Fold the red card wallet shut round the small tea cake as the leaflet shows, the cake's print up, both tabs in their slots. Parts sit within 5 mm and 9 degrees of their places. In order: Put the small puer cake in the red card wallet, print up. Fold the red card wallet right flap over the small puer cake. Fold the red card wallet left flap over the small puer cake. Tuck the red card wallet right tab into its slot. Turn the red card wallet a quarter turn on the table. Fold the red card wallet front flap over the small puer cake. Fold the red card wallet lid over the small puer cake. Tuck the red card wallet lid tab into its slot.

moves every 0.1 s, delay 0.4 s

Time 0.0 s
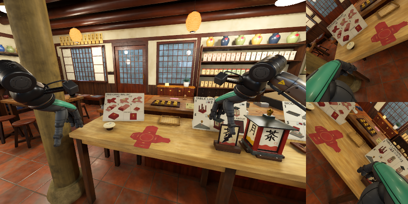C515 R562547349500600500495500600096t515488623i521606624m504606625r487607622l472604602e609549273 L426553339499600500506500400096t515512623i521394624m504394625r487393622l472396602e382550261 E497506

hold
R500497499 L500497499
R500490499e501489497 L500490499e504498502
R500481498501500500500e501478494 L500482498501500500500e506492502
R501473498e500472493 L500474498e508486502
R500472497e498471495 L500472498e509483503
R500473499e498471496 L500473499e508481502
R500477501e498474496 L500478500e506482500
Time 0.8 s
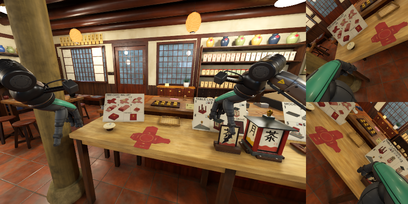C515 R562546349500600500495500600096t515488623i521606624m504606625r487607622l472604602e609549274 L426552340500600500506500400096t515512623i521394624m504394625r487393622l472396602e382552262 E497506

R500481501e499477496 L500481501e505483499
R499481501e499477496 L500481501e505483499
R500480500e499476496 L500480500e506483500
R500480500e499476496 L501480500e506482500
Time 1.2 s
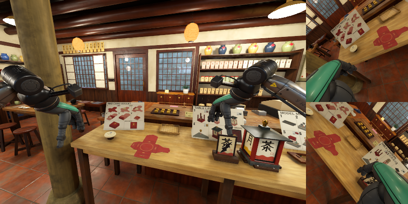C512 R562546354500600501495499600096t515488623i521606624m504606625r487607622l472604602e608548277 L426552344499600501506501400096t515512623i521394624m504394625r487393622l472396602e385557268 E497506

R500480500e499476496 L500480500e506482500
R500481501e499476496 L500482501499500500500e506483500
R500486501499500500500e500477495 L500486501e506486499
R500493501e501485496 L500493501e505494499
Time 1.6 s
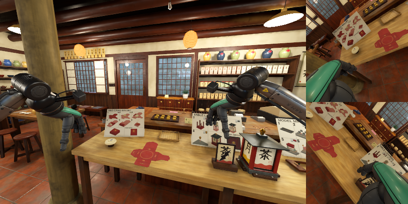C510 R562547358500600501495499600096t515488623i521606624m504606625r487607622l472604602e607548279 L426553349499600501506501400096t515512623i521394624m504394625r487393622l472396602e387559272 E497506

Le503500500
hold
R500499501
hold
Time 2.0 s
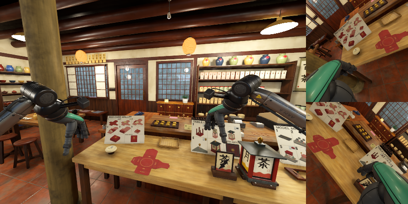C509 R561551362500600500494500600096t515488623i521606624m504606625r487607622l472604602e607549281 L425557352499600500506500400096t515512623i521394624m504394625r487393622l472396602e390563275 E497506

hold
hold
R497500499501500502500
R492501500501500506500
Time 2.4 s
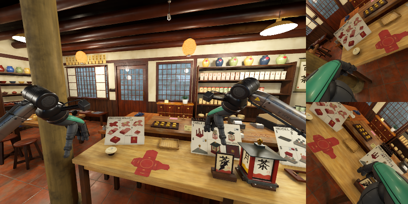C509 R561552362500600500494500600096t515488623i521606624m504606625r487607622l472604602e607548281 L426558353499600500506500400096t515512623i521394624m504394625r487393622l472396602e390563275 E497506

R486502501500500510500
R481501501500501515500e502502498
R475501500500501519500e504502496
R471499499500502524500e505506494
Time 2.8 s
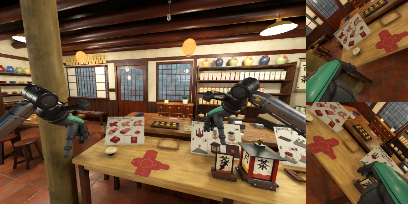C509 R560552362496600501495499600096t515488623i521606624m504606625r487607622l472604602e607549280 L426558353499600500506500400096t515512623i521394624m504394625r487393622l472396602e390563275 E497506

R466496497498503529500e504509495
R464491496496504533500e506508492 L500499500
R463488494494504537500e506509492
R463481493491505542500e507511490
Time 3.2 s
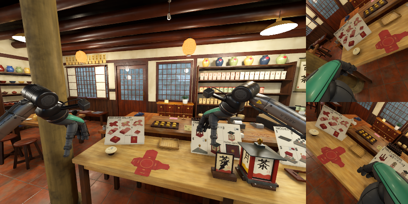C509 R551552362476597501496498600096t515488623i521606624m504606625r487607622l472604602e608549279 L426557352499600500506500400096t515512623i521394624m504394625r487393622l472396602e390563275 E497506

R466475491487506546500e507511490
R472468491482507550500e508511488
R480462493478508553500e507510489
R491458496474508556500e508508487
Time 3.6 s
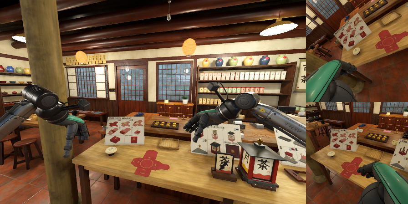C509 R532547360427569497502506600096t515488623i521606624m504606625r487607622l472604602e610554276 L426558353499600500506500400096t515512623i521394624m504394625r487393622l472396602e390563275 E497506

R503458500470508558500e508508486
R517459506467508560500e508509485
R529463512464507563500e507508486
R540470517461506565500e507508486
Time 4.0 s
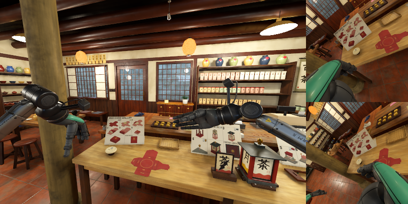C509 R522532357401511496499531595096t515488623i521606624m504606625r487607622l472604602e613557273 L425557353499600500506500400096t515512623i521394624m504394625r487393622l472396602e390563275 E497506

R549477519460504567500e505507488
R551486519462503567500e504507490
R550496518464502565500e502506493
R545509517465501561500e501505496
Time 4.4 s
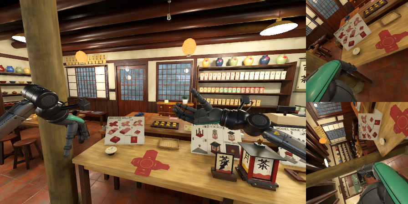C509 R532513362428434521467560573096t515488623i521606624m504606625r487607622l472604602e616560267 L426557353499600500506500400096t515512623i521394624m504394625r487393622l472396602e390563275 E497506

R539519514466500559500e500506497
R532532511465501557500e500508497
R524543506464502554500
R514551500464502550500
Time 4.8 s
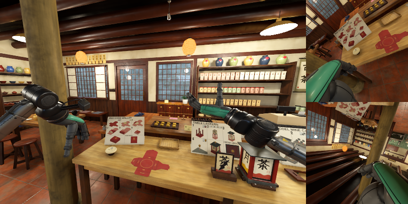C509 R558509372511428569416531545096t515488623i521606624m504606625r487607622l472604602e618563263 L426557353499600500506500400096t515512623i521394624m504394625r487393622l472396602e390563275 E497506

R506555492464503547500
R499556485464504543500e500505497
R492555478464505539500e499505499
R487551472465505534500e499505499
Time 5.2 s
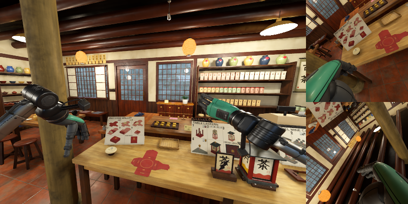C509 R569525376544484588410488543096t515488623i521606624m504606625r487607622l472604602e618565262 L426557353499600500506500400096t515512623i521394624m504394625r487393622l472396602e390563275 E497506

R484546467466505530500e500504498
R483541463467505525500e500504498
R483535461469505521500e500503498
R485528461472504517500e500503498
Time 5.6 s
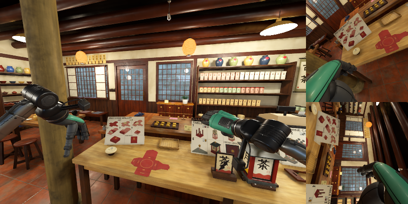C509 R567551368538554575429464561096t515488623i521606624m504606625r487607622l472604602e618566260 L425557353499600500506500400096t515512623i521394624m504394625r487393622l472396602e390563275 E497506

R486522463474504514500
R488518466477503511500
R490513471481502509500
R493510475484502506500
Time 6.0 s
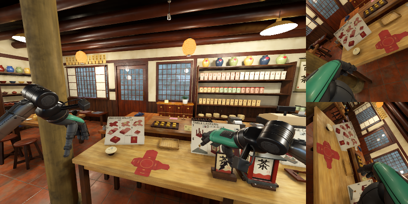C509 R560569351517590540446474580096t515488623i521606624m504606625r487607622l472604602e618568259 L426557353499600500506500400096t515512623i521394624m504394625r487393622l472396602e391563275 E497506

R495506480488502504500e499504500
R496503485492501503500e498503501
R498502492495500502500
R499501497
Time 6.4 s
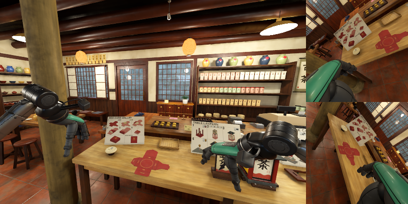C509 R554576335503600508452494588096t515488623i521606624m504606625r487607622l472604602e619568258 L425557353499600500506500400096t515512623i521394624m504394625r487393622l472396602e391563275 E497506

R500500500499500500500
R500500500
hold
hold
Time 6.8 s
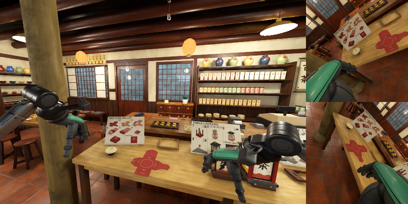C509 R553578331500600500453500588096t515488623i521606624m504606625r487607622l472604602e618569258 L426557353499600500506500400096t515512623i521394624m504394625r487393622l472396602e391563275 E497506

B502501499
B505502498
B509504497
B512506496
B516508494
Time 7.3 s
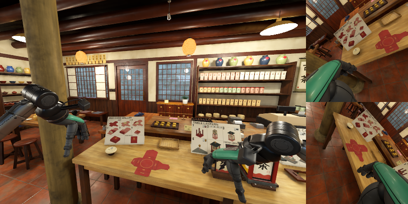C509 R553578331500600500453500588096t515488623i521606624m504606625r487607622l472604602e618569258 L426557353499600500506500400096t515512623i521394624m504394625r487393622l472396602e390563276 E497506

B519509493
B523511492
B526512491
B529513489
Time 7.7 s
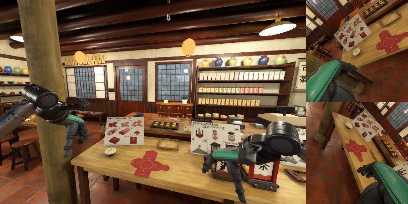C509 R553578331500600500453500588096t515488623i521606624m504606625r487607622l472604602e618569258 L425557353499600500506500400096t515512623i521394624m504394625r487393622l472396602e390563276 E497506

B532514488
B535516488
B537517487
B539518486
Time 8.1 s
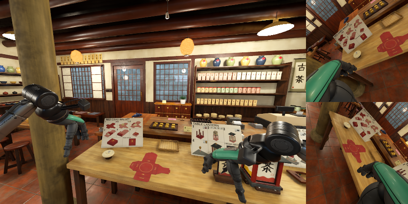C509 R553578331500600500453500588096t515488623i521606624m504606625r487607622l472604602e618569258 L425557353499600500506500400096t515512623i521394624m504394625r487393622l472396602e390563276 E497506

B541519485
B542520485
B544520484
B545521484
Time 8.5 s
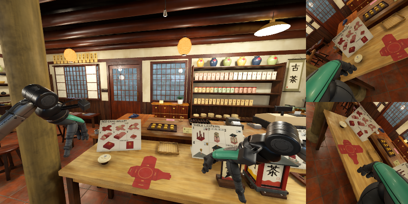C509 R553578331500600500453500588096t515488623i521606624m504606625r487607622l472604602e618569258 L425557353499600500506500400096t515512623i521394624m504394625r487393622l472396602e390563276 E497506

B546521483
B546521483
B547521483
B547522483
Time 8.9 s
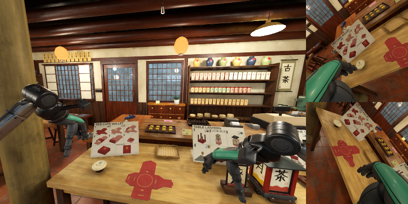C509 R553578331500600500453500588096t515488623i521606624m504606625r487607622l472604602e618569258 L426557353499600500506500400096t515512623i521394624m504394625r487393622l472396602e391563275 E497506

B547522483
B546521484
B545520484
B543520484
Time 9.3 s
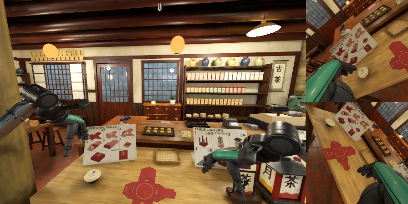C509 R553578331500600500453500588096t515488623i521606624m504606625r487607622l472604602e618569258 L426557353499600500506500400096t515512623i521394624m504394625r487393622l472396602e391563275 E497506

B541519485
B540518486
B538517487
B536517487
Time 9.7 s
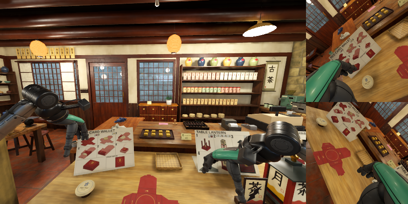C509 R553578331500600500453500588096t515488623i521606624m504606625r487607622l472604602e618569258 L426557352499600500506500400096t515512623i521394624m504394625r487393622l472396602e391563275 E497506

B533516488
B530514489
B527512490
B524511491
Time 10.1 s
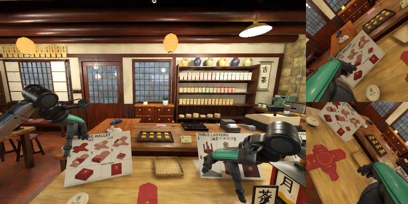C509 R553578331500600500453500588096t515488623i521606624m504606625r487607622l472604602e618569258 L426557353499600500506500400096t515512623i521394624m504394625r487393622l472396602e391563275 E497506

B521510492
B517508494
B514506495
B510505497
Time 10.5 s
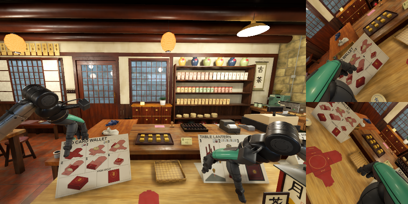C509 R553578331500600500453500588096t515488623i521606624m504606625r487607622l472604602e619569257 L426557352499600500506500400096t515512623i521394624m504394625r487393622l472396602e391563275 E497506

B507504498
hold
hold
hold
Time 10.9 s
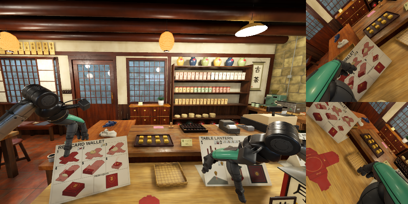C509 R553578331500600500453500588096t515488623i521606624m504606625r487607622l472604602e618569257 L426557352499600500506500400096t515512623i521394624m504394625r487393622l472396602e391563275 E497506

hold
hold
hold
E500501
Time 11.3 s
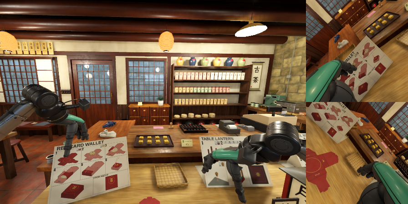C509 R553578331500600500453500588096t515488623i521606624m504606625r487607622l472604602e618569258 L426557352499600500506500400096t515512623i521394624m504394625r487393622l472396602e391563275 E497506

E503516
E509545
E516580
E521610
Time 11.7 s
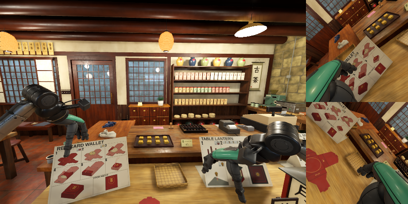C509 R553578331500600500453500588096t515488623i521606624m504606625r487607622l472604602e618569258 L426557353499600500506500400096t515512623i521394624m504394625r487393622l472396602e390563275 E497506

E524625
E523621
E519598
E512563
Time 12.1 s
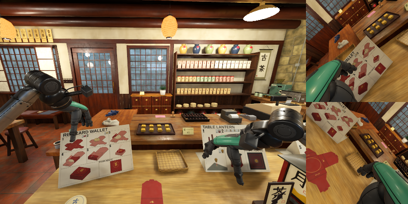C517 R556575329500600500456500590096t515488623i521606624m504606625r487607622l472604602e619566255 L429554354499600500503500400096t515512623i521394624m504394625r487393622l472396602e392560278 E499514

hold
hold
hold
hold
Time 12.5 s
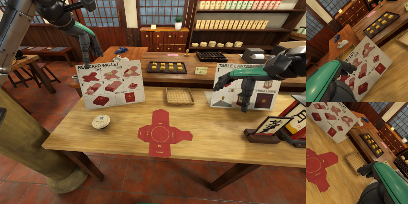C545 R565564326500600500464500593096t515488623i521606624m504606625r487607622l472604602e621555246 L441544363499600500494500400096t515512623i521394624m504394625r487393622l472396602e397550290 E504542

hold
hold
hold
Lt500503499i500496498m500498499
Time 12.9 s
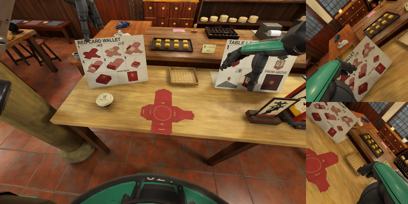C551 R567562326500600500466500594096t515488623i521606624m504606625r487607622l472604602e621553245 L443541365499600500492500400096t515512623i521394624m504394625r487393622l472396602e398547293 E505549

Lt500511495i500486493m500492496r500495498l500498499
Lt500518489i500481488m500485491r500489494l499493495
Lt500520485i500480486m500484489r500480487l498485488
Lt500514488i500486488m500485488r500485489l498484485
Li500493492m500489491
Lr500494494
hold
Ll499497496
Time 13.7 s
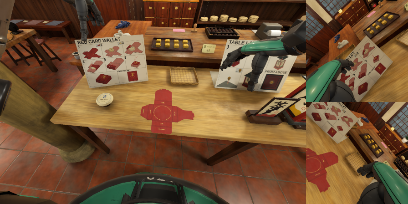C551 R567562326500600500466500594096t515488623i521606624m504606625r487607622l472604602e621553245 L443541365499600500492500400096t515529613i521378615m504380617r487382615l471389598e398547293 E505549

Ri499500500m500493500r500499500
Ri497500500m500467494r500480501l501492504
Ri495500500m501445473r501448487l503463506 Ll499497496
Ri495500500m502449457r502437457l507439486
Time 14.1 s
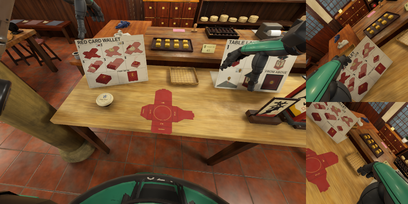C551 R567562326500600500466500594096t515488623i521606624m504606625r487607622l472604602e621553245 L443541365499600500492500400096t515536607i521371607m504369608r487371606l470380589e398547293 E505549

Rm502472461r502458447l506446460
Rm501491478r502486461l505473456 Ll499497496
Rm500497491r501499487l501496474
Rm500500494r500500498l500500491
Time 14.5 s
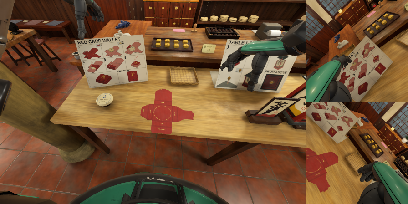C551 R567562326500600500466500594086t515488623i518605624m504572618r488582621l473592608e621553245 L443541365499600500492500400096t515536607i521371607m504369608r487369605l470379589e398547293 E505549

Rr500500498 Ll499497496
R499504503t500505502i500490502r500500496l500500496 L495503499500502500500t500495505i500505505m500506505r500505504l502505506
R496512509500501500500t500510501i500484500 L485511498500506500500t500489509i500510509m500511509r500511509
R494522515500502500500t500511501i500484497 L475522497500509500500t500488509i500511509m500512509r500512509l501505505
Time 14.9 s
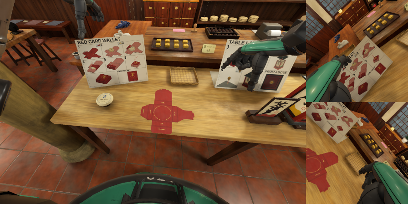C551 R567562326500600500466500594071t515488623i515605624m506543578r490540569l479538565e621553245 L443541365499600500492500400096t515536607i521371607m504369608r487369605l470379588e398547293 E505549

R493532518499503500500t500511500i500488490 L470534496500510500500t500495504i500501500m500501500r500505504l500499500
R493540518499503500500t500510496i501489484 L470542496500510499500t500498501i500501499m500500499r500503502l499500500
R494544515500503500500t500512489i501489487 L473547496500510499500t500503497i500503502m500503502l500501500
R496545511500503500500t500512483i501490492 L478550497501510500500t500500499i500502502m500504503l500501501
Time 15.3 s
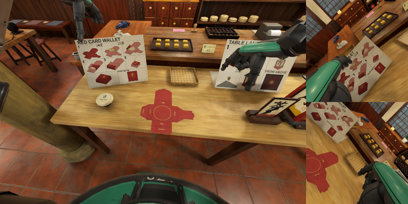C551 R566565329500600500466500594058t515495624i515592625m506544574r490540566l479539560e620556247 L440544365499600500487500401096t515529613i521377613m504377615r487377611l472384594e393550289 E505549

R497546509t501509486i501492498 L483552497501511500500t500498501i500501502m500503503r500501501
R498547507500502500500t501510492i501496500 L487553498500511500500t501499501i500499499m500499500
R498547506500503500500t499501500i500499500 L489553499500510500500t500496502i500502501m500501500
R499547505500503500500t500503499i501495499m500500498r500501499l500501498 L491554499500510500500t500499501i500501500m500501500
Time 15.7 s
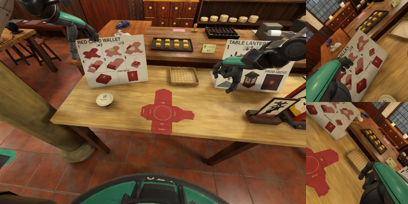C551 R564579335500600498470501595038t516508621i516578610m506544574r490540566l479539560e618561248 L430559363500600500474500403096t515526615i521380614m504379616r487381614l471385594e386555278 E505549

R499546503500503500500t500503499i500499500m500499500r500501500l500501500 L494555499500510500500t500497501i500501501m500502501e497508487
R499546502t501505498i500499500m500500501 L496554499500510500500t500495502i500503501m500502501e501510491
R500544502500502500500m500500501r500500501 L497552499500510500500t500501500i500499500m500500501
R500539501500502500500t500501500i500499500 L498546499500508500500t500501500m500499500
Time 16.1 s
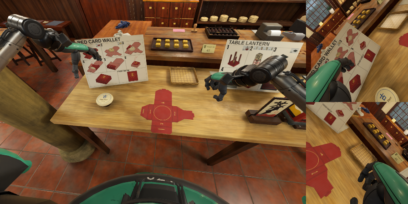C551 R562599338499600498473502596023t516519607i517571608m506544574r490540566l479539560e615567246 L424581362500600500459500409096t515524616i521381615m504381618r488382615l472385594e381559268 E505549

R500531500i500501500 L499537499500504500500t500498501i500499500m500501500
R499519500t500501500 L500523500t500501500i500499500m500500499
R500508500i500501500 L500510500i500502502m500499500
Li500502501m500499500
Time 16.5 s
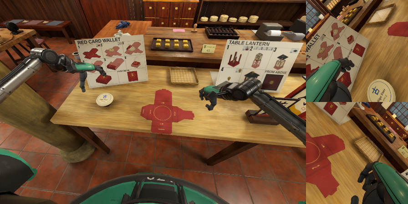C551 R562618339499600497476502597019t517523606i517569608m506544574r490541566l478540560e612574244 L422603362500600500446500416096t515520618i521383617m504383619r488382615l472385594e382564264 E505549

Li500502501
R500500500
R500500500
L501500500
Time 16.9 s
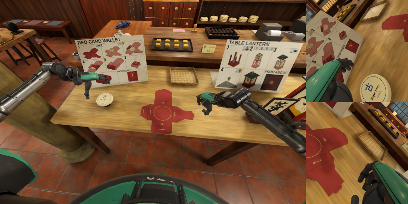C551 R562627339499600497478503597018t517524606i517570608m506544574r490540566l478540560e610576243 L421614362500600500443500418096t515522617i521381616m504383618r488382615l472385594e383567263 E505549

L504506500
L507514500
L507524500
L506530500
L504532500
L502529500
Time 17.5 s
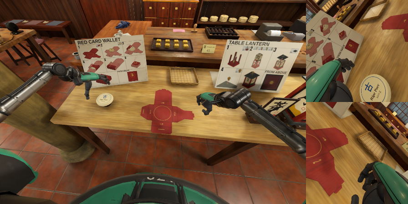C551 R562627339499600497478502597018t517524606i517570608m506544574r490540566l478540560e610577243 L422615362500600500443500418096t515523617i521383617m504383619r488382615l472385594e384567263 E505549

L501523500
L501517499
L500509499
hold
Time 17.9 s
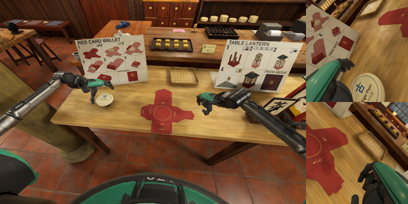C551 R562627339499600497478502597018t517524606i517570608m506544574r490540566l478540560e610577243 L424626362500600500443500418096t515523617i521383617m504383619r488382615l472385594e387572263 E505549

hold
L500500500t500499500i500502501m500502501r500502501l500502502
Lt500492504i500508505m500508505r500508505l500507506
Lt500488506i500511507m500512507r500512506l500511508
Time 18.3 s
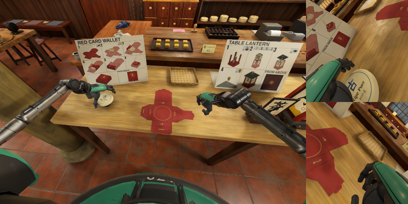C551 R562627339499600497478502597018t517524606i517570608m506544574r490540566l478540560e610577243 L425634362500600500443500418096t515523617i521383617m504383619r488382615l472385594e389575263 E505549

Li500511506m500512505r500511505l500510507
Li500513504m500512502r500511502l501509506
Lt500503498i500512501m500511500l501508504
Lt500498501i500499500m500499501l500502501
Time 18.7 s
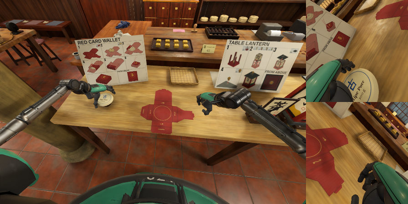C551 R562627339499600497478502597018t517524606i517570608m506544574r490540566l478540560e610576243 L425634362500600500443500418096t515519619i521387620m504387622r488387618l472390598e389575263 E505549

Lt500491503i500496500m500497501
Lt500487504i500499501m500497501
Lt501489503i500506502m500501500
Li500509503m500502500l500501500
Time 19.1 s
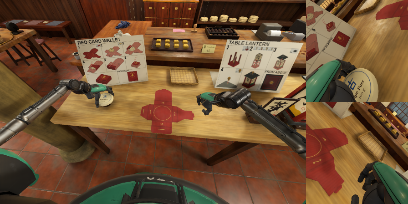C551 R562627339499600497478502597018t517524606i517570608m506544574r490540566l478540560e610576243 L425634362500600500443500418096t515515621i521402625m504402625r488400621l472402605e389575263 E505549

Lt500490502i499512503m500505499r500504500l500503502
hold
Lt500489503
hold
L500499500
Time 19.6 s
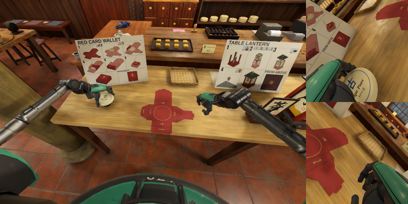C551 R562627339499600497478502597018t517524606i517570608m506544574r490540566l478540560e610576243 L425634362500600500443500418096t515511623i521395624m504400626r488400621l472401605e389575263 E505549

L504495500501501500500
L509489499
L520484496
L532482493
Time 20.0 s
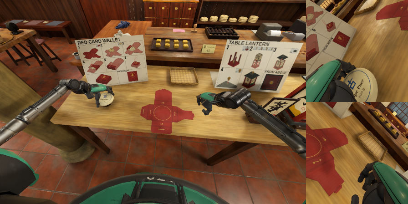C551 R562627339499600497478502597018t517524606i517570608m506544574r490540566l478540560e610577243 L425634362500600500443500418096t514512623i521397625m504402625r488404621l472403606e389575263 E505549

L544485491499501500500
L551488490
L556492489500501500500
L556493488
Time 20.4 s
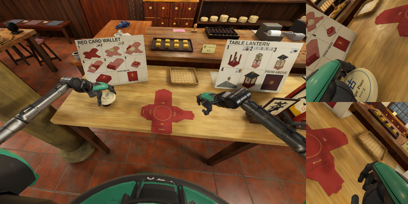C551 R562627339499600497478502597018t517524606i517570608m506544574r490540566l478540560e610576243 L430629361500600501442501418096t514512623i521397625m504402625r488404621l472403606e388574263 E505549

L556495488500501500500
L556498488
L556500488500501500500
L556501488
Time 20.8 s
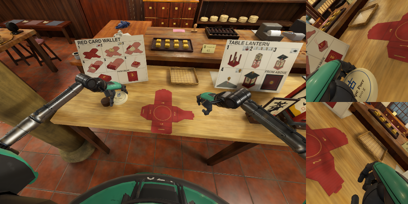C551 R562627339499600497478502597018t517524606i517570608m506544574r490540566l478540560e610576243 L451625356500600501441500419096t514512623i521397625m504402625r488404621l472403606e392577265 E505549

L556503488500501500500
L556505488
L555509488500501500500
L554511488
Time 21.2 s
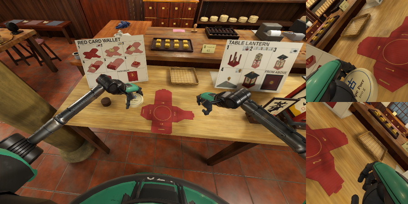C551 R562627339499600497478502597018t517524606i517570608m506544574r490540566l478540560e610577243 L474625352500600500441500419096t514511623i521397625m504402625r488404621l472403606e402584270 E505549

L548515489500501500500
L540518491t500490503m500501501
L527520494
L515519496
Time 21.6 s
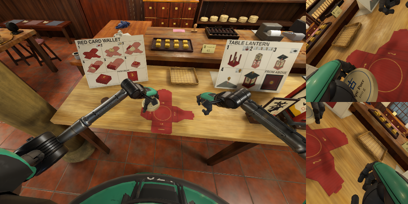C551 R562627339499600497478502597018t517524606i517570608m506544574r490540566l478540560e610577243 L497628347500600500440500420096t514511623i521397625m504402625r488404621l472403606e416590274 E505549

L505512498t501487503i500507502m500503500r500501500l501501501
L501506499t501495501i501500500m500502499r500502500
Li501499500m500501500
Lm500501500
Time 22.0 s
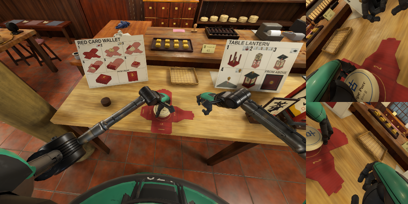C551 R562627339499600497478502597018t517524606i517570608m506544574r490540566l478540560e610577243 L512636344500600500440500420087t514505625i520404627m504402626r488404621l472403606e429594275 E505549

L499503500i500501500
L499500500t502494502i499501500
L499497499
L500497497t502493502l499499500
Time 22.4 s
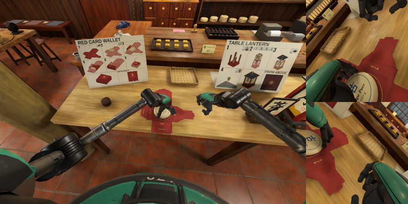C551 R562627339499600497478502597018t517524606i517570608m506544574r490540566l478540560e610577243 L513637344500600500440500420090t514507624i521402627m504402625r488406621l473406607e430594275 E505549

L500499496t501495501i500501500
L501501496m501503500
L501503497
Li500502500
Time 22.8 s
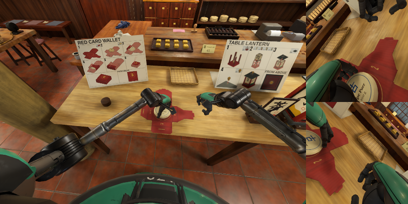C551 R562627339499600497478502597018t517524606i517570608m506544574r490540566l478540560e610577243 L512636343500600500439500420087t515505625i520403626m504402625r488406621l473406607e430594275 E505549

hold
hold
L499499499
L499496499
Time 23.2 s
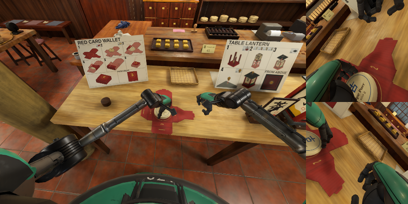C551 R562627339499600497478502597018t517524606i517570608m506544574r490540566l478540560e610577243 L513636342500600501440501420087t515504625i520403626m504402625r488406621l472405607e429595274 E505549

L500495499m500504500r500501500
L500494499l500501500
L501496498t500497500i500501500m500502500
L501498498t500496500i500502500m500501500r500499500l500499499
Lt500496500i500502500m500501500
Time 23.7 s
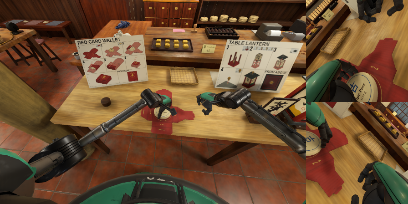C551 R562627339499600497478502597018t517524606i517570608m506544574r490540566l478540560e610576243 L513635342500600500440500420083t515502626i520404626m504403625r488406621l472405607e429595274 E505549

Lt500503498i501501499m499500500l500498500
Lt500504499i501498499m500501500
Lt500498500i500501500m500502500
Lt500501500i500499500m501500500
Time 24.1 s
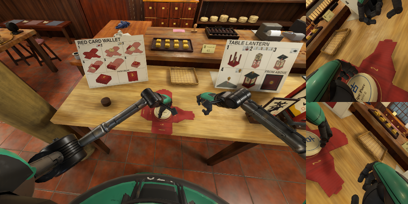C551 R562627339499600497478502597018t517524606i517570608m506544574r490540566l478540560e610577243 L513634341500600500440500420078t515498626i520406626m504406625r488406621l472406607e429595274 E505549

Lm500499500
hold
Lt500506500i500495500m500494500r500494500l500496498
L500498500t500511498i500490499m500489500r500490500l500492496
L499499502t500514496i500486496m500484498r500487498l500489494
L495502506t500513495i500487495m500486496r500486496l501492495
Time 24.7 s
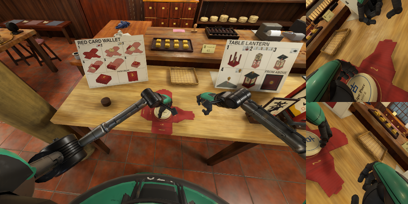C551 R562627339499600497478502597018t517524606i517570608m506544574r490540566l478540560e610576243 L513634341500600500440500420079t515500625i521405626m504406625r488405621l472404607e429595274 E505549

L494507508t500509496i500492496l501495497
L495511506l500496497
L499511502
L500509500l499497498
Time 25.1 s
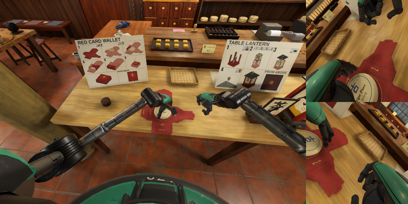C551 R562627339499600497478502597018t517524606i517570608m506544574r490540566l478540560e610576243 L513634342500600500439500420096t515513622i521393623m504392624r488394620l472395602e429594275 E505549

hold
L500501500
Lt500498501i500502501m500502501r500501501l500505504
Lt500492504i500507504m500508504r500507504l500510507
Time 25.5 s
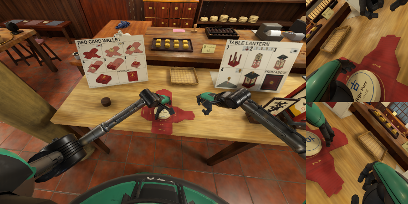C551 R562627339499600497478502597018t517524606i517570608m506544574r490540566l478540560e610577243 L511638344500600500440500420096t515519620i521388620m504387621r488386617l472390598e429594274 E505549

L500500499t500488505i500512505m500512504r500512504l501513508
Lt500488504i500513504m500512503r500512503
Lt500489502i500511502m500511501r500510501
Lt500503499i500501500m500505500l500502501
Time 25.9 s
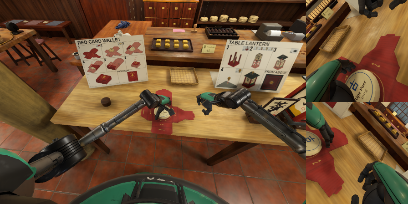C551 R562627339499600497478502597018t517524606i517570608m506544574r490540566l478540560e610576243 L511639344500600500440500420096t515517621i521389622m504389623r488388619l472394601e429595274 E505549

Lt500502500i500502501m500499500r500505500
Lt500496501i500503501m500499500
Lt500490502i500507501m500501500
Lt500489502m500503500
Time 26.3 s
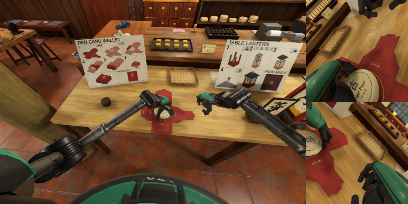C551 R562627339499600497478502597018t517524606i517570608m506544574r490540566l478540560e610576243 L511639344500600500440500420095t515510623i521399625m504399625r488401622l473403606e429595274 E505549

Lt500488503i499510501m500506500r500501500l500501500
Lt500488504i499510501r500503500l500503501
hold
hold
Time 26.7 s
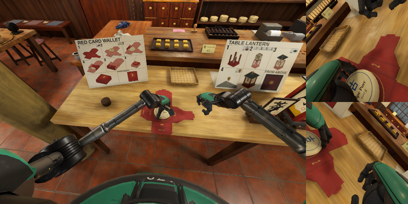C551 R562627339499600497478502597018t517524606i517570608m506544574r490540566l478540560e610576243 L511639344500600500440500420096t515511623i522400625m504399625r488404622l472404606e429595274 E505549

L500498500
L500496500
L500495498
L500496496
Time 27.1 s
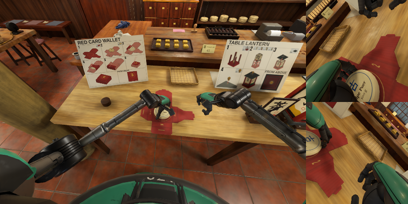C551 R562627339499600497478502597018t517524606i517570608m506544574r490540566l478540560e610577243 L511639344500600500440500420095t515511623i521402625m504401625r488406621l472406607e429595274 E505549

L501498496
hold
hold
hold
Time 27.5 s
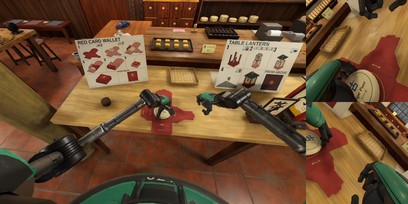C551 R562627339499600497478502597018t517524606i517570608m506544574r490540566l478540560e610576243 L511637343500600500440500420094t515511623i521402625m504401625r488406622l472407607e429595274 E505549

L500500500
L500502499
hold
L500501499
L500501500
hold
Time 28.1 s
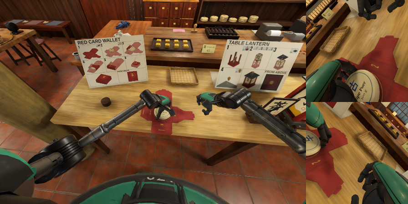C551 R562627339499600497478502597018t517524606i517570608m506544574r490540566l478540560e610576243 L512637343500600500440500420094t515511623i521402625m504401625r488406622l472407607e429595274 E505549

L500501500
hold
hold
Lt500490502i500506501m500502500
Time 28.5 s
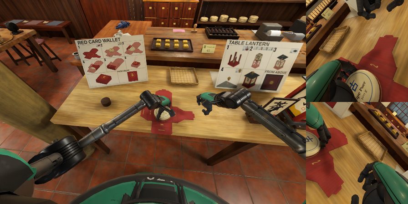C551 R562627339499600497478502597018t517524606i517570608m506544574r490540566l478540560e610576243 L512638342500600500440500420094t515511623i521402625m504401625r488406622l472407607e429595273 E505549

Lt500497501i500502500m500501500r500501500
Lt500501500i500499500m500499500r500499500l500499500
Lt500501500i500499500m500499500r500498500l500498500
Lt500501499i500498500m500498500r500497500
Lt500502499i500498500m500497500r500497500l500498499
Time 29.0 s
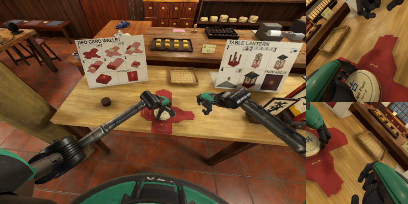C551 R562627339499600497478502597018t517524606i517570608m506544574r490540566l478540560e610577243 L512639342500600500440500420095t515511623i521401625m504401625r488406621l472407607e429595273 E505549

Lt500505498i500494500m500493500r500493500l500494497
Lt500509496i500489496m500489497r500485497l500490495
Lt500505497r500485497l499485491
Lt500501499
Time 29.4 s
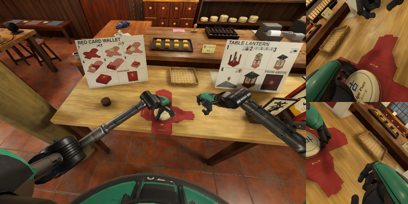C551 R562627339499600497478502597018t517524606i517570608m506544574r490540566l478540560e610576243 L512639342500600500440500420096t515513622i521399625m504399625r488404622l473406608e429595273 E505549

Lm500498499
Lt502499501
Ll500498498
Lt500499500
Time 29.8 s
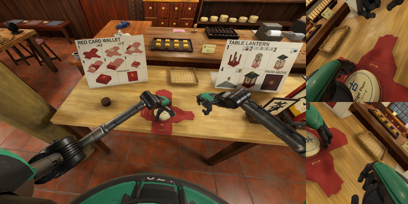C551 R562627339499600497478502597018t517524606i517570608m506544574r490540566l478540560e610577243 L512639342500600500440500420096t515520619i521389621m504389623r487389619l473396602e429595273 E505549

L500499500
L500493500
L500485500l499498498
L500477500t499501500
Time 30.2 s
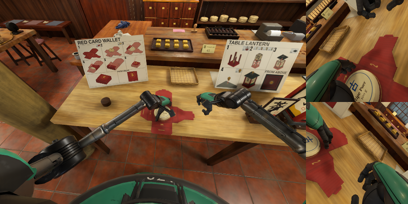C551 R562627339499600497478502597018t517524606i517570608m506544574r490540566l478540560e610577243 L512639342500600500440500420096t517519620i521388621m504388622r487387619l473394601e429595273 E505549

L500474500
L500477499
L500483499
L500491500
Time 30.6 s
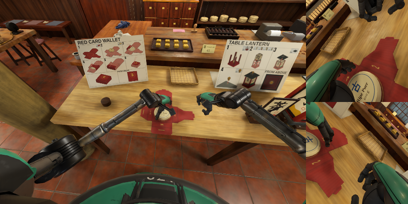C551 R562627339499600497478502597018t517524606i517570608m506544574r490540566l478540560e610577243 L512633342500600500440500420096t516518620i521388621m504388622r487387619l473395602e428594274 E505549

hold
hold
L500499500l499495497
Lt500499500i499501501m500507501r500502500
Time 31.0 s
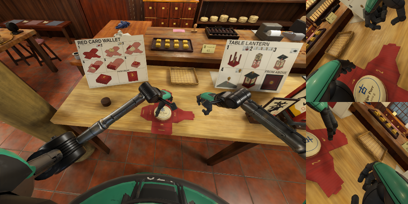C551 R562627339499600497478502597018t517524606i517570608m506544574r490540566l478540560e610576243 L512626342500600500440500420096t515519620i521388621m504388622r487387619l473395602e428593276 E505549

Lt500497501i497503501m500531498r500521502l499501501
Lt500496502i495505502m501560476r500552491l502533507
Lt500495503i495505502m502556459r502567462l506565489
Lm503534458r503548447l507561461
Lr502519459l503532456
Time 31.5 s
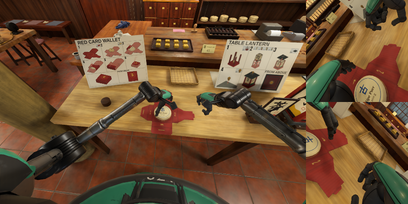C551 R562627339499600497478502597018t517524606i517570608m506544574r490540566l478540560e610577243 L512626342500600500440500420096t515518620i521388621m504389622r487387619l472392600e428593276 E505549

Ll501506471
Lm500501496r500500495
Ll501500496
R499500500 L497500500500499500500t500490501i500512502
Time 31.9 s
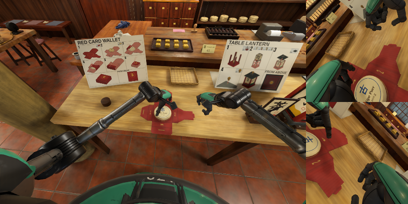C551 R562627339499600497478502597018t517524606i517570608m506544574r490540566l478540560e610577243 L512626342500600500440500420074t515513623i516393623m506455581r490460576l478460578e428593276 E505549

R498500501501499500500 L493499500500498500500t500484502i500517500
R496501501502498500500 L487497501499497500500t500485499i500516497
R496503501502498500500 L482497501499497500500t500489494i500512489
R496505501502498499500 L480498501499497500500t500489486i501512484
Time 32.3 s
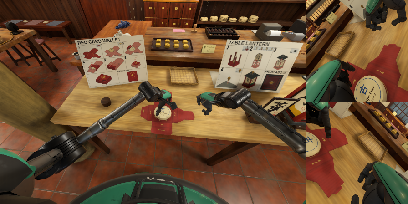C551 R562627339499600497478502597018t517524606i517570608m506544574r490540566l478540560e610576243 L512626342500600500440500420072t515512623i515394623m506456575r490460566l478461561e428593276 E505549

R497506501502498499500 L479498501500497500500t501490484i501511487
R497507500502498500500 L479498501500496500500t501491488i501510493
R498507500502498500500 L479499501500496500500t501489494i501508498
R499506500502498500500 L480500501499496500500t500494498i500503499m500500499r500500499l500500499
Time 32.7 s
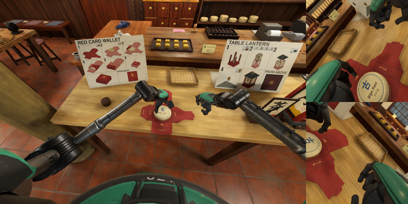C551 R561628340499600500475500597018t517524606i517570608m506544574r490540566l478540560e609577243 L506625343500600499443500418041t515493621i516417618m506457574r490460566l479461560e424593274 E505549

R499506500502498500500 L480500501499497500500t500498499i500501500m499500500r501500500
R499507500502498500500 L479501501499497500500t500499500i500501501m500500501r500500501
R499507500502497499500 L479502501500497500500t500498500m500500501r500500501
R499506500502497499500 L479504501500497500500t500497500i500501500
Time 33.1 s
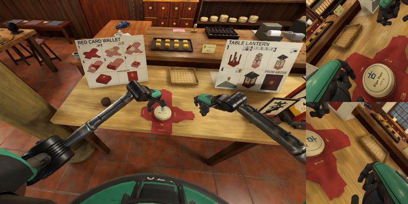C551 R559631340500600502472498596018t517524606i517570608m506544574r490540566l478540560e609578242 L497625343500600499447500415022t517480607i517429607m506457574r490460566l479461560e418593272 E505549

R499506500502498500500 L480505501500497500500t500494498i501507497m500500498r500500499
R499507500502498500500 L481506500499496500500t500499500i500500499m500500499r500500499l500500501
R500507499502498500500 L481507501499496500500i500499500r500499500
R500507500502498500500 L482510501499497500500m500500501r500500501
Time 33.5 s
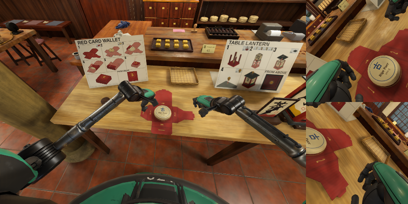C551 R559633340500600505469495595018t517524606i517570608m506544574r490540566l478540560e609579242 L490625343501600499451499413019t517478606i517430608m506457575r490460566l479461559e414592269 E505549

R500507500502498500500 L483512501500497500500i500499501e489497494
R499506500503498500500 L485514500500496501500e491497494
R500507499502498499500 L488516500500496501500e495500493
R500506500 L491516500
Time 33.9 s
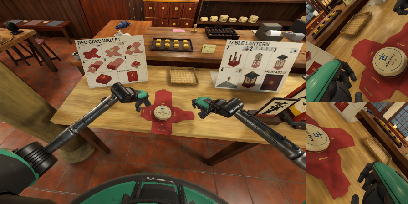C551 R559636340500600508466493594018t517524606i517570608m506544574r490540566l478540560e608579241 L482628344501600498455498411016t516475606i517432607m506457573r490460566l478461560e409591266 E505549

R500506500501499500500 L494517500500499500500r500500499
R500504500 L496514500
R500504499 L498511500
L499507500
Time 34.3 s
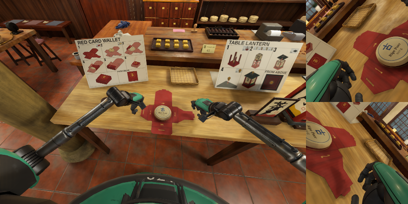C551 R559639340500599511464490593018t517524606i517570608m506544574r490540566l478540560e608580240 L476633344500600498459498409017t516476606i517431608m506457574r490460567l478461560e406590263 E505549

R500501500
hold
hold
hold
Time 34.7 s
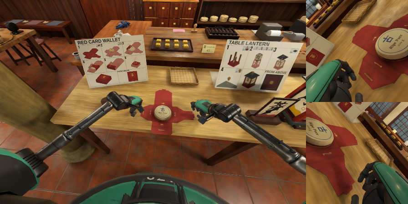C551 R559641340500599512463489592018t517524606i517570608m506544574r490540566l478540560e608580240 L474640344500600497460498408017t516476606i517431608m506457574r490460566l478461560e406591261 E505549

R498502500501501500500 L502503500
R496505500502501500500 L503507500
R497507500503501500500 L503509500
R499507500503500499500 L501509499
R500505500502500499500
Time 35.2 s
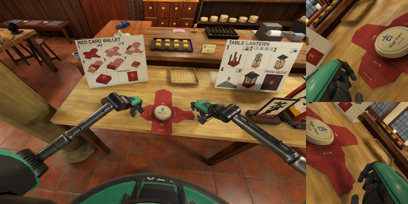C551 R559642340500599512463489592018t517524606i517570608m506544574r490540566l478540560e607581240 L474640344500600498460498408017t516476606i517431608m506457574r490460566l478461560e406591261 E505549

L500502500
R500503500t501500501
hold
Rt501499502
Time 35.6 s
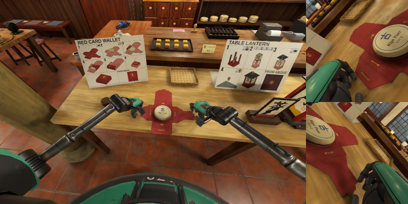C551 R558644341501599516464486592017t517524605i517570608m506544574r490540566l478540560e606582239 L475643344500600498460498408017t516476606i517431607m506457574r490460566l478461560e407592261 E505549

R498502501497500501500 L502501500i499499501
R497502502494500501500 L504501501
R495502502493500501500 L505501501
R495502501494500501500 L504501501i499498501
R497502500496500501500
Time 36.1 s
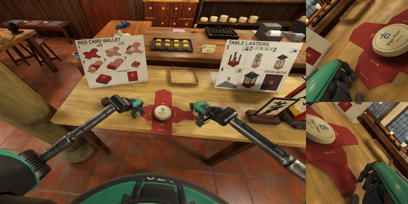C551 R558644341501599516464486592017t516525605i517570608m506544574r490540566l478540560e606583239 L475644344500600498460498408017t516476606i517431607m506457574r490460566l478461560e407592261 E505549

Rt502500501
Li499497502
Rt503500501
R498502500499500500500
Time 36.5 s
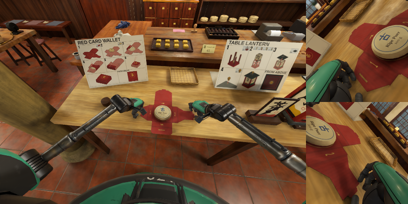C551 R557644341500600507464494593018t516524607i517570608m506544574r490540566l478540560e605582243 L476644344500600498460498408016t516476606i517432607m506457574r490460566l478461560e408593262 E505549

R498502500495500500500 L502500500i499496502
R497502500490500501500t504501500
R497501500489501501500 L502501500
R497501500490500501500i500500501
R496501499494500501500 Li499496502
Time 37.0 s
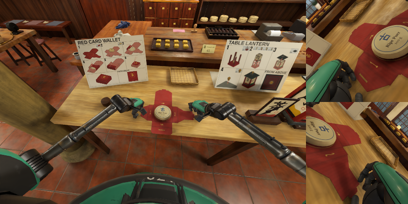C551 R556644341500600505464495593018t516524607i517570608m506544574r490540566l478540560e605582244 L476644345500600498460498408017t516476606i517432607m506457574r490460566l478461560e408593262 E505549

R495501499
R494501499t503503499i499501502
R493501500498500500500 L501501500i499496502
R492501500499500500500t504504499
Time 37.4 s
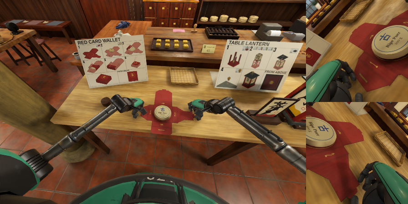C551 R556644341499600493464506593019t516523607i517569607m506544574r490540566l478540560e604582248 L476643344500600498461498408017t516476606i517431607m506457574r490460566l478461560e408593262 E505549

R491502500502500500500i499502501 Li499496502
R492503500507500500500t503503499
R493503500510500499500
R496503499507500499500t500500499
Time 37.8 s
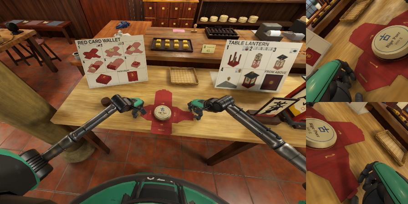C551 R555644341499600490464509593018t516523607i517569608m506544574r490540566l478540560e603582249 L476643345500600498461498408017t516476606i517431608m506457574r490460566l478461560e408593262 E505549

Rt499500500
R500501500496500500500t499499501 L500501500
R501499500491500501500t498498501 L500500500
R502498500489500501500 L500499501
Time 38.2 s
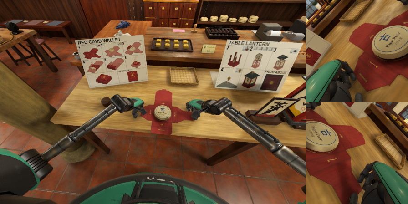C551 R552644341499600500464500593015t520527606i517569608m506544574r490540566l478540560e603584246 L476643345500600498460498408017t516476606i517430608m506457574r490460566l478461560e408593262 E505549

R502497500490500501500 L499499501
R504496500493500500500t499498500 L497499501
R507496500498500500500 L496499501i500499500
R510497498503504499500t499500500i500499499 L497499501
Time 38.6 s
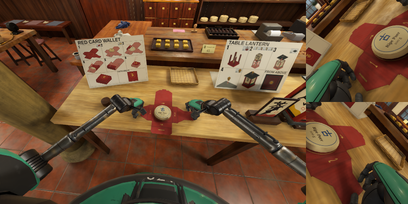C551 R552644341499600496464504593016t519526606i517570608m506544574r490540566l478540560e603583248 L476643344500600498460498408018t516476606i517430608m506457574r490460566l478461560e408593262 E505549

R512499495506508499500 L499499502i500501499
R513500494508510499500 L500500502i500503499
R513500495507509499500 L500500502
R508500497505506499500 Li500502499
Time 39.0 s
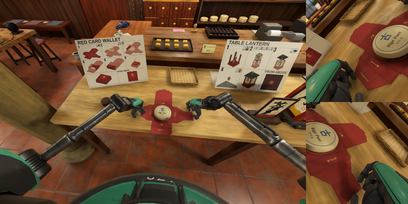C551 R554642340498599486464512593018t517524606i517571609m506544574r490540566l478540560e602582250 L475643344500600498460498408019t516476606i516427609m506457574r490460566l478461560e407592262 E505549

hold
hold
hold
R500504498499501500500 L501500501500501500500
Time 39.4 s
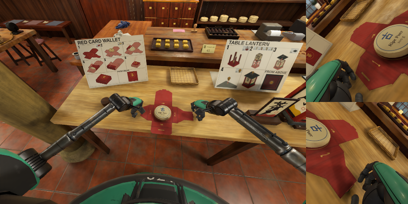C551 R559642339499600496476504597017t517524606i517570608m506544574r490540566l478540560e605582244 L475643345500600498460498408018t516476606i517430608m506457574r490460566l478461560e407592262 E505549

R499507496 L501500502
R499507496500501500500 L501502502500501500500
R499505498 L501503500
R498503500 L502502499
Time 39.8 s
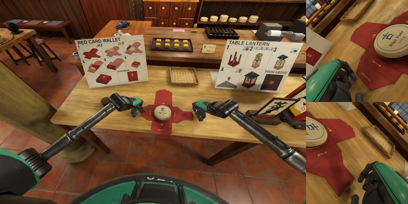C551 R560642339499600498478502598017t517525606i517570608m506544574r490540566l478540560e606582242 L475643345500600498460498408017t516476606i517430607m506457574r490460566l478461560e407592262 E505549

R497502500 L503501499
R496502500 L503501500
R496502500 L503501500i500500501
hold
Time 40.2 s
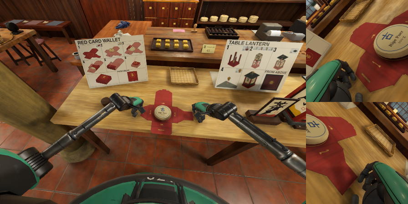C551 R560644338499600498480502598017t517525606i517569607m506544574r490540566l478540560e605582242 L475643346500600498459498409017t516476606i517431607m506457574r490460566l478461560e408592263 E505549

Ri500501502
Li500499501
hold
Ri499502502
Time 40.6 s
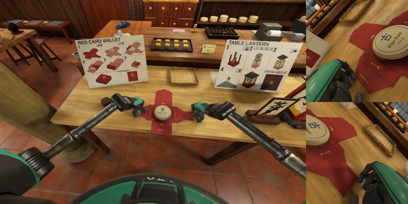C551 R558644338499600498480502598017t517525606i517569607m506544574r490540566l478540560e605583242 L476644346500600498459498409017t516476606i517431607m506457574r490460566l478461560e409593263 E505549

R498502499
R497502499i499503502 L501501500i500498501
hold
Ri499503502
Li499498502
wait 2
R497501500i499504502 L501501500i499497502
R497499500 L501500500
R497496500 L502498500
R497493500i499503502 L502497500
R496489500 L502496500i500497500
R495487500 L503494499
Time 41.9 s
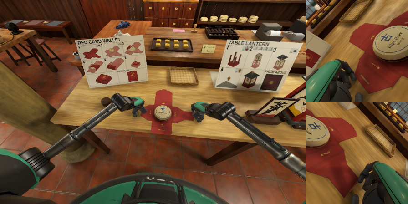C551 R558644338499600498480502598017t517525606i517569608m506544574r490540566l478540560e605583242 L476643346500600498459498409017t516476606i517431608m506457574r490460566l478461560e409593263 E505549

R494485501i500501500 L504492499
R492484501i500500499 L505492499
R490483501 L506492499i500499500
R488483500 L508491499
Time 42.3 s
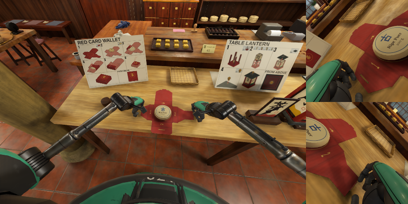C551 R558642338499600497480503598018t517525606i516571609m506544574r490540566l478540560e605582242 L476643346500600498459498409017t516476606i517430609m506457574r490460566l478461560e409592263 E505549

R485483500e499498508 L509491499i500499500
R482484501 L509492498
R481486501 L510494498i500499501
R480488501i500500501 L511495498
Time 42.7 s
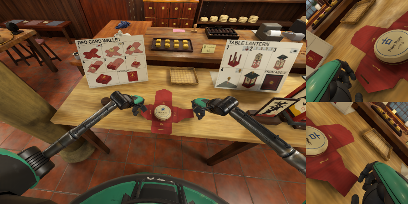C551 R557636338500600498480502598017t517525606i517570608m506544574r490540566l478540560e606582243 L477640346500600498460498408018t516476606i517430608m506457574r490460566l478461560e409592264 E505549

R479491501501500500500 L511497498502501499500
R478494501504500499500 L510499498504500499500
R479497500506501500500 L509501498506498498500i500499501
R480499500506502502500i500500501 L509502498506497497500
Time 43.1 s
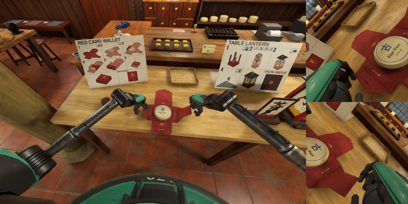C551 R551628339499600498480501598017t517525606i517570608m506544574r490540566l478540560e605581246 L479636346500600498460498408018t516476606i517430607m506457574r490460566l478461560e410592265 E505549

R482502500506503502500 L509502498505497497500
R483502501505503502500 L508502498505498497500i500499502
R486499502505503502500 L507502498505497497500
R488499501505504502500 L505502499504496497500
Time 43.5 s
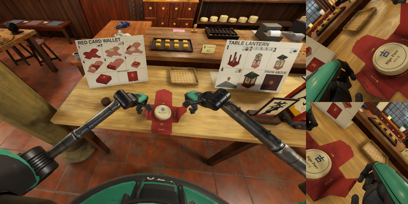C551 R544624340499600505482495598017t517525606i517570607m506544574r490540566l478540560e602584248 L483634346502600504461505408017t516476606i517430607m506457574r490460566l478461560e411594264 E505549

R489500500505504502500 L505500499504495497500
R490501500505504502500i500500499 L505500499504495497500i500501500
R493500501504505504500 L504500499503495496500
R496499501505506505500 L502500500502494495500
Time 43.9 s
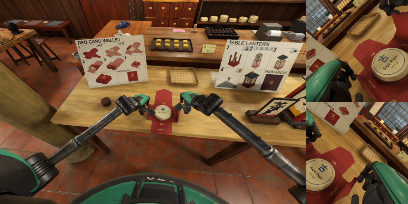C551 R537624341497599512486487598017t517525606i517570608m506544574r490540566l478540560e598588246 L487634345507599512465514407018t516476606i517430608m506457574r490460566l478461560e412596259 E505549

R498498500512506505500 Li500501499
R499499498518506506500 L501499500501498499500
R501500497513510509500 L500499500
R503503498503513511500e489509486
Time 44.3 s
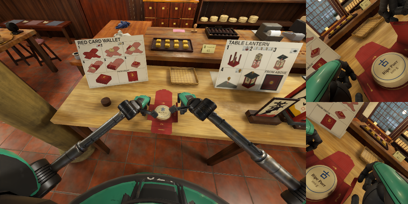C551 R533624341494598519493480598017t517525606i517570608m506544574r490540566l478540560e594591244 L489634345511598517472520406017t516476606i517430609m506457574r490460566l478461560e415598256 E505549

R504513501489508512500
R505524503478499510500 L500500501502500499500
R505525502476488505500 L500500500509498496500
R504521499480482501500t501499500 L500499499515496493500
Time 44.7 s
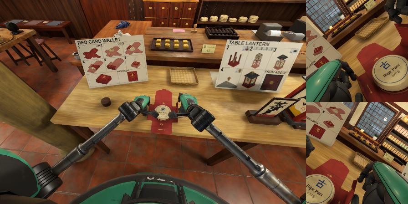C551 R532624342487592538510463592017t517525606i517570607m506544574r490540566l478540560e590596234 L489634345513597519477522405017t516476606i517431608m506457574r490460566l478461560e416599254 E505549

R504516497488484499500 L499500497511491490500
R504512497494489500500 L497501498503487488500
R502507498 L497502499499489492500t501500500
L499501500499495497500e504501497
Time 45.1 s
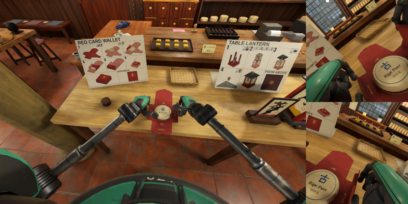C551 R533633341476596511507491599017t517525606i517570607m506544574r490540566l478540560e595591243 L489634345516595527480530407017t516476606i517431608m506457574r490460566l478461560e416600248 E505549

R500501500i500500501
hold
hold
R500502500499500500500 L501502502492502499500
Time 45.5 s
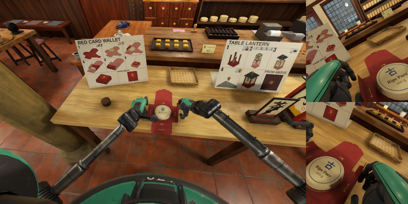C551 R535637340475597500494499600018t517524606i517570607m506544574r490540566l478540560e597589246 L489634345523591535496537407017t516476606i517431608m506457574r490460566l478461560e420603242 E505549

R501505500498500500500 L502507506481505497500
R501509501498501500500 L502512507476511499500
R501511501499502500500 L499514504478518502500
R500511500499504498500 L497513501484515505500
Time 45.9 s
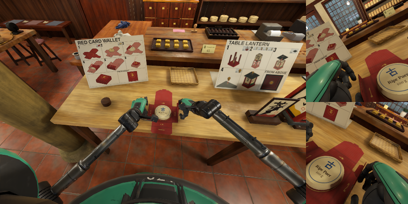C551 R535637340475597500494499600018t517524606i517570608m506544574r490540566l478540560e597589245 L489634345523591535497537407017t517476606i517431608m506457574r490460566l478461560e420602242 E505549

R500509499500505495500i500499499 L497509499491506506500
R499509498500506493500 L500508498496499507500
R500509499500507492500 L501508499499495508500i500499500
R500506500500506494500 L501506500500495506500
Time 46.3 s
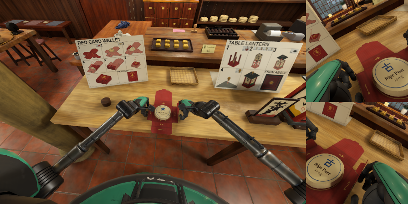C551 R535640340475597498495501600018t517524606i517570608m506544574r490540566l478540560e596590245 L489639346526596505483509402017t517476606i517431608m506457574r490460566l478461560e415598257 E505549

hold
R500502500i500501501 L500501500500499501500
Rt499500501
hold
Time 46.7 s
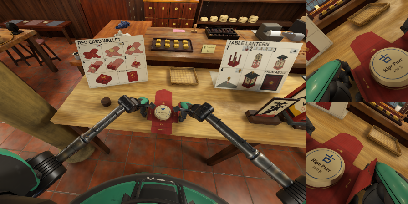C551 R536645340484599500505501600017t517524606i517569607m506544574r490540566l478540560e591593246 L488643346515599496482499402017t517476606i517430608m506457574r490460566l478461560e418597262 E505549

R499502500500501499500 L501501500500499500500
R499502500500502498500t499500501 L502501500500498501500
R498502500 L503501499500498502500
R497502500 L504501499
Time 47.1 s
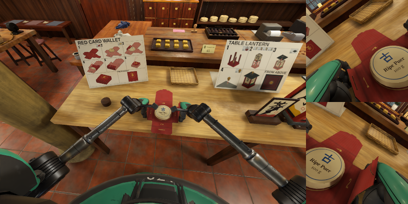C551 R536645340486599500507501600017t517524606i517569607m506544574r490540566l478540560e591593246 L488644346514599497483499401017t517476606i517430607m506457574r490460566l478461560e418598262 E505549

Li500501501
Rt501500501 L502501500500500500500
hold
Rt502500501i500501500
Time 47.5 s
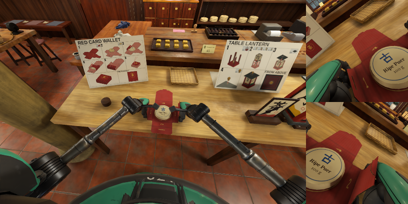C551 R536644340487599500509501600017t516524606i517569608m506544574r490540566l478540560e590594246 L488644346513599497486499401017t517476606i517430607m506457574r490460566l478461560e420598262 E505549

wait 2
R498501501t502500501 L502501500
R498500501500500500500 L502500500
R498499500t503500501 L502499500
R498498500 L502498500t500499500
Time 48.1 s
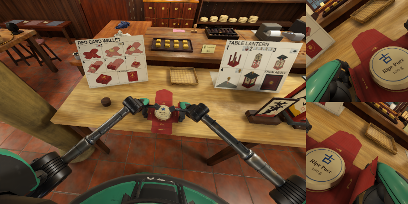C551 R535644340488599500509501600017t516525606i517570608m506544574r490540566l478540560e590594246 L488644346512599498486499401017t517476606i517431608m506457574r490460566l478461560e420598262 E505549

R498497500 L502496500
R497495500 L502495500
R496494500500500501500t502500500i500500501 L503495499500500499500
R496493501500500502500 L503494499500500498500
R495493501 L504494499t501500500i500500499
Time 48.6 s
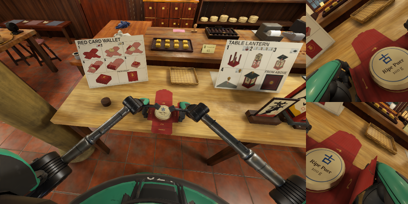C551 R535644340488599500509501600017t517525607i517570608m506544574r490540566l478540560e589594246 L489643346512599497486499401017t516476606i517431608m506457574r490460566l478461560e420598261 E505549

R495493501500499503500t502500499 L505494500500500497500t502500500
R494494501500499504500 L506494500499500496500
R495495501502497504500 L505495500501503496500
R496497500505493503500t501500500 L504497500505508496500i500501500
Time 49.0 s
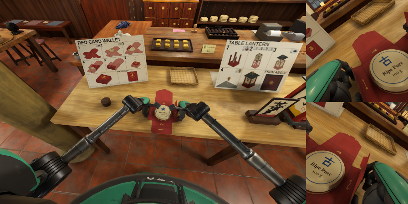C551 R535642340486599500509501600017t517524607i517570608m506544574r490540566l478540560e590594246 L489641345514599497487499401017t516475606i517430608m506457574r490460566l478461560e420598262 E505549

R496499500511493501500i500500499 L503500500510508497500
R496501500516496500500t499500500 L503501500516503496500t501501500i500500501
R495501499517502501500t499499500i500502500 L504501498517497495500t500502500i500498500
R495501498514507503500t499499500 L504502497514492494500t499502500i500497501
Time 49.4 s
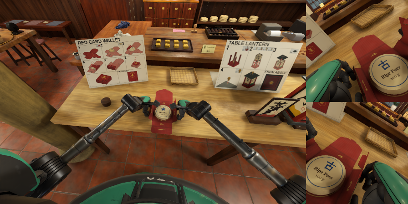C551 R533640340482598502506500600017t518524606i517569608m506544574r490540566l478540560e590593246 L491639346518598498484501401017t517475606i517430607m506457574r490460566l478461560e420598262 E505549

R496500499509508504500t499499500i499502501 L504501498508493495500
L502501499504496497500
hold
R500501500501500500500
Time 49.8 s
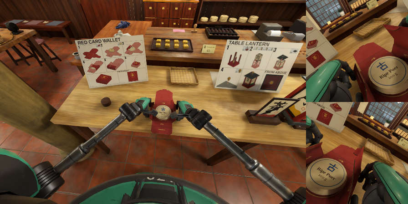C551 R531640341481596521504479598018t518524606i517570607m506544574r490540566l478540560e591595239 L492639346524596517483521404018t518476606i517430607m506457574r490460566l478461560e417599255 E505549

hold
R500500500 L501500500
Rt500499500 Lt500501500i500499500
R499499500503498499500t500497500i500503500 L502499500503502500500t500503500i499496500
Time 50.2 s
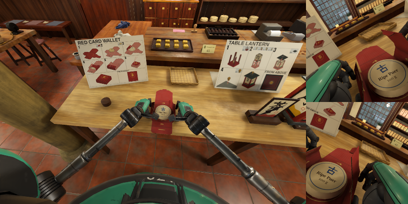C551 R531640341479594528510474596020t517523606i517571608m506544574r490540566l478540560e587597234 L493639346527593523489527404019t517477606i517429608m506457574r490460566l478461560e419601249 E505549

R497497500509494497500 L503498500508506500500
R496496500514491495500i499503499 L503496499511508500500i499496500
R496495500516490495500e504499489 L503495498512509500500
R496495499515489495500t499497500i499504499 L504496498511509500500t499503500i499496500
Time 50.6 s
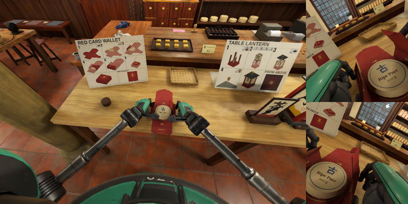C551 R531640341479594529510473596020t517522606i517572608m506544574r490540566l478540560e587597234 L493639346527593524489527404020t517478606i517428607m506457574r490460566l478461560e420602249 E505549

R495495499514488496500t499498500i499502500 L504496499508509499500t499502500i499498500
R494495500513488495500t499496501i499504500 L504496499506509499500t499504501i499497500
R494495501513488495500 L503496499505509499500
R494496502509490494500t500497500i500501500 L504497499502509500500
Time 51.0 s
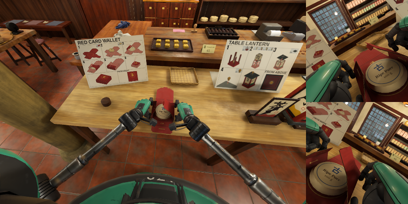C551 R529638341481588543497455589024t517520606i516575607m506544574r490540566l478540560e588597230 L495638345530589534478541411025t517480606i516424608m506457574r490460566l478461560e417601247 E505549

R495498501502493494500t500498500 L505499500497509502500
R495499501496494493500t501499500 L505500500492509503500
R496501501492494493500 L504501500490507503500i500501500
R497502501490494493500 L502501500489505503500
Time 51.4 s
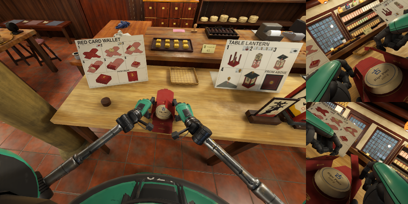C551 R527635342478580555478441577031t515516607i516579607m506544574r490540566l478540560e589597227 L496636345535586537468548419031t516484607i516420608m506457574r490460566l478461560e412599248 E505549

R497502500489494494500 L501501499490503502500
R498502500489495494500 L501501499491502502500i500501500
R499502500489497495500 L501501499493501502500t501500500
R499502499492498496500t501501500 L500501500495500501500i500502500
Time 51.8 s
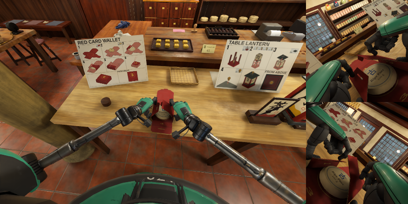C551 R525636342482586547464450579032t515515607i516579607m506544574r490540566l478540560e598590239 L498637344535591522456536418031t515485607i516421608m506457574r490460566l478461560e405591261 E505549

Rt500501500 Lt501500499
Ri500499501
R500499500
hold
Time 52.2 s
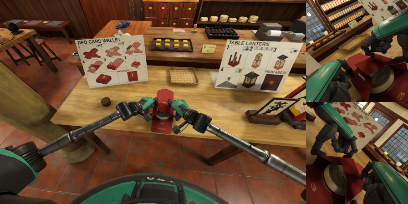C551 R524637342486593534457463583032t516515607i516579607m506544574r490540566l478540560e602584247 L498637344533594513454527415031t515485607i516421608m506457574r490460566l478461560e405588266 E505549

hold
hold
R500500501499500500500
R499500501497501500500i500500499
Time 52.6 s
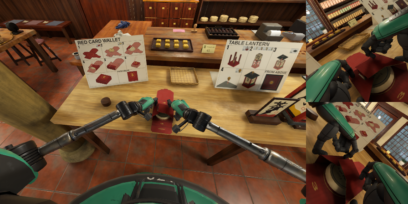C551 R524637341487594533456465583031t516515607i516578608m506544574r490540566l478540560e602583249 L498637344533594511454526415030t516484607i516422608m506457574r490460566l478461560e405588267 E505549

R499501501495501500500 Li500499500
R499501501494500501500
R500502501492500502500
R501502501491501502500t501500499
R501502501493501501500
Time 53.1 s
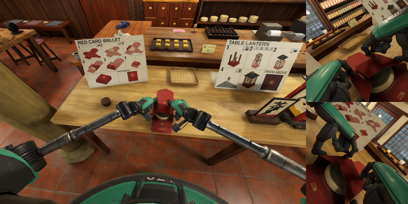C551 R524637342487594530457467584030t515515607i516578608m506544574r490540566l478540560e602582250 L498637344533594512454527415030t516484607i516422608m506457574r490460566l478461560e405588267 E505549

R500501500498500500500 Lt500501500
R500500499504501499500i500501502
R500499499509502499500
R500499499507501499500 Lt500501500
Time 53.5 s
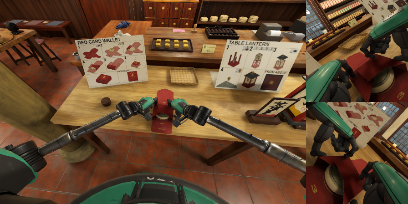C551 R524638342485597520458475587030t515516607i516578606m506544574r490540566l478540560e603580254 L498638344533594512454526415030t516484607i516421608m506457574r490460566l478461560e405588267 E505549

Ri499500501
hold
Rt500499500 L500500500
Lt500499500i500501500
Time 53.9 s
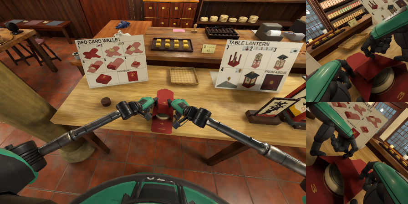C551 R524637342486595527459470586030t516516607i516579608m506544574r490540566l478540560e602582251 L498637344533594511454526415031t516485607i516421607m506457574r490460566l478461560e405588267 E505549

hold
R500500500501500500500i500500499 L500500500499500500500
R500500500502500500500 L501500500498500500500
R500500500502501500500 L500501500498500500500
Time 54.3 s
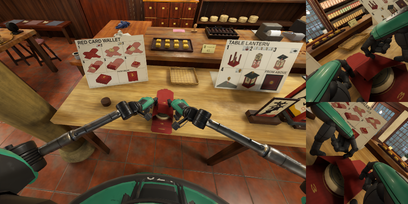C551 R524637342487595528458469586030t516516607i516579608m506544574r490540566l478540560e602582251 L498637344533594512454526415031t516485607i516421607m506457574r490460566l478461560e405588267 E505549

R501500500501502500500
R501500500500502500500
R501500500499502500500
R501500500
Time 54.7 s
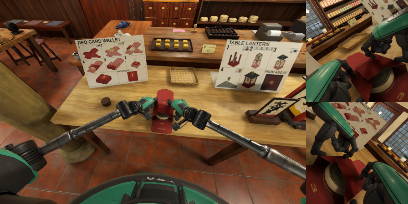C551 R524637342487595529459468585031t516515607i516579607m506544574r490540566l478540560e602582251 L498637343533594510454525415030t515484607i516422607m506457574r490460566l478461560e405588267 E505549

hold
Li500500501
hold
hold
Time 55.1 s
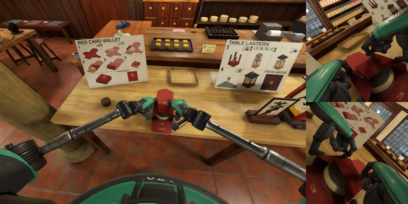C551 R525637342487595529461468586031t516515607i516578607m506544574r490540566l478540560e602583250 L498638343533594510454525414030t516484607i516422607m506457574r490460566l478461560e405588267 E505549

hold
R501500501499500501500
R501500501498500501500
R501500501496501501500i500500501 Li500499500
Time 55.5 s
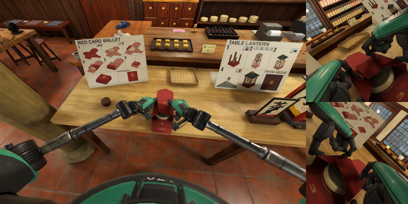C551 R525637342487595529461468586031t516515607i516579607m506544574r490540566l478540560e602583250 L498638343533594510454525414030t516484607i516422608m506457574r490460566l478461560e405588267 E505549

R500501500495501501500
R500502501493501501500
R501502501493500501500
R501501501495500501500
hold
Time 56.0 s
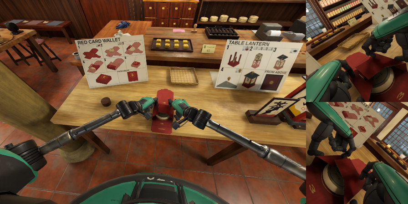C551 R525638342486596526462471588031t516515607i516579608m506544574r490540566l478540560e602582251 L498638343533594510454525414030t516484607i516422608m506457574r490460566l478461560e405588267 E505549

R500500500504501499500i499500500e500502497
R500499499508501498500 Le499498503
R500499498507501499500
Li499500500
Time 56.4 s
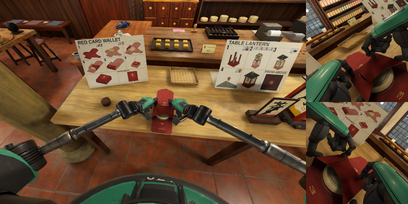C551 R525638342485597519463477590031t516515607i516578608m506544574r490540566l478540560e603580254 L498638343533594510454525414030t516484607i516421608m506457574r490460566l478461560e405588267 E505549

Li500501500
hold
R500499501 L500499500
R502497500 L499497501
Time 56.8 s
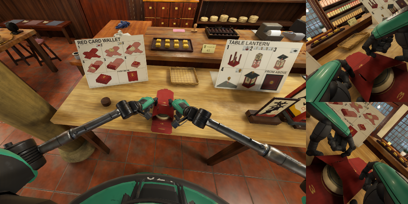C551 R525638341487596526464471588031t516515607i516578608m506544574r490540566l478540560e602582251 L498638343533594510454525414030t516484607i516421608m506457574r490460566l478461560e404587268 E505549

R504493499 L496493501
R507486499 L493486501
R509479499 L491479501
R512472498 L488471502
R513469498 L487468502
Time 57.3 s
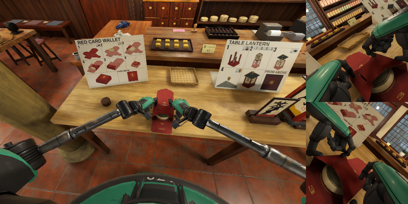C551 R525637341486595526464470588031t516515607i516578608m506544574r490540566l478540560e603582251 L498637344533594509454525414030t516484607i516422608m506457574r490460566l478461560e404587268 E505549

R509478498 L491478501
L496492500
hold
R500500501
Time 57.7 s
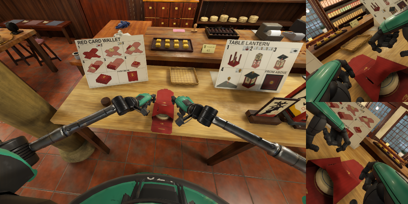C551 R530628341487595527464470588031t516515607i516578608m506544574r490540566l478540560e609575250 L494627344533594510455525414030t516484607i516422608m506457574r490460566l478461560e398582269 E505549

hold
hold
Lt500501501i500497501m500500501
Lt501510508i500486505m499496512r500500506l501500501
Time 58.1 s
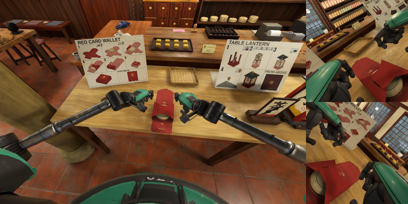C551 R531624341486595526464470588031t516515607i516578608m506544574r490540566l478540560e610574250 L492624344533594509454525414030t516484607i516422608m506457574r490460566l478461560e397580269 E505549

Lt502525512i501467505m498473534r498491529l501500515
Lt501539506i504458500m498435538r495457547l497479540
Lt498541492i505465494m499422520r494423537l490440539
Lt496528488i504481493m500443501r498421509l490417508
Lt498514490i502492496r502450491l492438487
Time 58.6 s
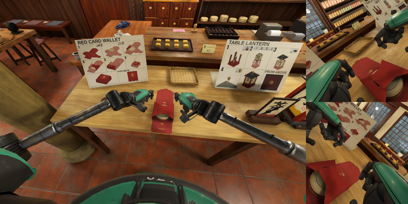C551 R531624341486595526464470588031t516515607i516578608m506544574r490540566l478540560e610574250 L492624344533594509454525414034t516487610i516417610m506456577r490460567l479461560e397580269 E505549

Lm500490495l499470480
Lt501502497m500494497r502493496l501491490
R507500500498501499500t500505499i500495500 L503499500500505502500t500495504i500505504m500502503r501503503l503503503
R519501500494504498500 L508498499501516505500t500496504i500505505m500504504r500504504l502504505
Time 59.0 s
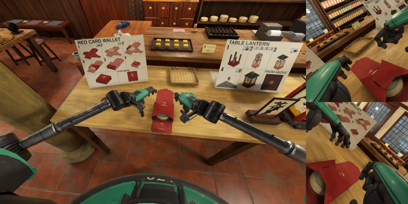C551 R531624341486595526464470588031t516515607i516578608m506544574r490540566l478540560e610574250 L492624344533594509454525414096t515529613i520373608m504380613r485391615l470406605e397580269 E505549

R530502500491505497500i501495500 L514496499503524507500t500496504i500505504m500505504l502505505
R535503500489506496500t501504500i501495500 L518495499503527508500t500496503i500505504m500505504r500504504
R536503500489506496500 L521495497503528508500i500505504r500504503
R536503500489506496500 L522496497503528508500t500497502
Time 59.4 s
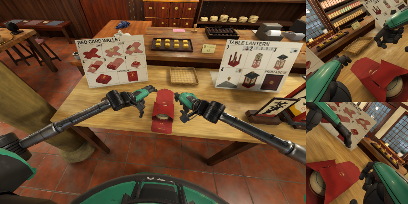C551 R532624341487596526464471589029t516516607i516577608m506544574r490540566l478540560e610574250 L493624344532594509452524416096t515535607i521371608m504371609r488371606l470378587e397580270 E505549

R536502500489506496500t500502500 L522496496503528508500t500497502m500501501
R536502499489506496500 L522497496503527508500t500496503i500504502m500502501
R532502499492504497500t500502500 L522499496503527508500t500501500i501500500m500500501
R526502499496502498500t500501499i500497499r500500499l500500499 L521502496502528508500t500501500i500499500
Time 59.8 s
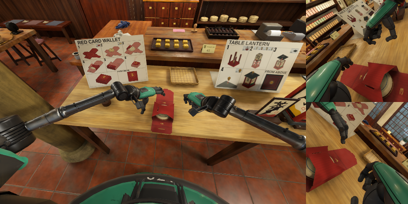C551 R546625340493599513470486594020t517522606i517571608m506544574r490540566l478540560e614568249 L499623343523597502423520439096t515530612i521378614m504378615r488377612l472385594e400573281 E505549

R517501500t500501500i499500500r499500500l500499500 L518504496502528508500t500501499
R508501500r499500500 L512506497503527508500
Ri500501500r500500501 L506506499503521506500
Rt500499500 L502503500502511503500
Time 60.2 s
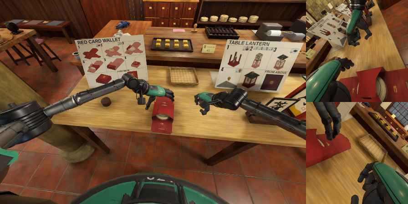C551 R560626339499600499477501597018t517524606i517570608m506544574r490540566l478540560e617563249 L507622342512599499404511474096t515526615i521381616m504380616r488379612l472385594e410570291 E505549

hold
hold
R500499499
L499504500
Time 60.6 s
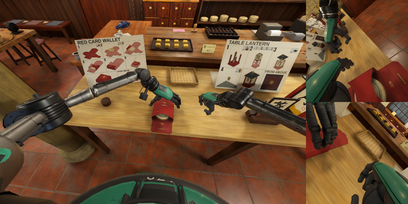C551 R565627339499600498478502598017t517525606i517570608m506544574r490540566l478539560e617561248 L512624341501600500401501511096t515527614i521379615m504379617r488379612l472385594e422569297 E505549

L499513500
L498522500
L498529500e506507497
L499528500500500501500
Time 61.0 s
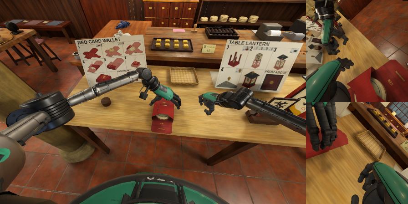C551 R565627339500600498478502597017t517524606i517569607m506544574r490540566l478539560e618561248 L512625341500600500401500513096t515527614i521379615m504379617r488379612l472385594e423569298 E505549

L500523500
L500514499500500500500
L500506499
hold
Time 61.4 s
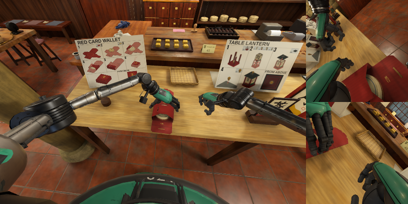C551 R565627339500600498478502598017t517524606i517569607m506544574r490540566l478539560e618561248 L511634341500600500401500513096t515527614i521379615m504379617r488379612l472385594e425572296 E505549

hold
Lt500496503i500509505m500507504r500505504l499505504
Lt500489507i500514509m500513508r500511507l500510508
Lt500488507i500513508m500513508r500512508
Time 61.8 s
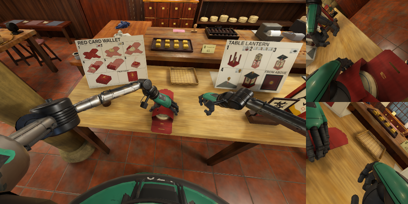C551 R565627339500600498478502597017t517524606i517569607m506544574r490540566l478539560e617561248 L511640341500600500401500513096t515527614i521379615m504379617r488379612l472385594e426574296 E505549

Lt500496503i500501500m500498499r500505503l499500500
Lt501500498i500502499m500494495
Ll500497498
Lt501499499
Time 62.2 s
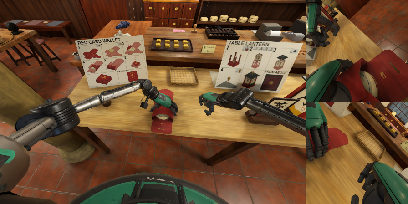C551 R565627339500600498478502597017t517524606i517569607m506544574r490540566l478539560e618561248 L511639341500600500401500513096t515523617i521385620m504387622r488386617l472393600e426574296 E505549

Lt500495502i500505502m500503502r500504502l500504502
hold
Lt500496502l500503502
Li500503502r500501500l500499500
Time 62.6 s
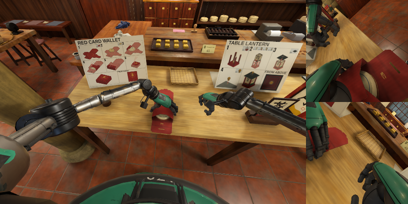C551 R565627339500600498478502597017t517524606i517569607m506544574r490540566l478539560e618561248 L511640341500600500401500513096t515523616i521386619m504384619r488389619l472391599e426574296 E505549

L500500500500499500500t499498501
L500500500500497500500l500501500
L501500500500493500500t499499501r500499500l500502501
L502500501500489501500
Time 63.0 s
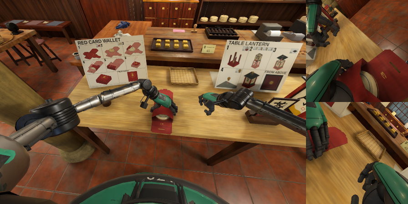C551 R565627339500600498478502597017t517524606i517569607m506544574r490540566l478539560e618561248 L511639341500600500401500513096t516520618i521387620m504387621r487391620l472393601e426574296 E505549

L502501501500485501500r500501500l500499500
L502501501500482500500
L502501500500478500500
L502501500500475500500t502498500r500499500l500502501
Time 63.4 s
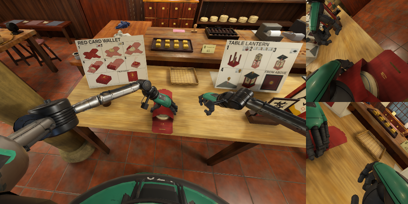C551 R565627339500600498478502597017t517524606i517569607m506544574r490540566l478539560e618561248 L512639341500600500400500507096t515521618i521386620m504387621r488390620l472394601e425574295 E505549

L502501501500473500500
L503501501500471500500
L503501501500470500500r500501500l500499500
L502501501500470501500
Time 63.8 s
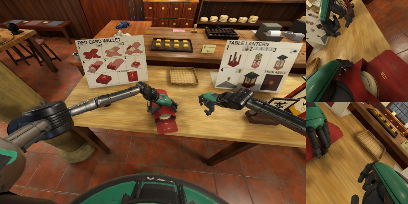C551 R565627339500600498478502597017t517524606i517569607m506544574r490540566l478539560e618561248 L513639341500600500403500475096t514521618i522386620m504387621r488390620l472393600e421575293 E505549

L501501501499470501500
L501501501499469500500
L501501501500470500500t499499501l500501501e513514493
L501501501500471501500
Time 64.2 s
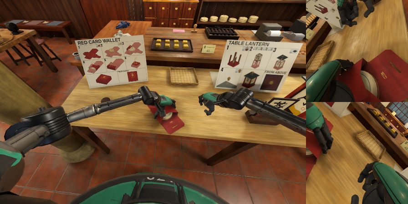C551 R565627339500600498478502597017t517524606i517569607m506544574r490540566l478539560e618561248 L514639342501600500418501443096t516520618i522386620m504387621r488390620l472393600e420578291 E505549

L501501501499474501500
L501501501499476501500t501498500i499504501l500503502
L500502501499479501500
L500502500499482501500
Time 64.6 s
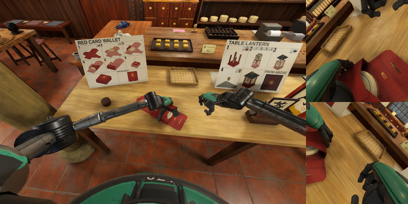C551 R565627339500600498478502597017t517524606i517569607m506544574r490540566l478539560e618561248 L514639343501600500449501414096t516521618i522386620m504387621r488390620l472393600e423583287 E505549

L499501500499487501500
L500501500499491500500
L500501500499495500500
hold
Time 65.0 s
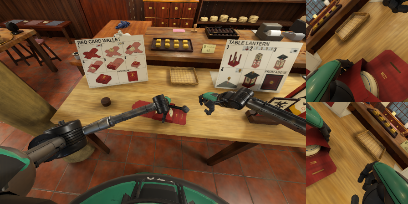C551 R565627339500600498478502597017t517524606i517569607m506544574r490540566l478539560e618561248 L515639343501600500482500402096t516520618i521388620m504387621r487390620l472394601e432588284 E505549

hold
Lt498499501i499502501l500501501
Lt499500500i500501500
L499501500t500501500i500499500m500499500r500499500l500499500
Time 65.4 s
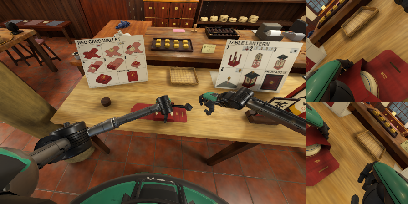C551 R565627339500600498478502597017t517524606i517569607m506544574r490540566l478539560e618561248 L515639343501600500490500400096t516520618i521388620m504387621r488390620l472394601e434589284 E505549

Lt501501499i500499499m500498499r500498499l500498499
L499501500t501502498i500498498m500497498r500497498
Lt501502498i500498498m500497497r500497498l500498499
Lt498503498i500497497m500497497r500497498l500498498
Lt498503498i500497498l500498498
L500498500l500498498
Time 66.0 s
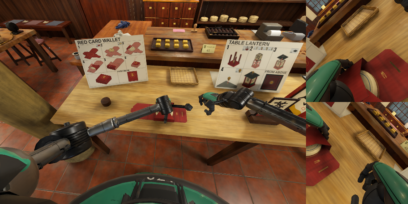C551 R565627339500600498478502597017t517524606i517569607m506544574r490540566l478539560e618561248 L515639343500600500490500400096t517522617i521386619m504386621r487389619l472392600e434589284 E505549

L500492500t500501500i500499500m500499500l500499499
L500485500t501500500i500499500m500498499r500495497l500495497
L500477500t500501500m500498500l500494496
L501473499r500496497l500495496e499493508
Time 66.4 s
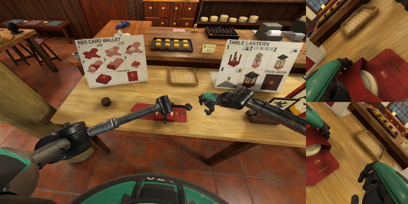C551 R565627339500600498478502597017t517524606i517569607m506544574r490540566l478539560e618561248 L514639343500600499490500400096t515525615i521382616m504382617r487385617l472390598e434589284 E505549

L501474500t499500500e499492508
L500480500i500499500
L500488500r500499500
hold
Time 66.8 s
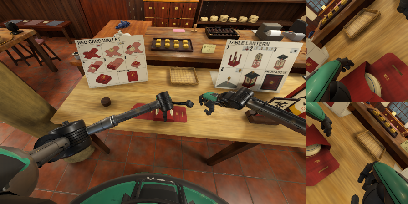C551 R565627339500600498478502597017t517524606i517569607m506544574r490540566l478539560e618561248 L514632343500600500490500400096t516526615i521381616m504380617r487381614l472384594e433588285 E505549

hold
hold
hold
Lt500499501i499502501m500507501r500502501
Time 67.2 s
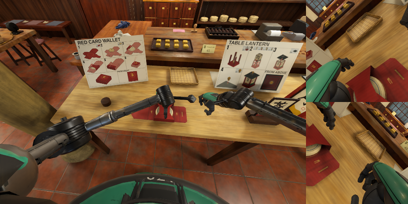C551 R565627339500600498478502597017t517524606i517569607m506544574r490540566l478539560e618561248 L515626343500600500490500400096t515526615i521380616m504380617r487380613l472385594e433586287 E505549

Lt503495504i497506504m500532501r500524505l500506505
Lt502491506i495511506m501565481r501562493l502536513
Lt499488506i495512506m502564461r502573466l506569496
Lt500491504m501540460r502552450l506567465
Lt499495503i498504502m501513475r501520465l503538456
Lr501503486l501509471
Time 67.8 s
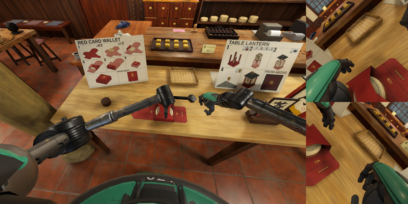C551 R565627339500600498478502597017t517524606i517569607m506544574r490540566l478539560e618561248 L515626343500600500490500400096t517523617i519384618m504402619r487395617l472388597e433586287 E505549

Lm500501496l500500489
R499500500 L499500500t500497501i500509502r501500495l501499495
R497500500 L493499501501502500500t500492502i500512502
R495500500 L487498502502505500500t499487501i500511501
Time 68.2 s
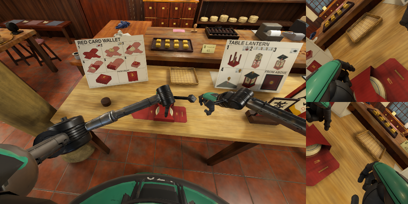C551 R565627339500600498478502597017t517524606i517569607m506544574r490540566l478539560e618561248 L515626343500600500490500400073t516513623i515394623m506456577r489460571l478462567e433586287 E505549

R492500501 L480498503502506500500t499488501i500511495
R490500501e498501505 L475498503501506500500t500491498i500511489
R490501501 L473498503501506500500t500491492i501512483
R490501501 L473498504502506500500t500489485i501510487
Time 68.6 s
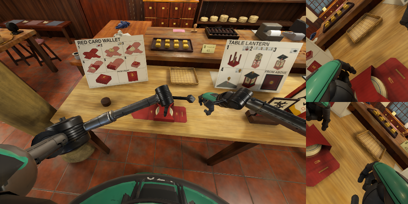C551 R564627339500600498478502598017t517524606i517569607m506544574r490540566l478539560e617561248 L513625344500600500488501401062t516507624i515404626m506456574r490460567l479461560e432586287 E505549

R490503500 L473499504502507500500t500490484i501510493
R490503500 L473499504502507500500t501490489i501509498
R491504500 L473499504501506500500t501489495i500504500
R491505501 L473501503501506500500t500498499i500502499e474488493
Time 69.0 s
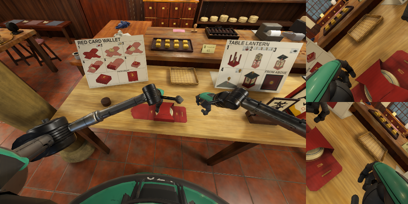C551 R560628339500600498478502597017t517524606i517569607m506544574r490540566l478539560e616563250 L502625345500600503478503402036t515490617i516422609m506456574r490460566l479461560e419584284 E505549

R492506501 L474501503502506500500t501493498i502509497m500500498r500499498l500500498
R493506500 L473502504502506501500t500499500i500501500m501500500r499500500l501500500
R494507500 L474503504501506500500t501498500m500500501l500500501
R494508500500499500500 L474504504502506500500t500499501m500500501r500500501l500500501
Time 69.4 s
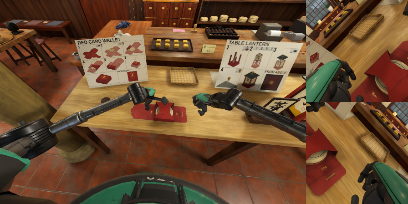C551 R557629340500600498478502597017t517524606i517569607m506544574r490540566l478539560e615564251 L492624346500600505470505405021t516479607i517429608m506456574r490460566l479461560e410581282 E505549

R495509500 L474505504502506500500
R496509500 L474507503502507500500t500499500
R496509500 L474509503501507500500
R497509500 L475511503501506500500
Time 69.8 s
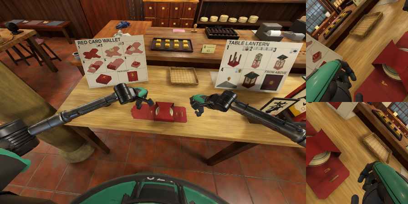C551 R554632340500600498478502597017t517524606i517569607m506544574r490540566l478539560e613567253 L481626348501600507462507408018t517477607i517431607m506456574r490460566l479461560e400577278 E505549

R498509500 L478514504502506500500
R498509500 L481517503502506500500
R499509500 L485519502
R499508500 L489519501
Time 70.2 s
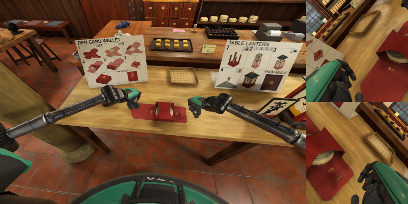C551 R552636340500600498477502597017t517524606i517569607m506544574r490540566l478539560e611570253 L470629349501600510452509412017t517476607i517430608m506456574r490460566l479461560e391571272 E505549

R500506500 L495516500
R500504500 L498511500
L500506500
R500501500
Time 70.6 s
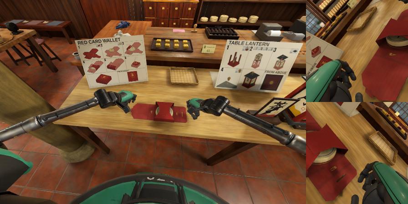C551 R551640340500600498477502597017t517524606i517569607m506544574r490540566l478539560e610571253 L464636350502599511448510415017t517476607i517430608m506456574r490460566l479461560e389570270 E505549

hold
hold
R500505498 L501503500502501501500
R499509496 L503507499503502501500
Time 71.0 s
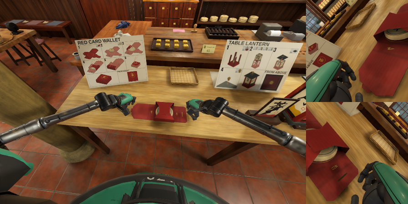C551 R551641340500600498477502597017t517524606i517569607m506544574r490540566l478539560e610572253 L463640351502599511448510415017t517476607i517430608m506456574r490460566l479461560e389571270 E505549

R499510496 L503509499503502500500
R499508498 L502507499503501499500
L500504500
L500502500501500500500
Ri500501501
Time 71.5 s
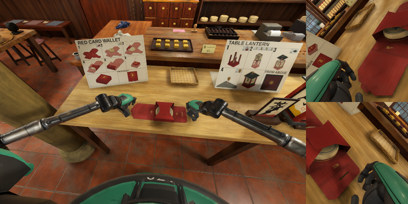C551 R551643339500600498477502597017t517524606i517569607m506544574r490540566l478539560e609572253 L463641351501599513447512416017t517476607i517430608m506456574r490460566l479461560e390572269 E505549

Ri500501502
R499503499t501500501
R497502499 L501502501497500500500
R495502499i499501502 L503502502494500501500e503496511
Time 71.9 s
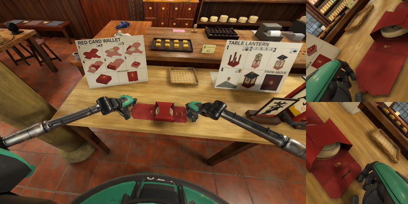C551 R551645339499600498477502597017t517524606i517569607m506544574r490540566l478539560e609573253 L464643351502599516446515417017t517475606i517430608m506456574r490460566l479461560e390573269 E505549

R494502500t500501500 L505502502493500501500
R496502500i499502502 L505501501493500500500
R497502500 L503501500t501500500
Lt502500500
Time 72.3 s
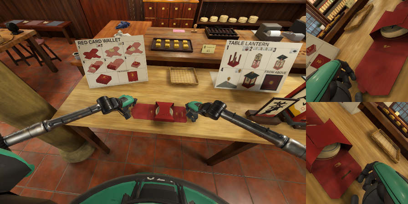C551 R550644339499600498477502597017t517524607i517569607m506544574r490540566l478539560e609573253 L464643351502599514446512417017t516476606i517430608m506456574r490460566l479461560e391573269 E505549

Ri499503502
R498502499499499501500i499504502 L501500500500500500500
Rt500499500
Rt500499500
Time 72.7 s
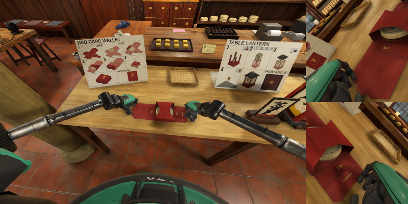C551 R549644339500600498477502597016t517525607i517568607m506544574r490540566l478539560e608574253 L465644351501600506446506416017t516476606i517430607m506456574r490460566l479461560e392572273 E505549

Ri499504502 L502500500499500500500t503500500i500501500
L502500500495500501500
L503500500491500501500
Ri499504502 L503500500489500501500i500500501
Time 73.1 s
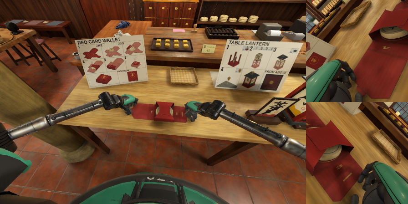C551 R549644339499600498477502597017t517524607i517568607m506544574r490540566l478539560e608573253 L465644351501600506446506416017t516476606i517430607m506456574r490460566l479461560e392572273 E505549

L504499500490500500500
Ri499505503
L504500500
R499502500 L505500500499500501500t503498499i500498501
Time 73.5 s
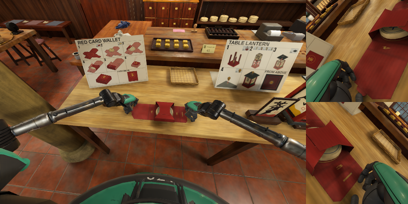C551 R549644339499600498477502597017t517524607i517569607m506544574r490540566l478539560e609573253 L465644350500600498446498416018t517477607i517431607m506456574r490460566l479461560e393571275 E505549

L507500499498500501500
Ri499505502 L507501500500499500500
L506501500502499500500
Ri499506502 L505502500507500499500t500499500
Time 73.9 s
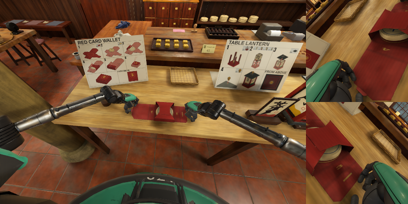C551 R549644339499600498477502597017t517524607i517569608m506544574r490540566l478539560e609573253 L466643350500600491446492416017t517477607i517432608m506457574r490460566l479461560e395571278 E505549

L505503500510500499500
L503502500508500499500i499499500
R500502500 L502501500503500500500t499500500
L500500501497500501500
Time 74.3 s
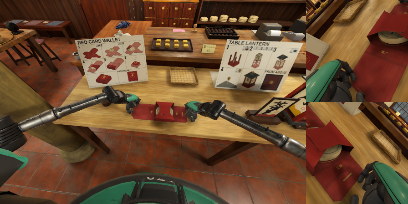C551 R549644339498600498477502597017t517524607i517569607m506544574r490540566l478539560e608573253 L468643350499600492446493416016t519475606i517431608m506456574r490460566l479461560e396571278 E505549

R501501500 L499498501492500501500
R501500500 L498497501489500501500t499500501
R502500500 L498496501490500501500i500501500
R503499500i499502502 L496496501493500501500t499501501
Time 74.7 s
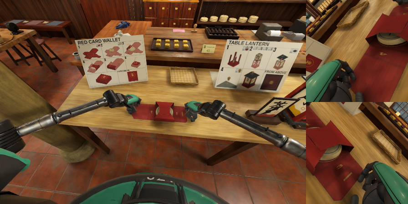C551 R549644339498600498477502597018t517524607i517570607m506544574r490540566l478539560e609573253 L470643350500600501446501416017t518475606i517430608m506456574r490460566l479461560e395573276 E505549

R504499501 L493495501498499500500
R504500505i500500501 L489497500503496500500
R503500509i500499500 L487499498506492500500
R501501511i500499500 L486501498508490500500
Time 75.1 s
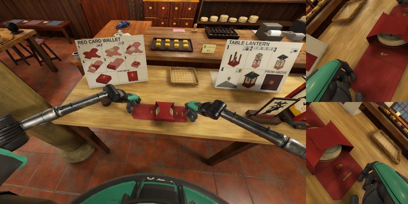C551 R550644339499600498476502597019t517524607i517572608m506544574r490540566l478539560e609573253 L469642349499599487446489417017t517475607i517430608m506456574r490460566l479461560e397571279 E505549

R501501511i500499500 L486501498508490500500
R501500507i500499500
R501500503 L497500500
hold
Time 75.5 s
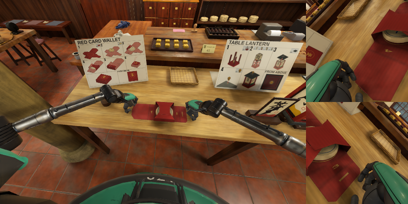C551 R551644341499600497476502597019t517524607i516572609m506544574r490540566l478539560e609573254 L464641349500600492452493412017t517476607i517431608m506457574r490460566l479461560e394570277 E505549

Ri500500499 L500500500
Ri500500499 L500500499
L500503497500499500500
R499501501 L499507496500498500500
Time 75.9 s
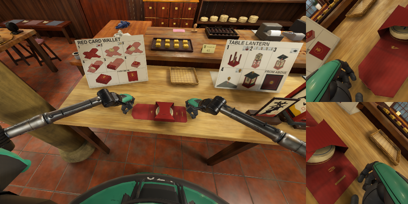C551 R551644344499600497476502597018t517524607i517570609m506544574r490540566l478539560e607573256 L461642349500600497459498409017t517476607i517431608m506457574r490460566l479461560e391571273 E505549

R499502501500499500500 L500507497500498500500e501500500
R499503500 L501505499
R498502500 L502502500t500500499
R497502500i500500501 L503502499
R496502500 L503502499
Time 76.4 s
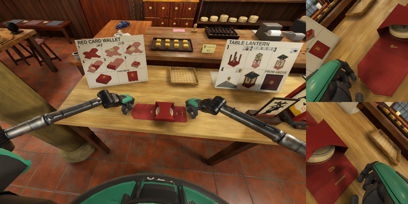C551 R551644344499600497476502597018t517524607i517570608m506544574r490540566l478539560e607573256 L461643348500600497460498409017t517476607i517431608m506456574r490460566l479461560e391571272 E505549

R497502499 L503501499i500499501
R498502499
L502501499i500498501
hold
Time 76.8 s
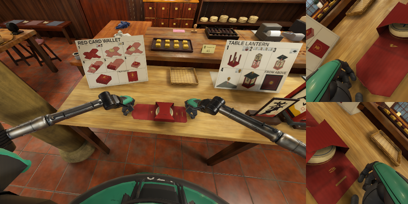C551 R550645344499600498476502597017t517524606i517569607m506544574r490540566l478539560e607574256 L462644349500600498461498408017t517476606i517431607m506457574r490460566l479461560e392571273 E505549

hold
R498502500
Ri499502502 L502502500i499498501
hold
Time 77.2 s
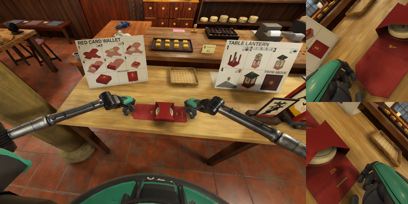C551 R550645344499600498476502597017t517524606i517569607m506544574r490540566l478539560e606574256 L463644348500600498461498408017t517476606i517431607m506456574r490460566l479461560e392571273 E505549

hold
R499501499 L501499499i499498502
Ri499503502 L501497499
R498499500 L502494500
R498498500 L502491501
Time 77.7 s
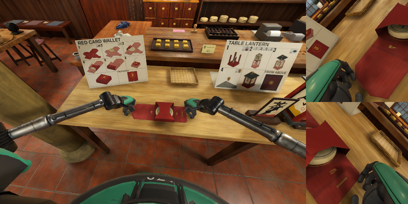C551 R550645345499600498476502597017t517524606i517568607m506544574r490540566l478539560e606574257 L463644348500600498461498408017t517476606i517431607m506456574r490460566l479461560e392572274 E505549

R498496500 L503488500
R497495500 L504486500
R497493500 L506483499i500499500
R495492500i500501500 L508481499
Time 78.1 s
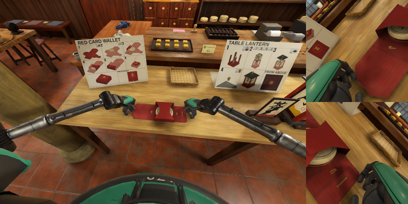C551 R550644344499600497476502597017t517524607i517569608m506544574r490540566l478539560e606574256 L463643348500600497461498408017t517476606i517430609m506456574r490460566l479461560e392571273 E505549

R494491500 L511480499
R493491500i500501499 L513480499i500499499
R491492500 L516480498i500499500
R490492500500499500500 L518481498
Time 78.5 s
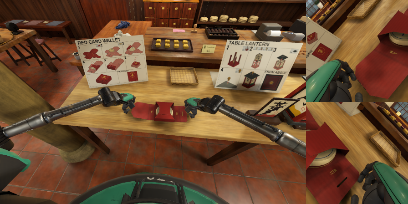C551 R550642344499600497476503597018t517524607i517570609m506544574r490540566l478539560e607574256 L464637348500600497461498408017t517476606i517430608m506456574r490460566l479461560e391570273 E505549

R488493500i500501500 L521482497
R488494501e498499506 L522485497500501500500
R488496500502500500500 L523488497502500500500
R489498499505500500500i500501501 L522492497504499500500
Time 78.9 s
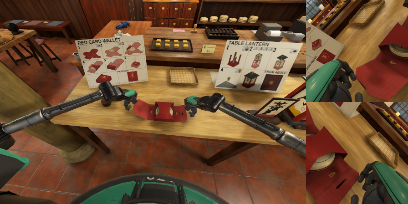C551 R548639344499600497477502597018t517524607i517570608m506544574r490540566l478539560e607573257 L468629348500600498461498408017t517476606i517431607m506457574r490460566l479461560e391569275 E505549

R489500499506501501500 L522495497506499498500
R490502499506502502500 L521498497506498497500
R489502499506503503500i500501502 L520500497505497497500
R490502499506503503500 L518501498505497497500i499498502e509508502
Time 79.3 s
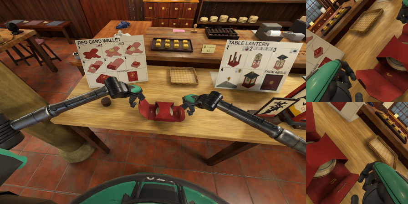C551 R544636345499600502477498597018t517524607i517570607m506544574r490540566l478539560e606573258 L477622347500600502462502407017t517476606i517431607m506456574r490460566l479461560e396570279 E505549

R492503500505503502500i500500502 L516501499505497497500
R493502500504503502500 L514500499504496497500
R494502500504504502500 L512501498504495497500
R495500500505505502500 L511500499504495497500i500501500
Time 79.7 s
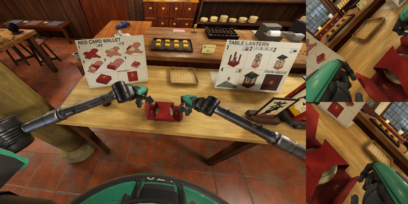C551 R541636345496599511482488598018t517524607i517570607m506544574r490540566l478539560e606576255 L485621347505599510466511407017t517476606i517430608m506456574r490460566l479461560e399574279 E505549

R496499500504505503500 L508500499504495496500
R497499500503505505500 L504499499504494495500i500501499
R499499500502504504500 L502499499511494493500i500501499
L501499499516494491500
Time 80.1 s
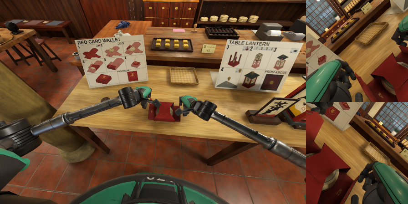C551 R539636345494598517487483598018t517524607i517570608m506544574r490540566l478539560e604578254 L490621346508598516471518406018t517476606i517429609m506456574r490460566l479461560e402577279 E505549

L498500498511490489500
Ri500499499 L496503499501487488500
R500500500 L496513501487492490500
R500500500501500500500 L497525503477501494500t500500501e499491511
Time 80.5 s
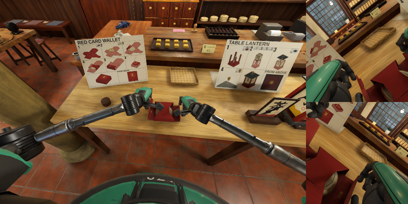C551 R538636346490597521494478597018t517524607i517570609m506544574r490540566l478539560e603581251 L492620346516594531483533407017t517476606i517430608m506456574r490460566l479461560e403582274 E505549

R500500500509502502500 L496531504476512500500
R499499499517505505500 L494531504481519503500t501500501
R500500497513510509500e494515478 L494524504488517502500
R502500498505513511500 L496515504494510501500
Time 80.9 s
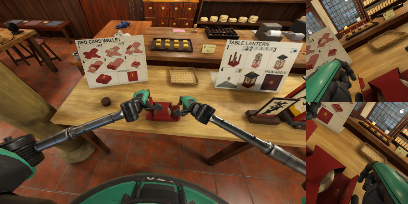C551 R538636346491597522494478597017t517524607i517569608m506544574r490540566l478539560e603581251 L491625346525595520496522402017t517476606i517430608m506456574r490460566l479461560e403583272 E505549

R503500500500510508500 L498507503497504500500
hold
L500500501500500500500
L500500500
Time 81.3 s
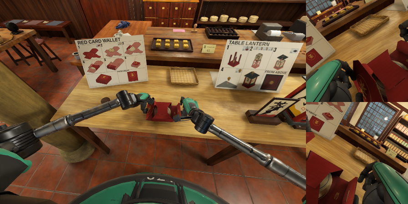C551 R538635346485592538506463593017t517524607i517569608m506544574r490540566l478539560e602585244 L489635347524597497476503403017t517476607i517431608m506456574r490460566l479461560e402579277 E505549

hold
R499501500498499501500
R494505504489497504500 L496503500499498500500
R490510506479493506500t500501500 L493506499498496500500
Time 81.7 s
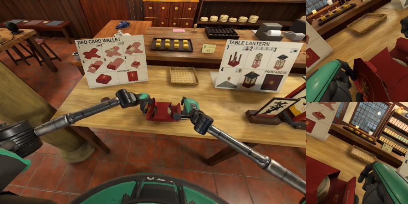C551 R538635346483591538514464592017t517524607i517569608m506544574r490540566l478539560e600587243 L489636348524597495474501403017t517476607i517431608m506456574r490460566l479461560e402578278 E505549

R492512505476486503500 L490510500498496501500
R499512502480481499500 L491512500499496501500
R502510500487487497500t501500500 L494511500500495503500
R502508499492497495500 L498510499501494506500
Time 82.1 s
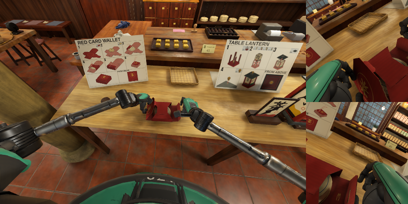C551 R536637346479594528512474596017t517524606i517569608m506544574r490540566l478539560e601586245 L488637348524597495476501403017t517476607i517430608m506456574r490460566l479461560e402578278 E505549

R500508498496504493500 L501509499501494507500
R500508499498507493500 L501508499501494507500
R499506499 L500505500501495505500
R500502500500502498500 Lt499500500
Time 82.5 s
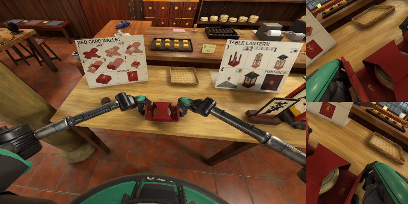C551 R536642346478598500493498600017t517525606i517569608m506544574r490540566l478539560e602578257 L485641347522598495483499402017t517476607i517430608m506456574r490460566l479461560e402579276 E505549

Ri500501500
hold
R499502500
R497502500500501499500t500499501 L500501500500500501500
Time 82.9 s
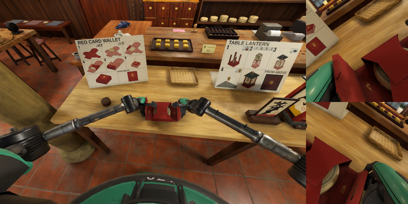C551 R536644346485599499500501600017t517525606i517569607m506544574r490540566l478539560e599581259 L485644348514599498490500400017t517476607i517430608m506456574r490460566l479461560e406582277 E505549

R495501500500502498500 L501501500500499502500
R494502500t500499501i500500501 L502501500
R495502500t500499501 L502501500
hold
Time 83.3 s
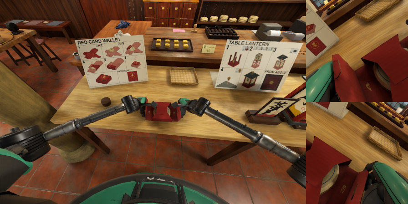C551 R536644346486599499501501600017t517525606i517570607m506544574r490540566l478539560e599581259 L485644348514599498491500400017t517476606i517430608m506456574r490460566l479461560e406583277 E505549

Lt501500500
hold
hold
R498502499t501499501 L502500500
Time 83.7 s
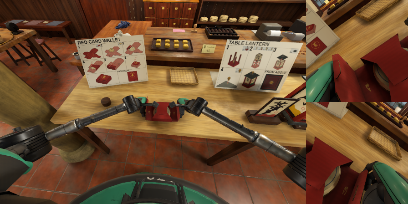C551 R535644346488599499502501600017t516524606i517570608m506544574r490540566l478539560e598582260 L485644348512599499492500400017t516476606i517431608m506456574r490460566l479461560e407583277 E505549

R498501499
R498500499 L502498500
R498499499 L502497499
R498497500 L502496500
R497496500 L502495500t501501500
R497494500t501500500 L503493500
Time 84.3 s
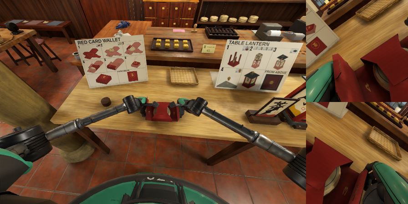C551 R535644346488599499502501600018t517524607i517570608m506544574r490540566l478539560e598582260 L485644347512599498492499400017t517476606i517431608m506456574r490460566l479461560e407583277 E505549

R496494499500500501500 L503493499
R496493500500500502500t501500499 L504493499500501498500t501500500
R495493500500500503500 L505492500499500497500
R494493500501500504500 L506492500499500496500i500500499
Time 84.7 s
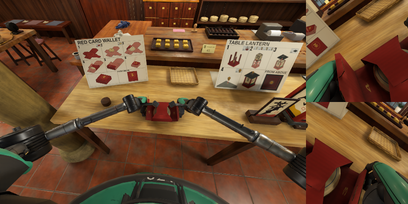C551 R534643346488599499502501600018t517524607i517570608m506544574r490540566l478539560e598581260 L485643347512599498492499400017t517476606i517430608m506456574r490460566l479461560e407583277 E505549

R494494500501499504500 L507492500500501496500
R495495500503495503500i500499499 L505495499503505496500
R496496500507492502500 L504497500507508497500
R496499500513494502500 L503499500513506497500
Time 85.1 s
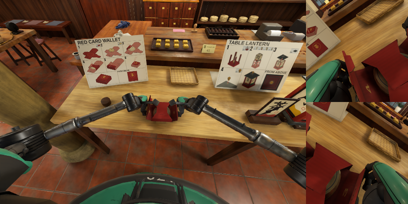C551 R533641346485599499503501600018t517524606i517570608m506544574r490540566l478539560e598581260 L487640347514599498492499400018t517476606i517430608m506456574r490460566l479461560e407582277 E505549

R496500499517498502500t499499500i500501500 L504500499517502497500t500501500i500499501
R496501498516504503500i500502500e498513480 L505501498516496496500t499501500i500498501
R495501498512508504500e493515482 L505500497512492494500e504513484
R496501499507507504500i500501500e493511488 L503500498506493495500
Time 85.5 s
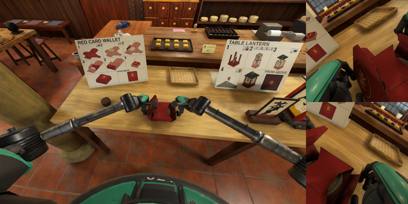C551 R532639346481598505496494600018t518524606i517569607m506544574r490540566l478539560e599581258 L488638347519598503485506401017t518476606i517431607m506456574r490460566l479461560e405582276 E505549

hold
hold
hold
R499498500505497499500t500497500i500504500 L502499500507504501500t500503500i500497500
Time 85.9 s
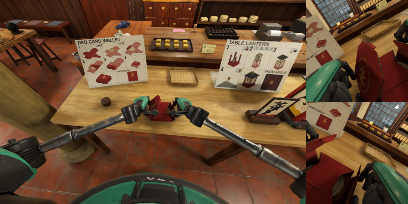C551 R530639347478594525503475597020t517523606i517571607m506544574r490540566l478539560e599585251 L490638348524594523492526404019t517477606i517429608m506456574r490460566l479461560e404586270 E505549

R497496499510493498500 L503497500513508502500i499496500
R496496499513492498500i500504501 L504496499516510502500i499496500
R495496499512492498500t499497500i499504500 L504495499516511502500t499502500i499496500
R495496498509491499500i499504500 L505495499515512502500t499503500i499496500
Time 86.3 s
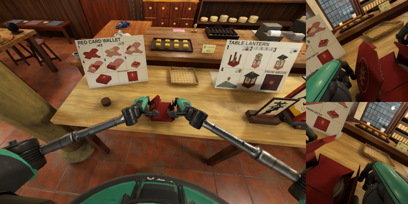C551 R529639347477594527504473596020t517523606i517571607m506544574r490540566l478539560e598586250 L491638348525594525494527404019t517477606i517429608m506456574r490460566l479461560e405587269 E505549

R495496498507491500500t499497501i499504500 L505495500514512502500i499496500
R495497498505491500500t500497501i500503500 L506495500514512503500t500503501i500496500
R496497499504491500500i500502500 L506495500513511504500t500503501i500499500
R496497500500491499500 L506497500507509505500i500501500
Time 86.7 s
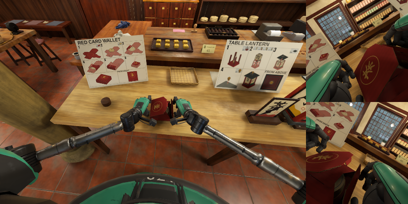C551 R527637347476588540491457590027t516518606i516578607m506544574r490540566l478539560e599587245 L493636348528586543477549416026t516481606i516423608m506456574r490460566l479461560e403588264 E505549

R495500500495491498500i500499500 L505499500500507506500t501502500
R496501501491492498500 L505500500495506508500
R498502501489493499500 L505501500493506509500
R499502500488496499500i500498500 L505501500491507509500t501500500
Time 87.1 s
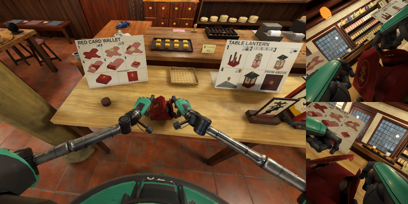C551 R526636346471586542481452586032t516516607i516581608m506544574r490540566l478539560e600587245 L495634348530580552463560429031t515484607i516420608m506456574r490460566l479461560e402589262 E505549

R499502500489498499500 L504501500490506508500
R499502499491499499500 L503501500491504507500t501499500
R500502499493500500500 L501502499492502506500
R500501499 L500501499494501504500
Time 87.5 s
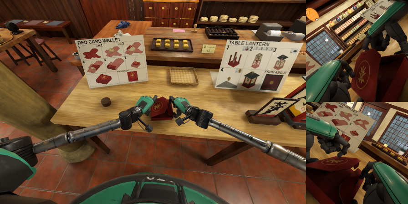C551 R524637346469592526470465589031t515515607i516580607m506544574r490540566l478539560e605576256 L497635348524588542449548429032t515486607i516421608m506456574r490460566l479461560e401582272 E505549

R500500499498500500500i500498501
hold
Lt501500499
R499501500t501500499
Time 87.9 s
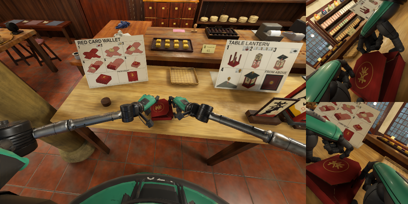C551 R524638345469594517470474592031t515515607i516579607m506544574r490540566l478539560e605572261 L497636347518593531442536426031t516485607i516421608m506456574r490460566l479461560e401576279 E505549

R498501500499501500500 L500500500500499501500e501498503
R497501500499502501500i500499500 L500500500500498502500
R497500500499502502500 L499500501499498501500
R497500500499502501500i500499500 L499500501497498500500
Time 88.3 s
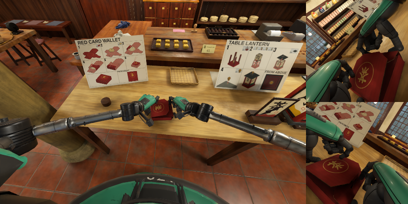C551 R524637345470594516469475592031t515515607i516579608m506544574r490540566l478539560e606572261 L497636347518594530442535426031t516485607i516421608m506456574r490460566l479461560e401575280 E505549

Rt502500500
Ri500499500
L500500499t499500500
hold
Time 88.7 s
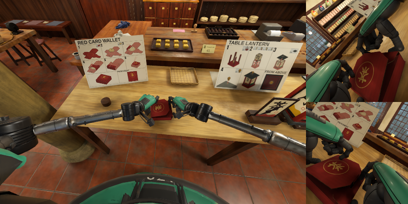C551 R523637345468594516472475593030t515516607i516578608m506544574r490540566l478539560e605572261 L496636347516594530443533425030t517484607i516421608m506456574r490460566l479461560e401575281 E505549

Rt502500500
hold
hold
L499500501498499499500
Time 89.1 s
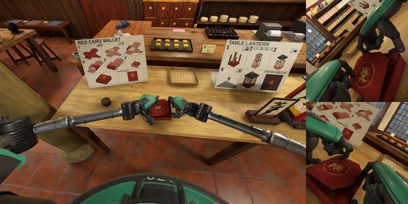C551 R523637345469594516472475593030t516516607i516578607m506544574r490540566l478539560e605573261 L496636347516595528444532424030t516484607i516421608m506456574r490460566l479461560e401574281 E505549

Ri499500500 L498500501497498499500
L498500501496498499500
Ri499501500 L499501500496499499500
L499501500t501500500
hold
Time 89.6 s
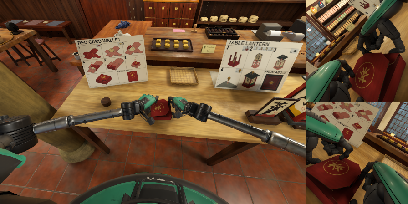C551 R523637345469594516472475593030t516515607i516578607m506544574r490540566l478539560e605573261 L496636347516595527445531423030t515484607i516421608m506456574r490460566l479461560e401574281 E505549

hold
hold
Rt500500499i499501501
Lt500501500
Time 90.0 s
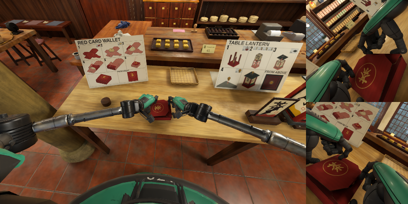C551 R523638345469594516472475593030t517515607i516578607m506544574r490540566l478539560e605573261 L496636347517596523446529421030t516484607i516421608m506456574r490460566l479461560e401573282 E505549

L500500501499500500500i500501499
L499500501497500500500
Rt500499500 L499501501496499500500i500501500
L500501501495499500500
L500501501493499500500t500499500
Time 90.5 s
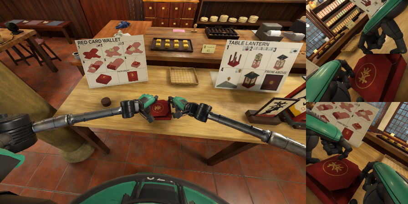C551 R523637345469594516472475593030t517516607i516578607m506544574r490540566l478539560e605573261 L496636347517596523446529421030t516484607i516421608m506456574r490460566l479461560e401573282 E505549

Rt499500500 L500501501493500499500
L500502500495500500500i500499501
L500501500499500500500
L500500500505499500500i500499501
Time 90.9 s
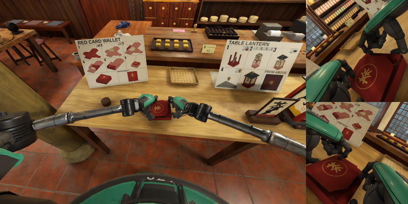C551 R523637345469594516472475593031t516516607i516579608m506544574r490540566l478539560e605573261 L495637348517597517447524419030t516485607i516423607m506456574r490460566l479461560e401571284 E505549

L500499499509498500500
Li499499501
L500500500
L500500501501500500500t501500500
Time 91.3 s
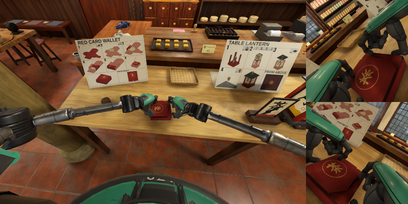C551 R523638345469594516472475593031t516516607i516579608m506544574r490540566l478539560e605573261 L495637347517598512447520418030t515484607i516422607m506456574r490460566l479461560e402570285 E505549

hold
L500500500i500499500
Lt501501499
L500500500498500500500i500500499
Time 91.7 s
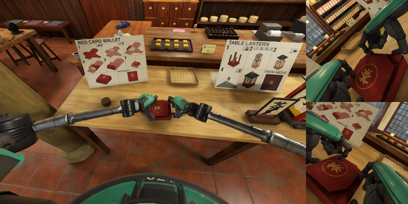C551 R523637345469594516472475593031t516516607i516579608m506544574r490540566l478539560e605573261 L495636348517596520448526419030t515484607i516421608m506456574r490460566l479461560e401573282 E505549

L501500500
L501500500498501500500
Ri500499500 L502501500
L502500500499501500500
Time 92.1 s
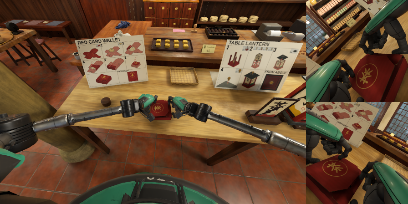C551 R523637345469594516472475593031t516516607i516579608m506544574r490540566l478539560e605573261 L495636348517596521448527419030t516484607i516421608m506456574r490460566l479461560e401573282 E505549

Lt500501500
L501500500
R500501500
Li500501501
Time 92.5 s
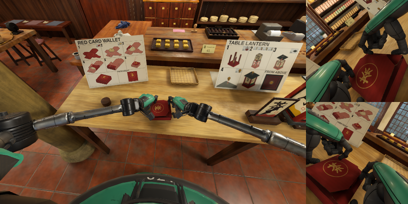C551 R523637345469594516472475593030t516516607i516579608m506544574r490540566l478539560e605573261 L496637348517597518447525419030t516484607i516421607m506456574r490460566l479461560e401573283 E505549

hold
Lt499500500
hold
hold
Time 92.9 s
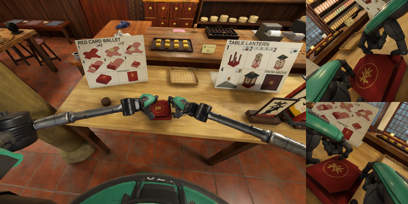C551 R523638345469594516472475593030t516516607i516578607m506544574r490540566l478539560e605573261 L496636348517597518447525419031t516485607i516421607m506456574r490460566l479461560e402572283 E505549

L500500500503500501500
L500500499505500501500
L499500499504499500500
L498500500
Ri500500501 L497500501500499500500
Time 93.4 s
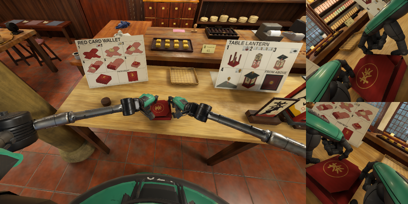C551 R523638345469594516472475593030t516516607i516578607m506544574r490540566l478539560e605573261 L496636348517597518447525419031t515485607i516422608m506456574r490460566l479461560e402573283 E505549

L497500501499499500500i500500499
hold
L499500500500499500500
L500500500
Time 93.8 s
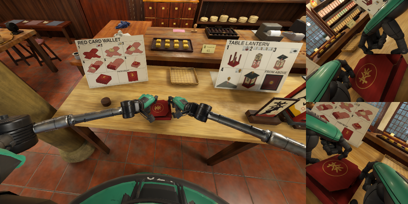C551 R523638345469594516472475593030t516516607i516578607m506544574r490540566l478539560e605573261 L495636348517596523448528420030t515485607i516422608m506456574r490460566l479461560e401574281 E505549

Li500499500
hold
L501500500499500500500i500499501
hold
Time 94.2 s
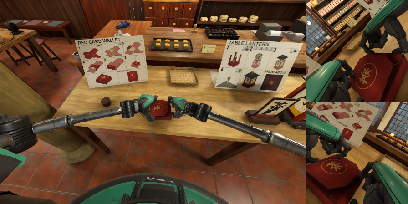C551 R523637345469594516472475593030t516516607i516578608m506544574r490540566l478539560e605573261 L495636348517596523449528419030t515485607i516422607m506456574r490460566l479461560e401574281 E505549

Ri499500500 L501500501498500500500
hold
hold
L501500500t501499500
hold
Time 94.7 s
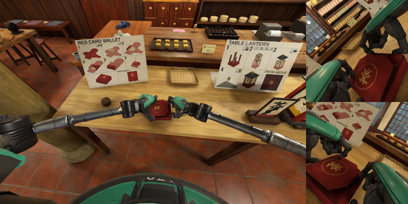C551 R523637345469594516472475593030t516516607i516578608m506544574r490540566l478539560e605573261 L495636348517596522449527419031t515485607i516421608m506456574r490460566l479461560e401574281 E505549

Li500501500
hold
hold
hold
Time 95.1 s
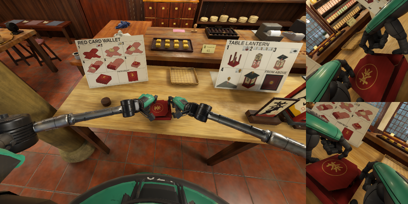C551 R523638345469594516472475593030t516516607i516579607m506544574r490540566l478539560e605573261 L495636348517596521449526418031t516485607i516421608m506456574r490460566l479461560e401574282 E505549

L500500500498500500500i499500500
L500501500496500500500e500494506
L500501501496500500500e500493507
L500501501496500500500
hold
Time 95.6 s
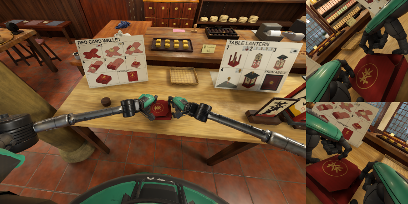C551 R523638345469594516472475593030t516516607i516579607m506544574r490540566l478539560e605573261 L495636348517596521449526418030t516484607i516422608m506456574r490460566l479461560e401574282 E505549

hold
hold
L501501500t500501499
Ri500499500
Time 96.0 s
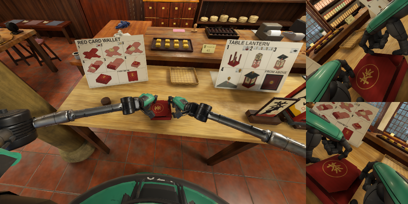C551 R523637345469594516472475593031t516516607i516579607m506544574r490540566l478539560e605573261 L495636348517597515449522417030t516484607i516422607m506456574r490460566l479461560e401571284 E505549

hold
L502501500
hold
hold
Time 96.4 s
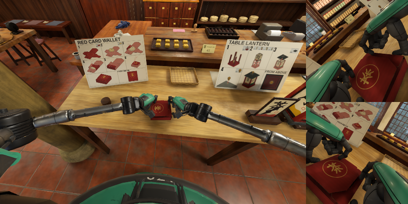C551 R523637345469594516472475593031t516516607i516579607m506544574r490540566l478539560e605573261 L495636348517597515449522417030t516484607i516422607m506456574r490460566l479461560e402571284 E505549

Lt501501500
hold
Lt502501500
R499500500500501500500
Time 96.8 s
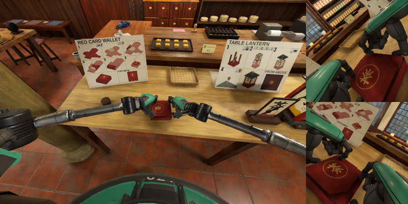C551 R523637345469594516472475593030t516516607i516578607m506544574r490540566l478539560e605573261 L496636348517597515449522417030t515485607i516422607m506456574r490460566l479461560e402571284 E505549

R499500500500502500500
Li499499501
L500500500499500500500
Rt501500500
hold
L500501500500500500500
R500500500500501500500i500500501
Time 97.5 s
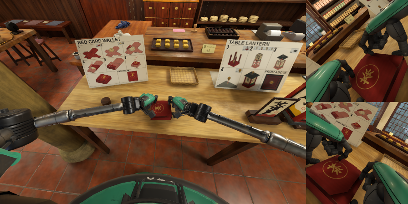C551 R523637345469594516474475593030t515516607i516578607m506544574r490540566l478539560e604573261 L496636348517597515449522417030t516485607i516422607m506456574r490460566l479461560e402571284 E505549

Lt501500499
R499500500t502499500 L500501500498500500500
Ri500501500 L501501501496500500500
L501502501495500500500
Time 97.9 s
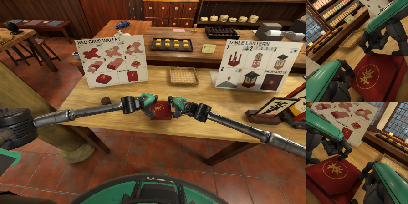C551 R522637345469594516474475593030t515516607i516578607m506544574r490540566l478539560e604573261 L496636348517597514449521417031t516485607i516422608m506456574r490460566l479461560e402571284 E505549

L501502501496499500500
L500502500497499500500
L500502500499500500500
L500501499505500501500
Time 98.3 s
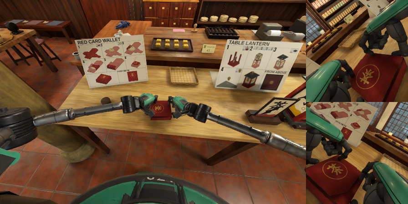C551 R523637345469594517475475594030t515516607i516578608m506544574r490540566l478539560e604574260 L496636348517598511448519417030t516485607i516422607m506456574r490460566l479461560e402570286 E505549

Ri500499500 L500500499509500501500
L500500499508499501500
Rt503500500 L501500500
Li500501499
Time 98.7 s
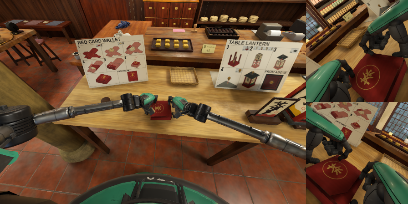C551 R522637345469594516475475594031t515515607i516579608m506544574r490540566l478539560e604574260 L496636348518598510448518416030t516485607i516422607m506456574r490460566l479461560e402570285 E505549

hold
L501499500
R501497500 L499497500
R503493500 L497493500
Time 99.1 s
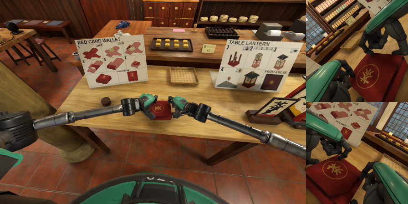C551 R522637345469594516475475594031t516515607i516578608m506544574r490540566l478539560e604574260 L496636347517597518449524418030t516484607i516421608m506456574r490460566l479461560e402572283 E505549

R507486501501501500500 L494485501t500501500
R510479500t499500500e511485499 L490479501500500500500
R514473500t498500500 L486473500t499500500
R518468500 L482469500
R520467499 L480466500
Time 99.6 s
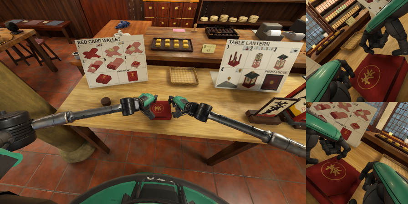C551 R523636345469594516475475594030t518515607i516578608m506544574r490540566l478539560e605573260 L495635347517597518449524418030t517484607i516422607m506456574r490460566l479461560e401572283 E505549

R519468499 L481468500
R512480499 L488480499e488483497
L495492500
hold
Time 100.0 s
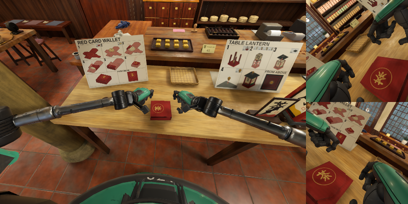C551 R530624345469594517475474594030t516515607i516578608m506544574r490540566l478539560e610566259 L489623348517597519449525418030t516484607i516422607m506456574r490460566l479461560e395566282 E505549

hold
hold
R500499500
hold
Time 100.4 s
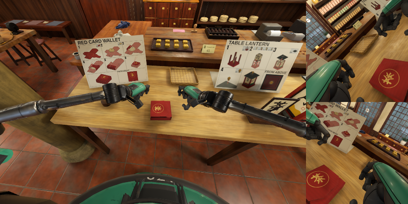C551 R534618345469594517475475594030t516515607i516578608m506544574r490540566l478539560e615560257 L485616348517597518449525418030t516484607i516422607m506456574r490460566l479461560e390559281 E505549

hold
hold
hold
hold
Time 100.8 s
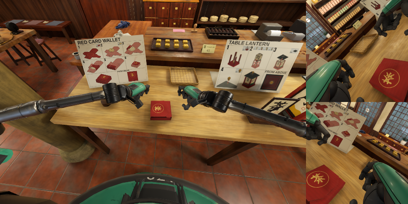C551 R534617345469594517475475594030t516515607i516578608m506544574r490540566l478539560e615560257 L485616348517597518449524418030t516484607i516422607m506456574r490460566l479461560e390559281 E505549

hold
hold
hold
hold
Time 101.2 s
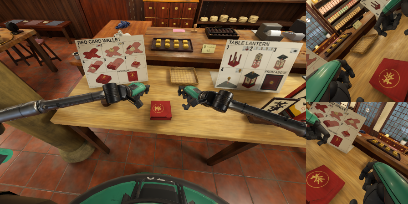C551 R534618345469594517475475594030t516515607i516578608m506544574r490540566l478539560e615560257 L485616348517597518449524418030t516484607i516422607m506456574r490460566l479461560e390559281 E505549

hold
hold
hold
hold
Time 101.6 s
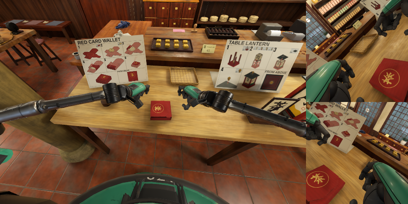C551 R534618345469594517475475594030t516515607i516578608m506544574r490540566l478539560e615560257 L485616348517597518449524418030t516484607i516422607m506456574r490460566l479461560e390559281 E505549

done
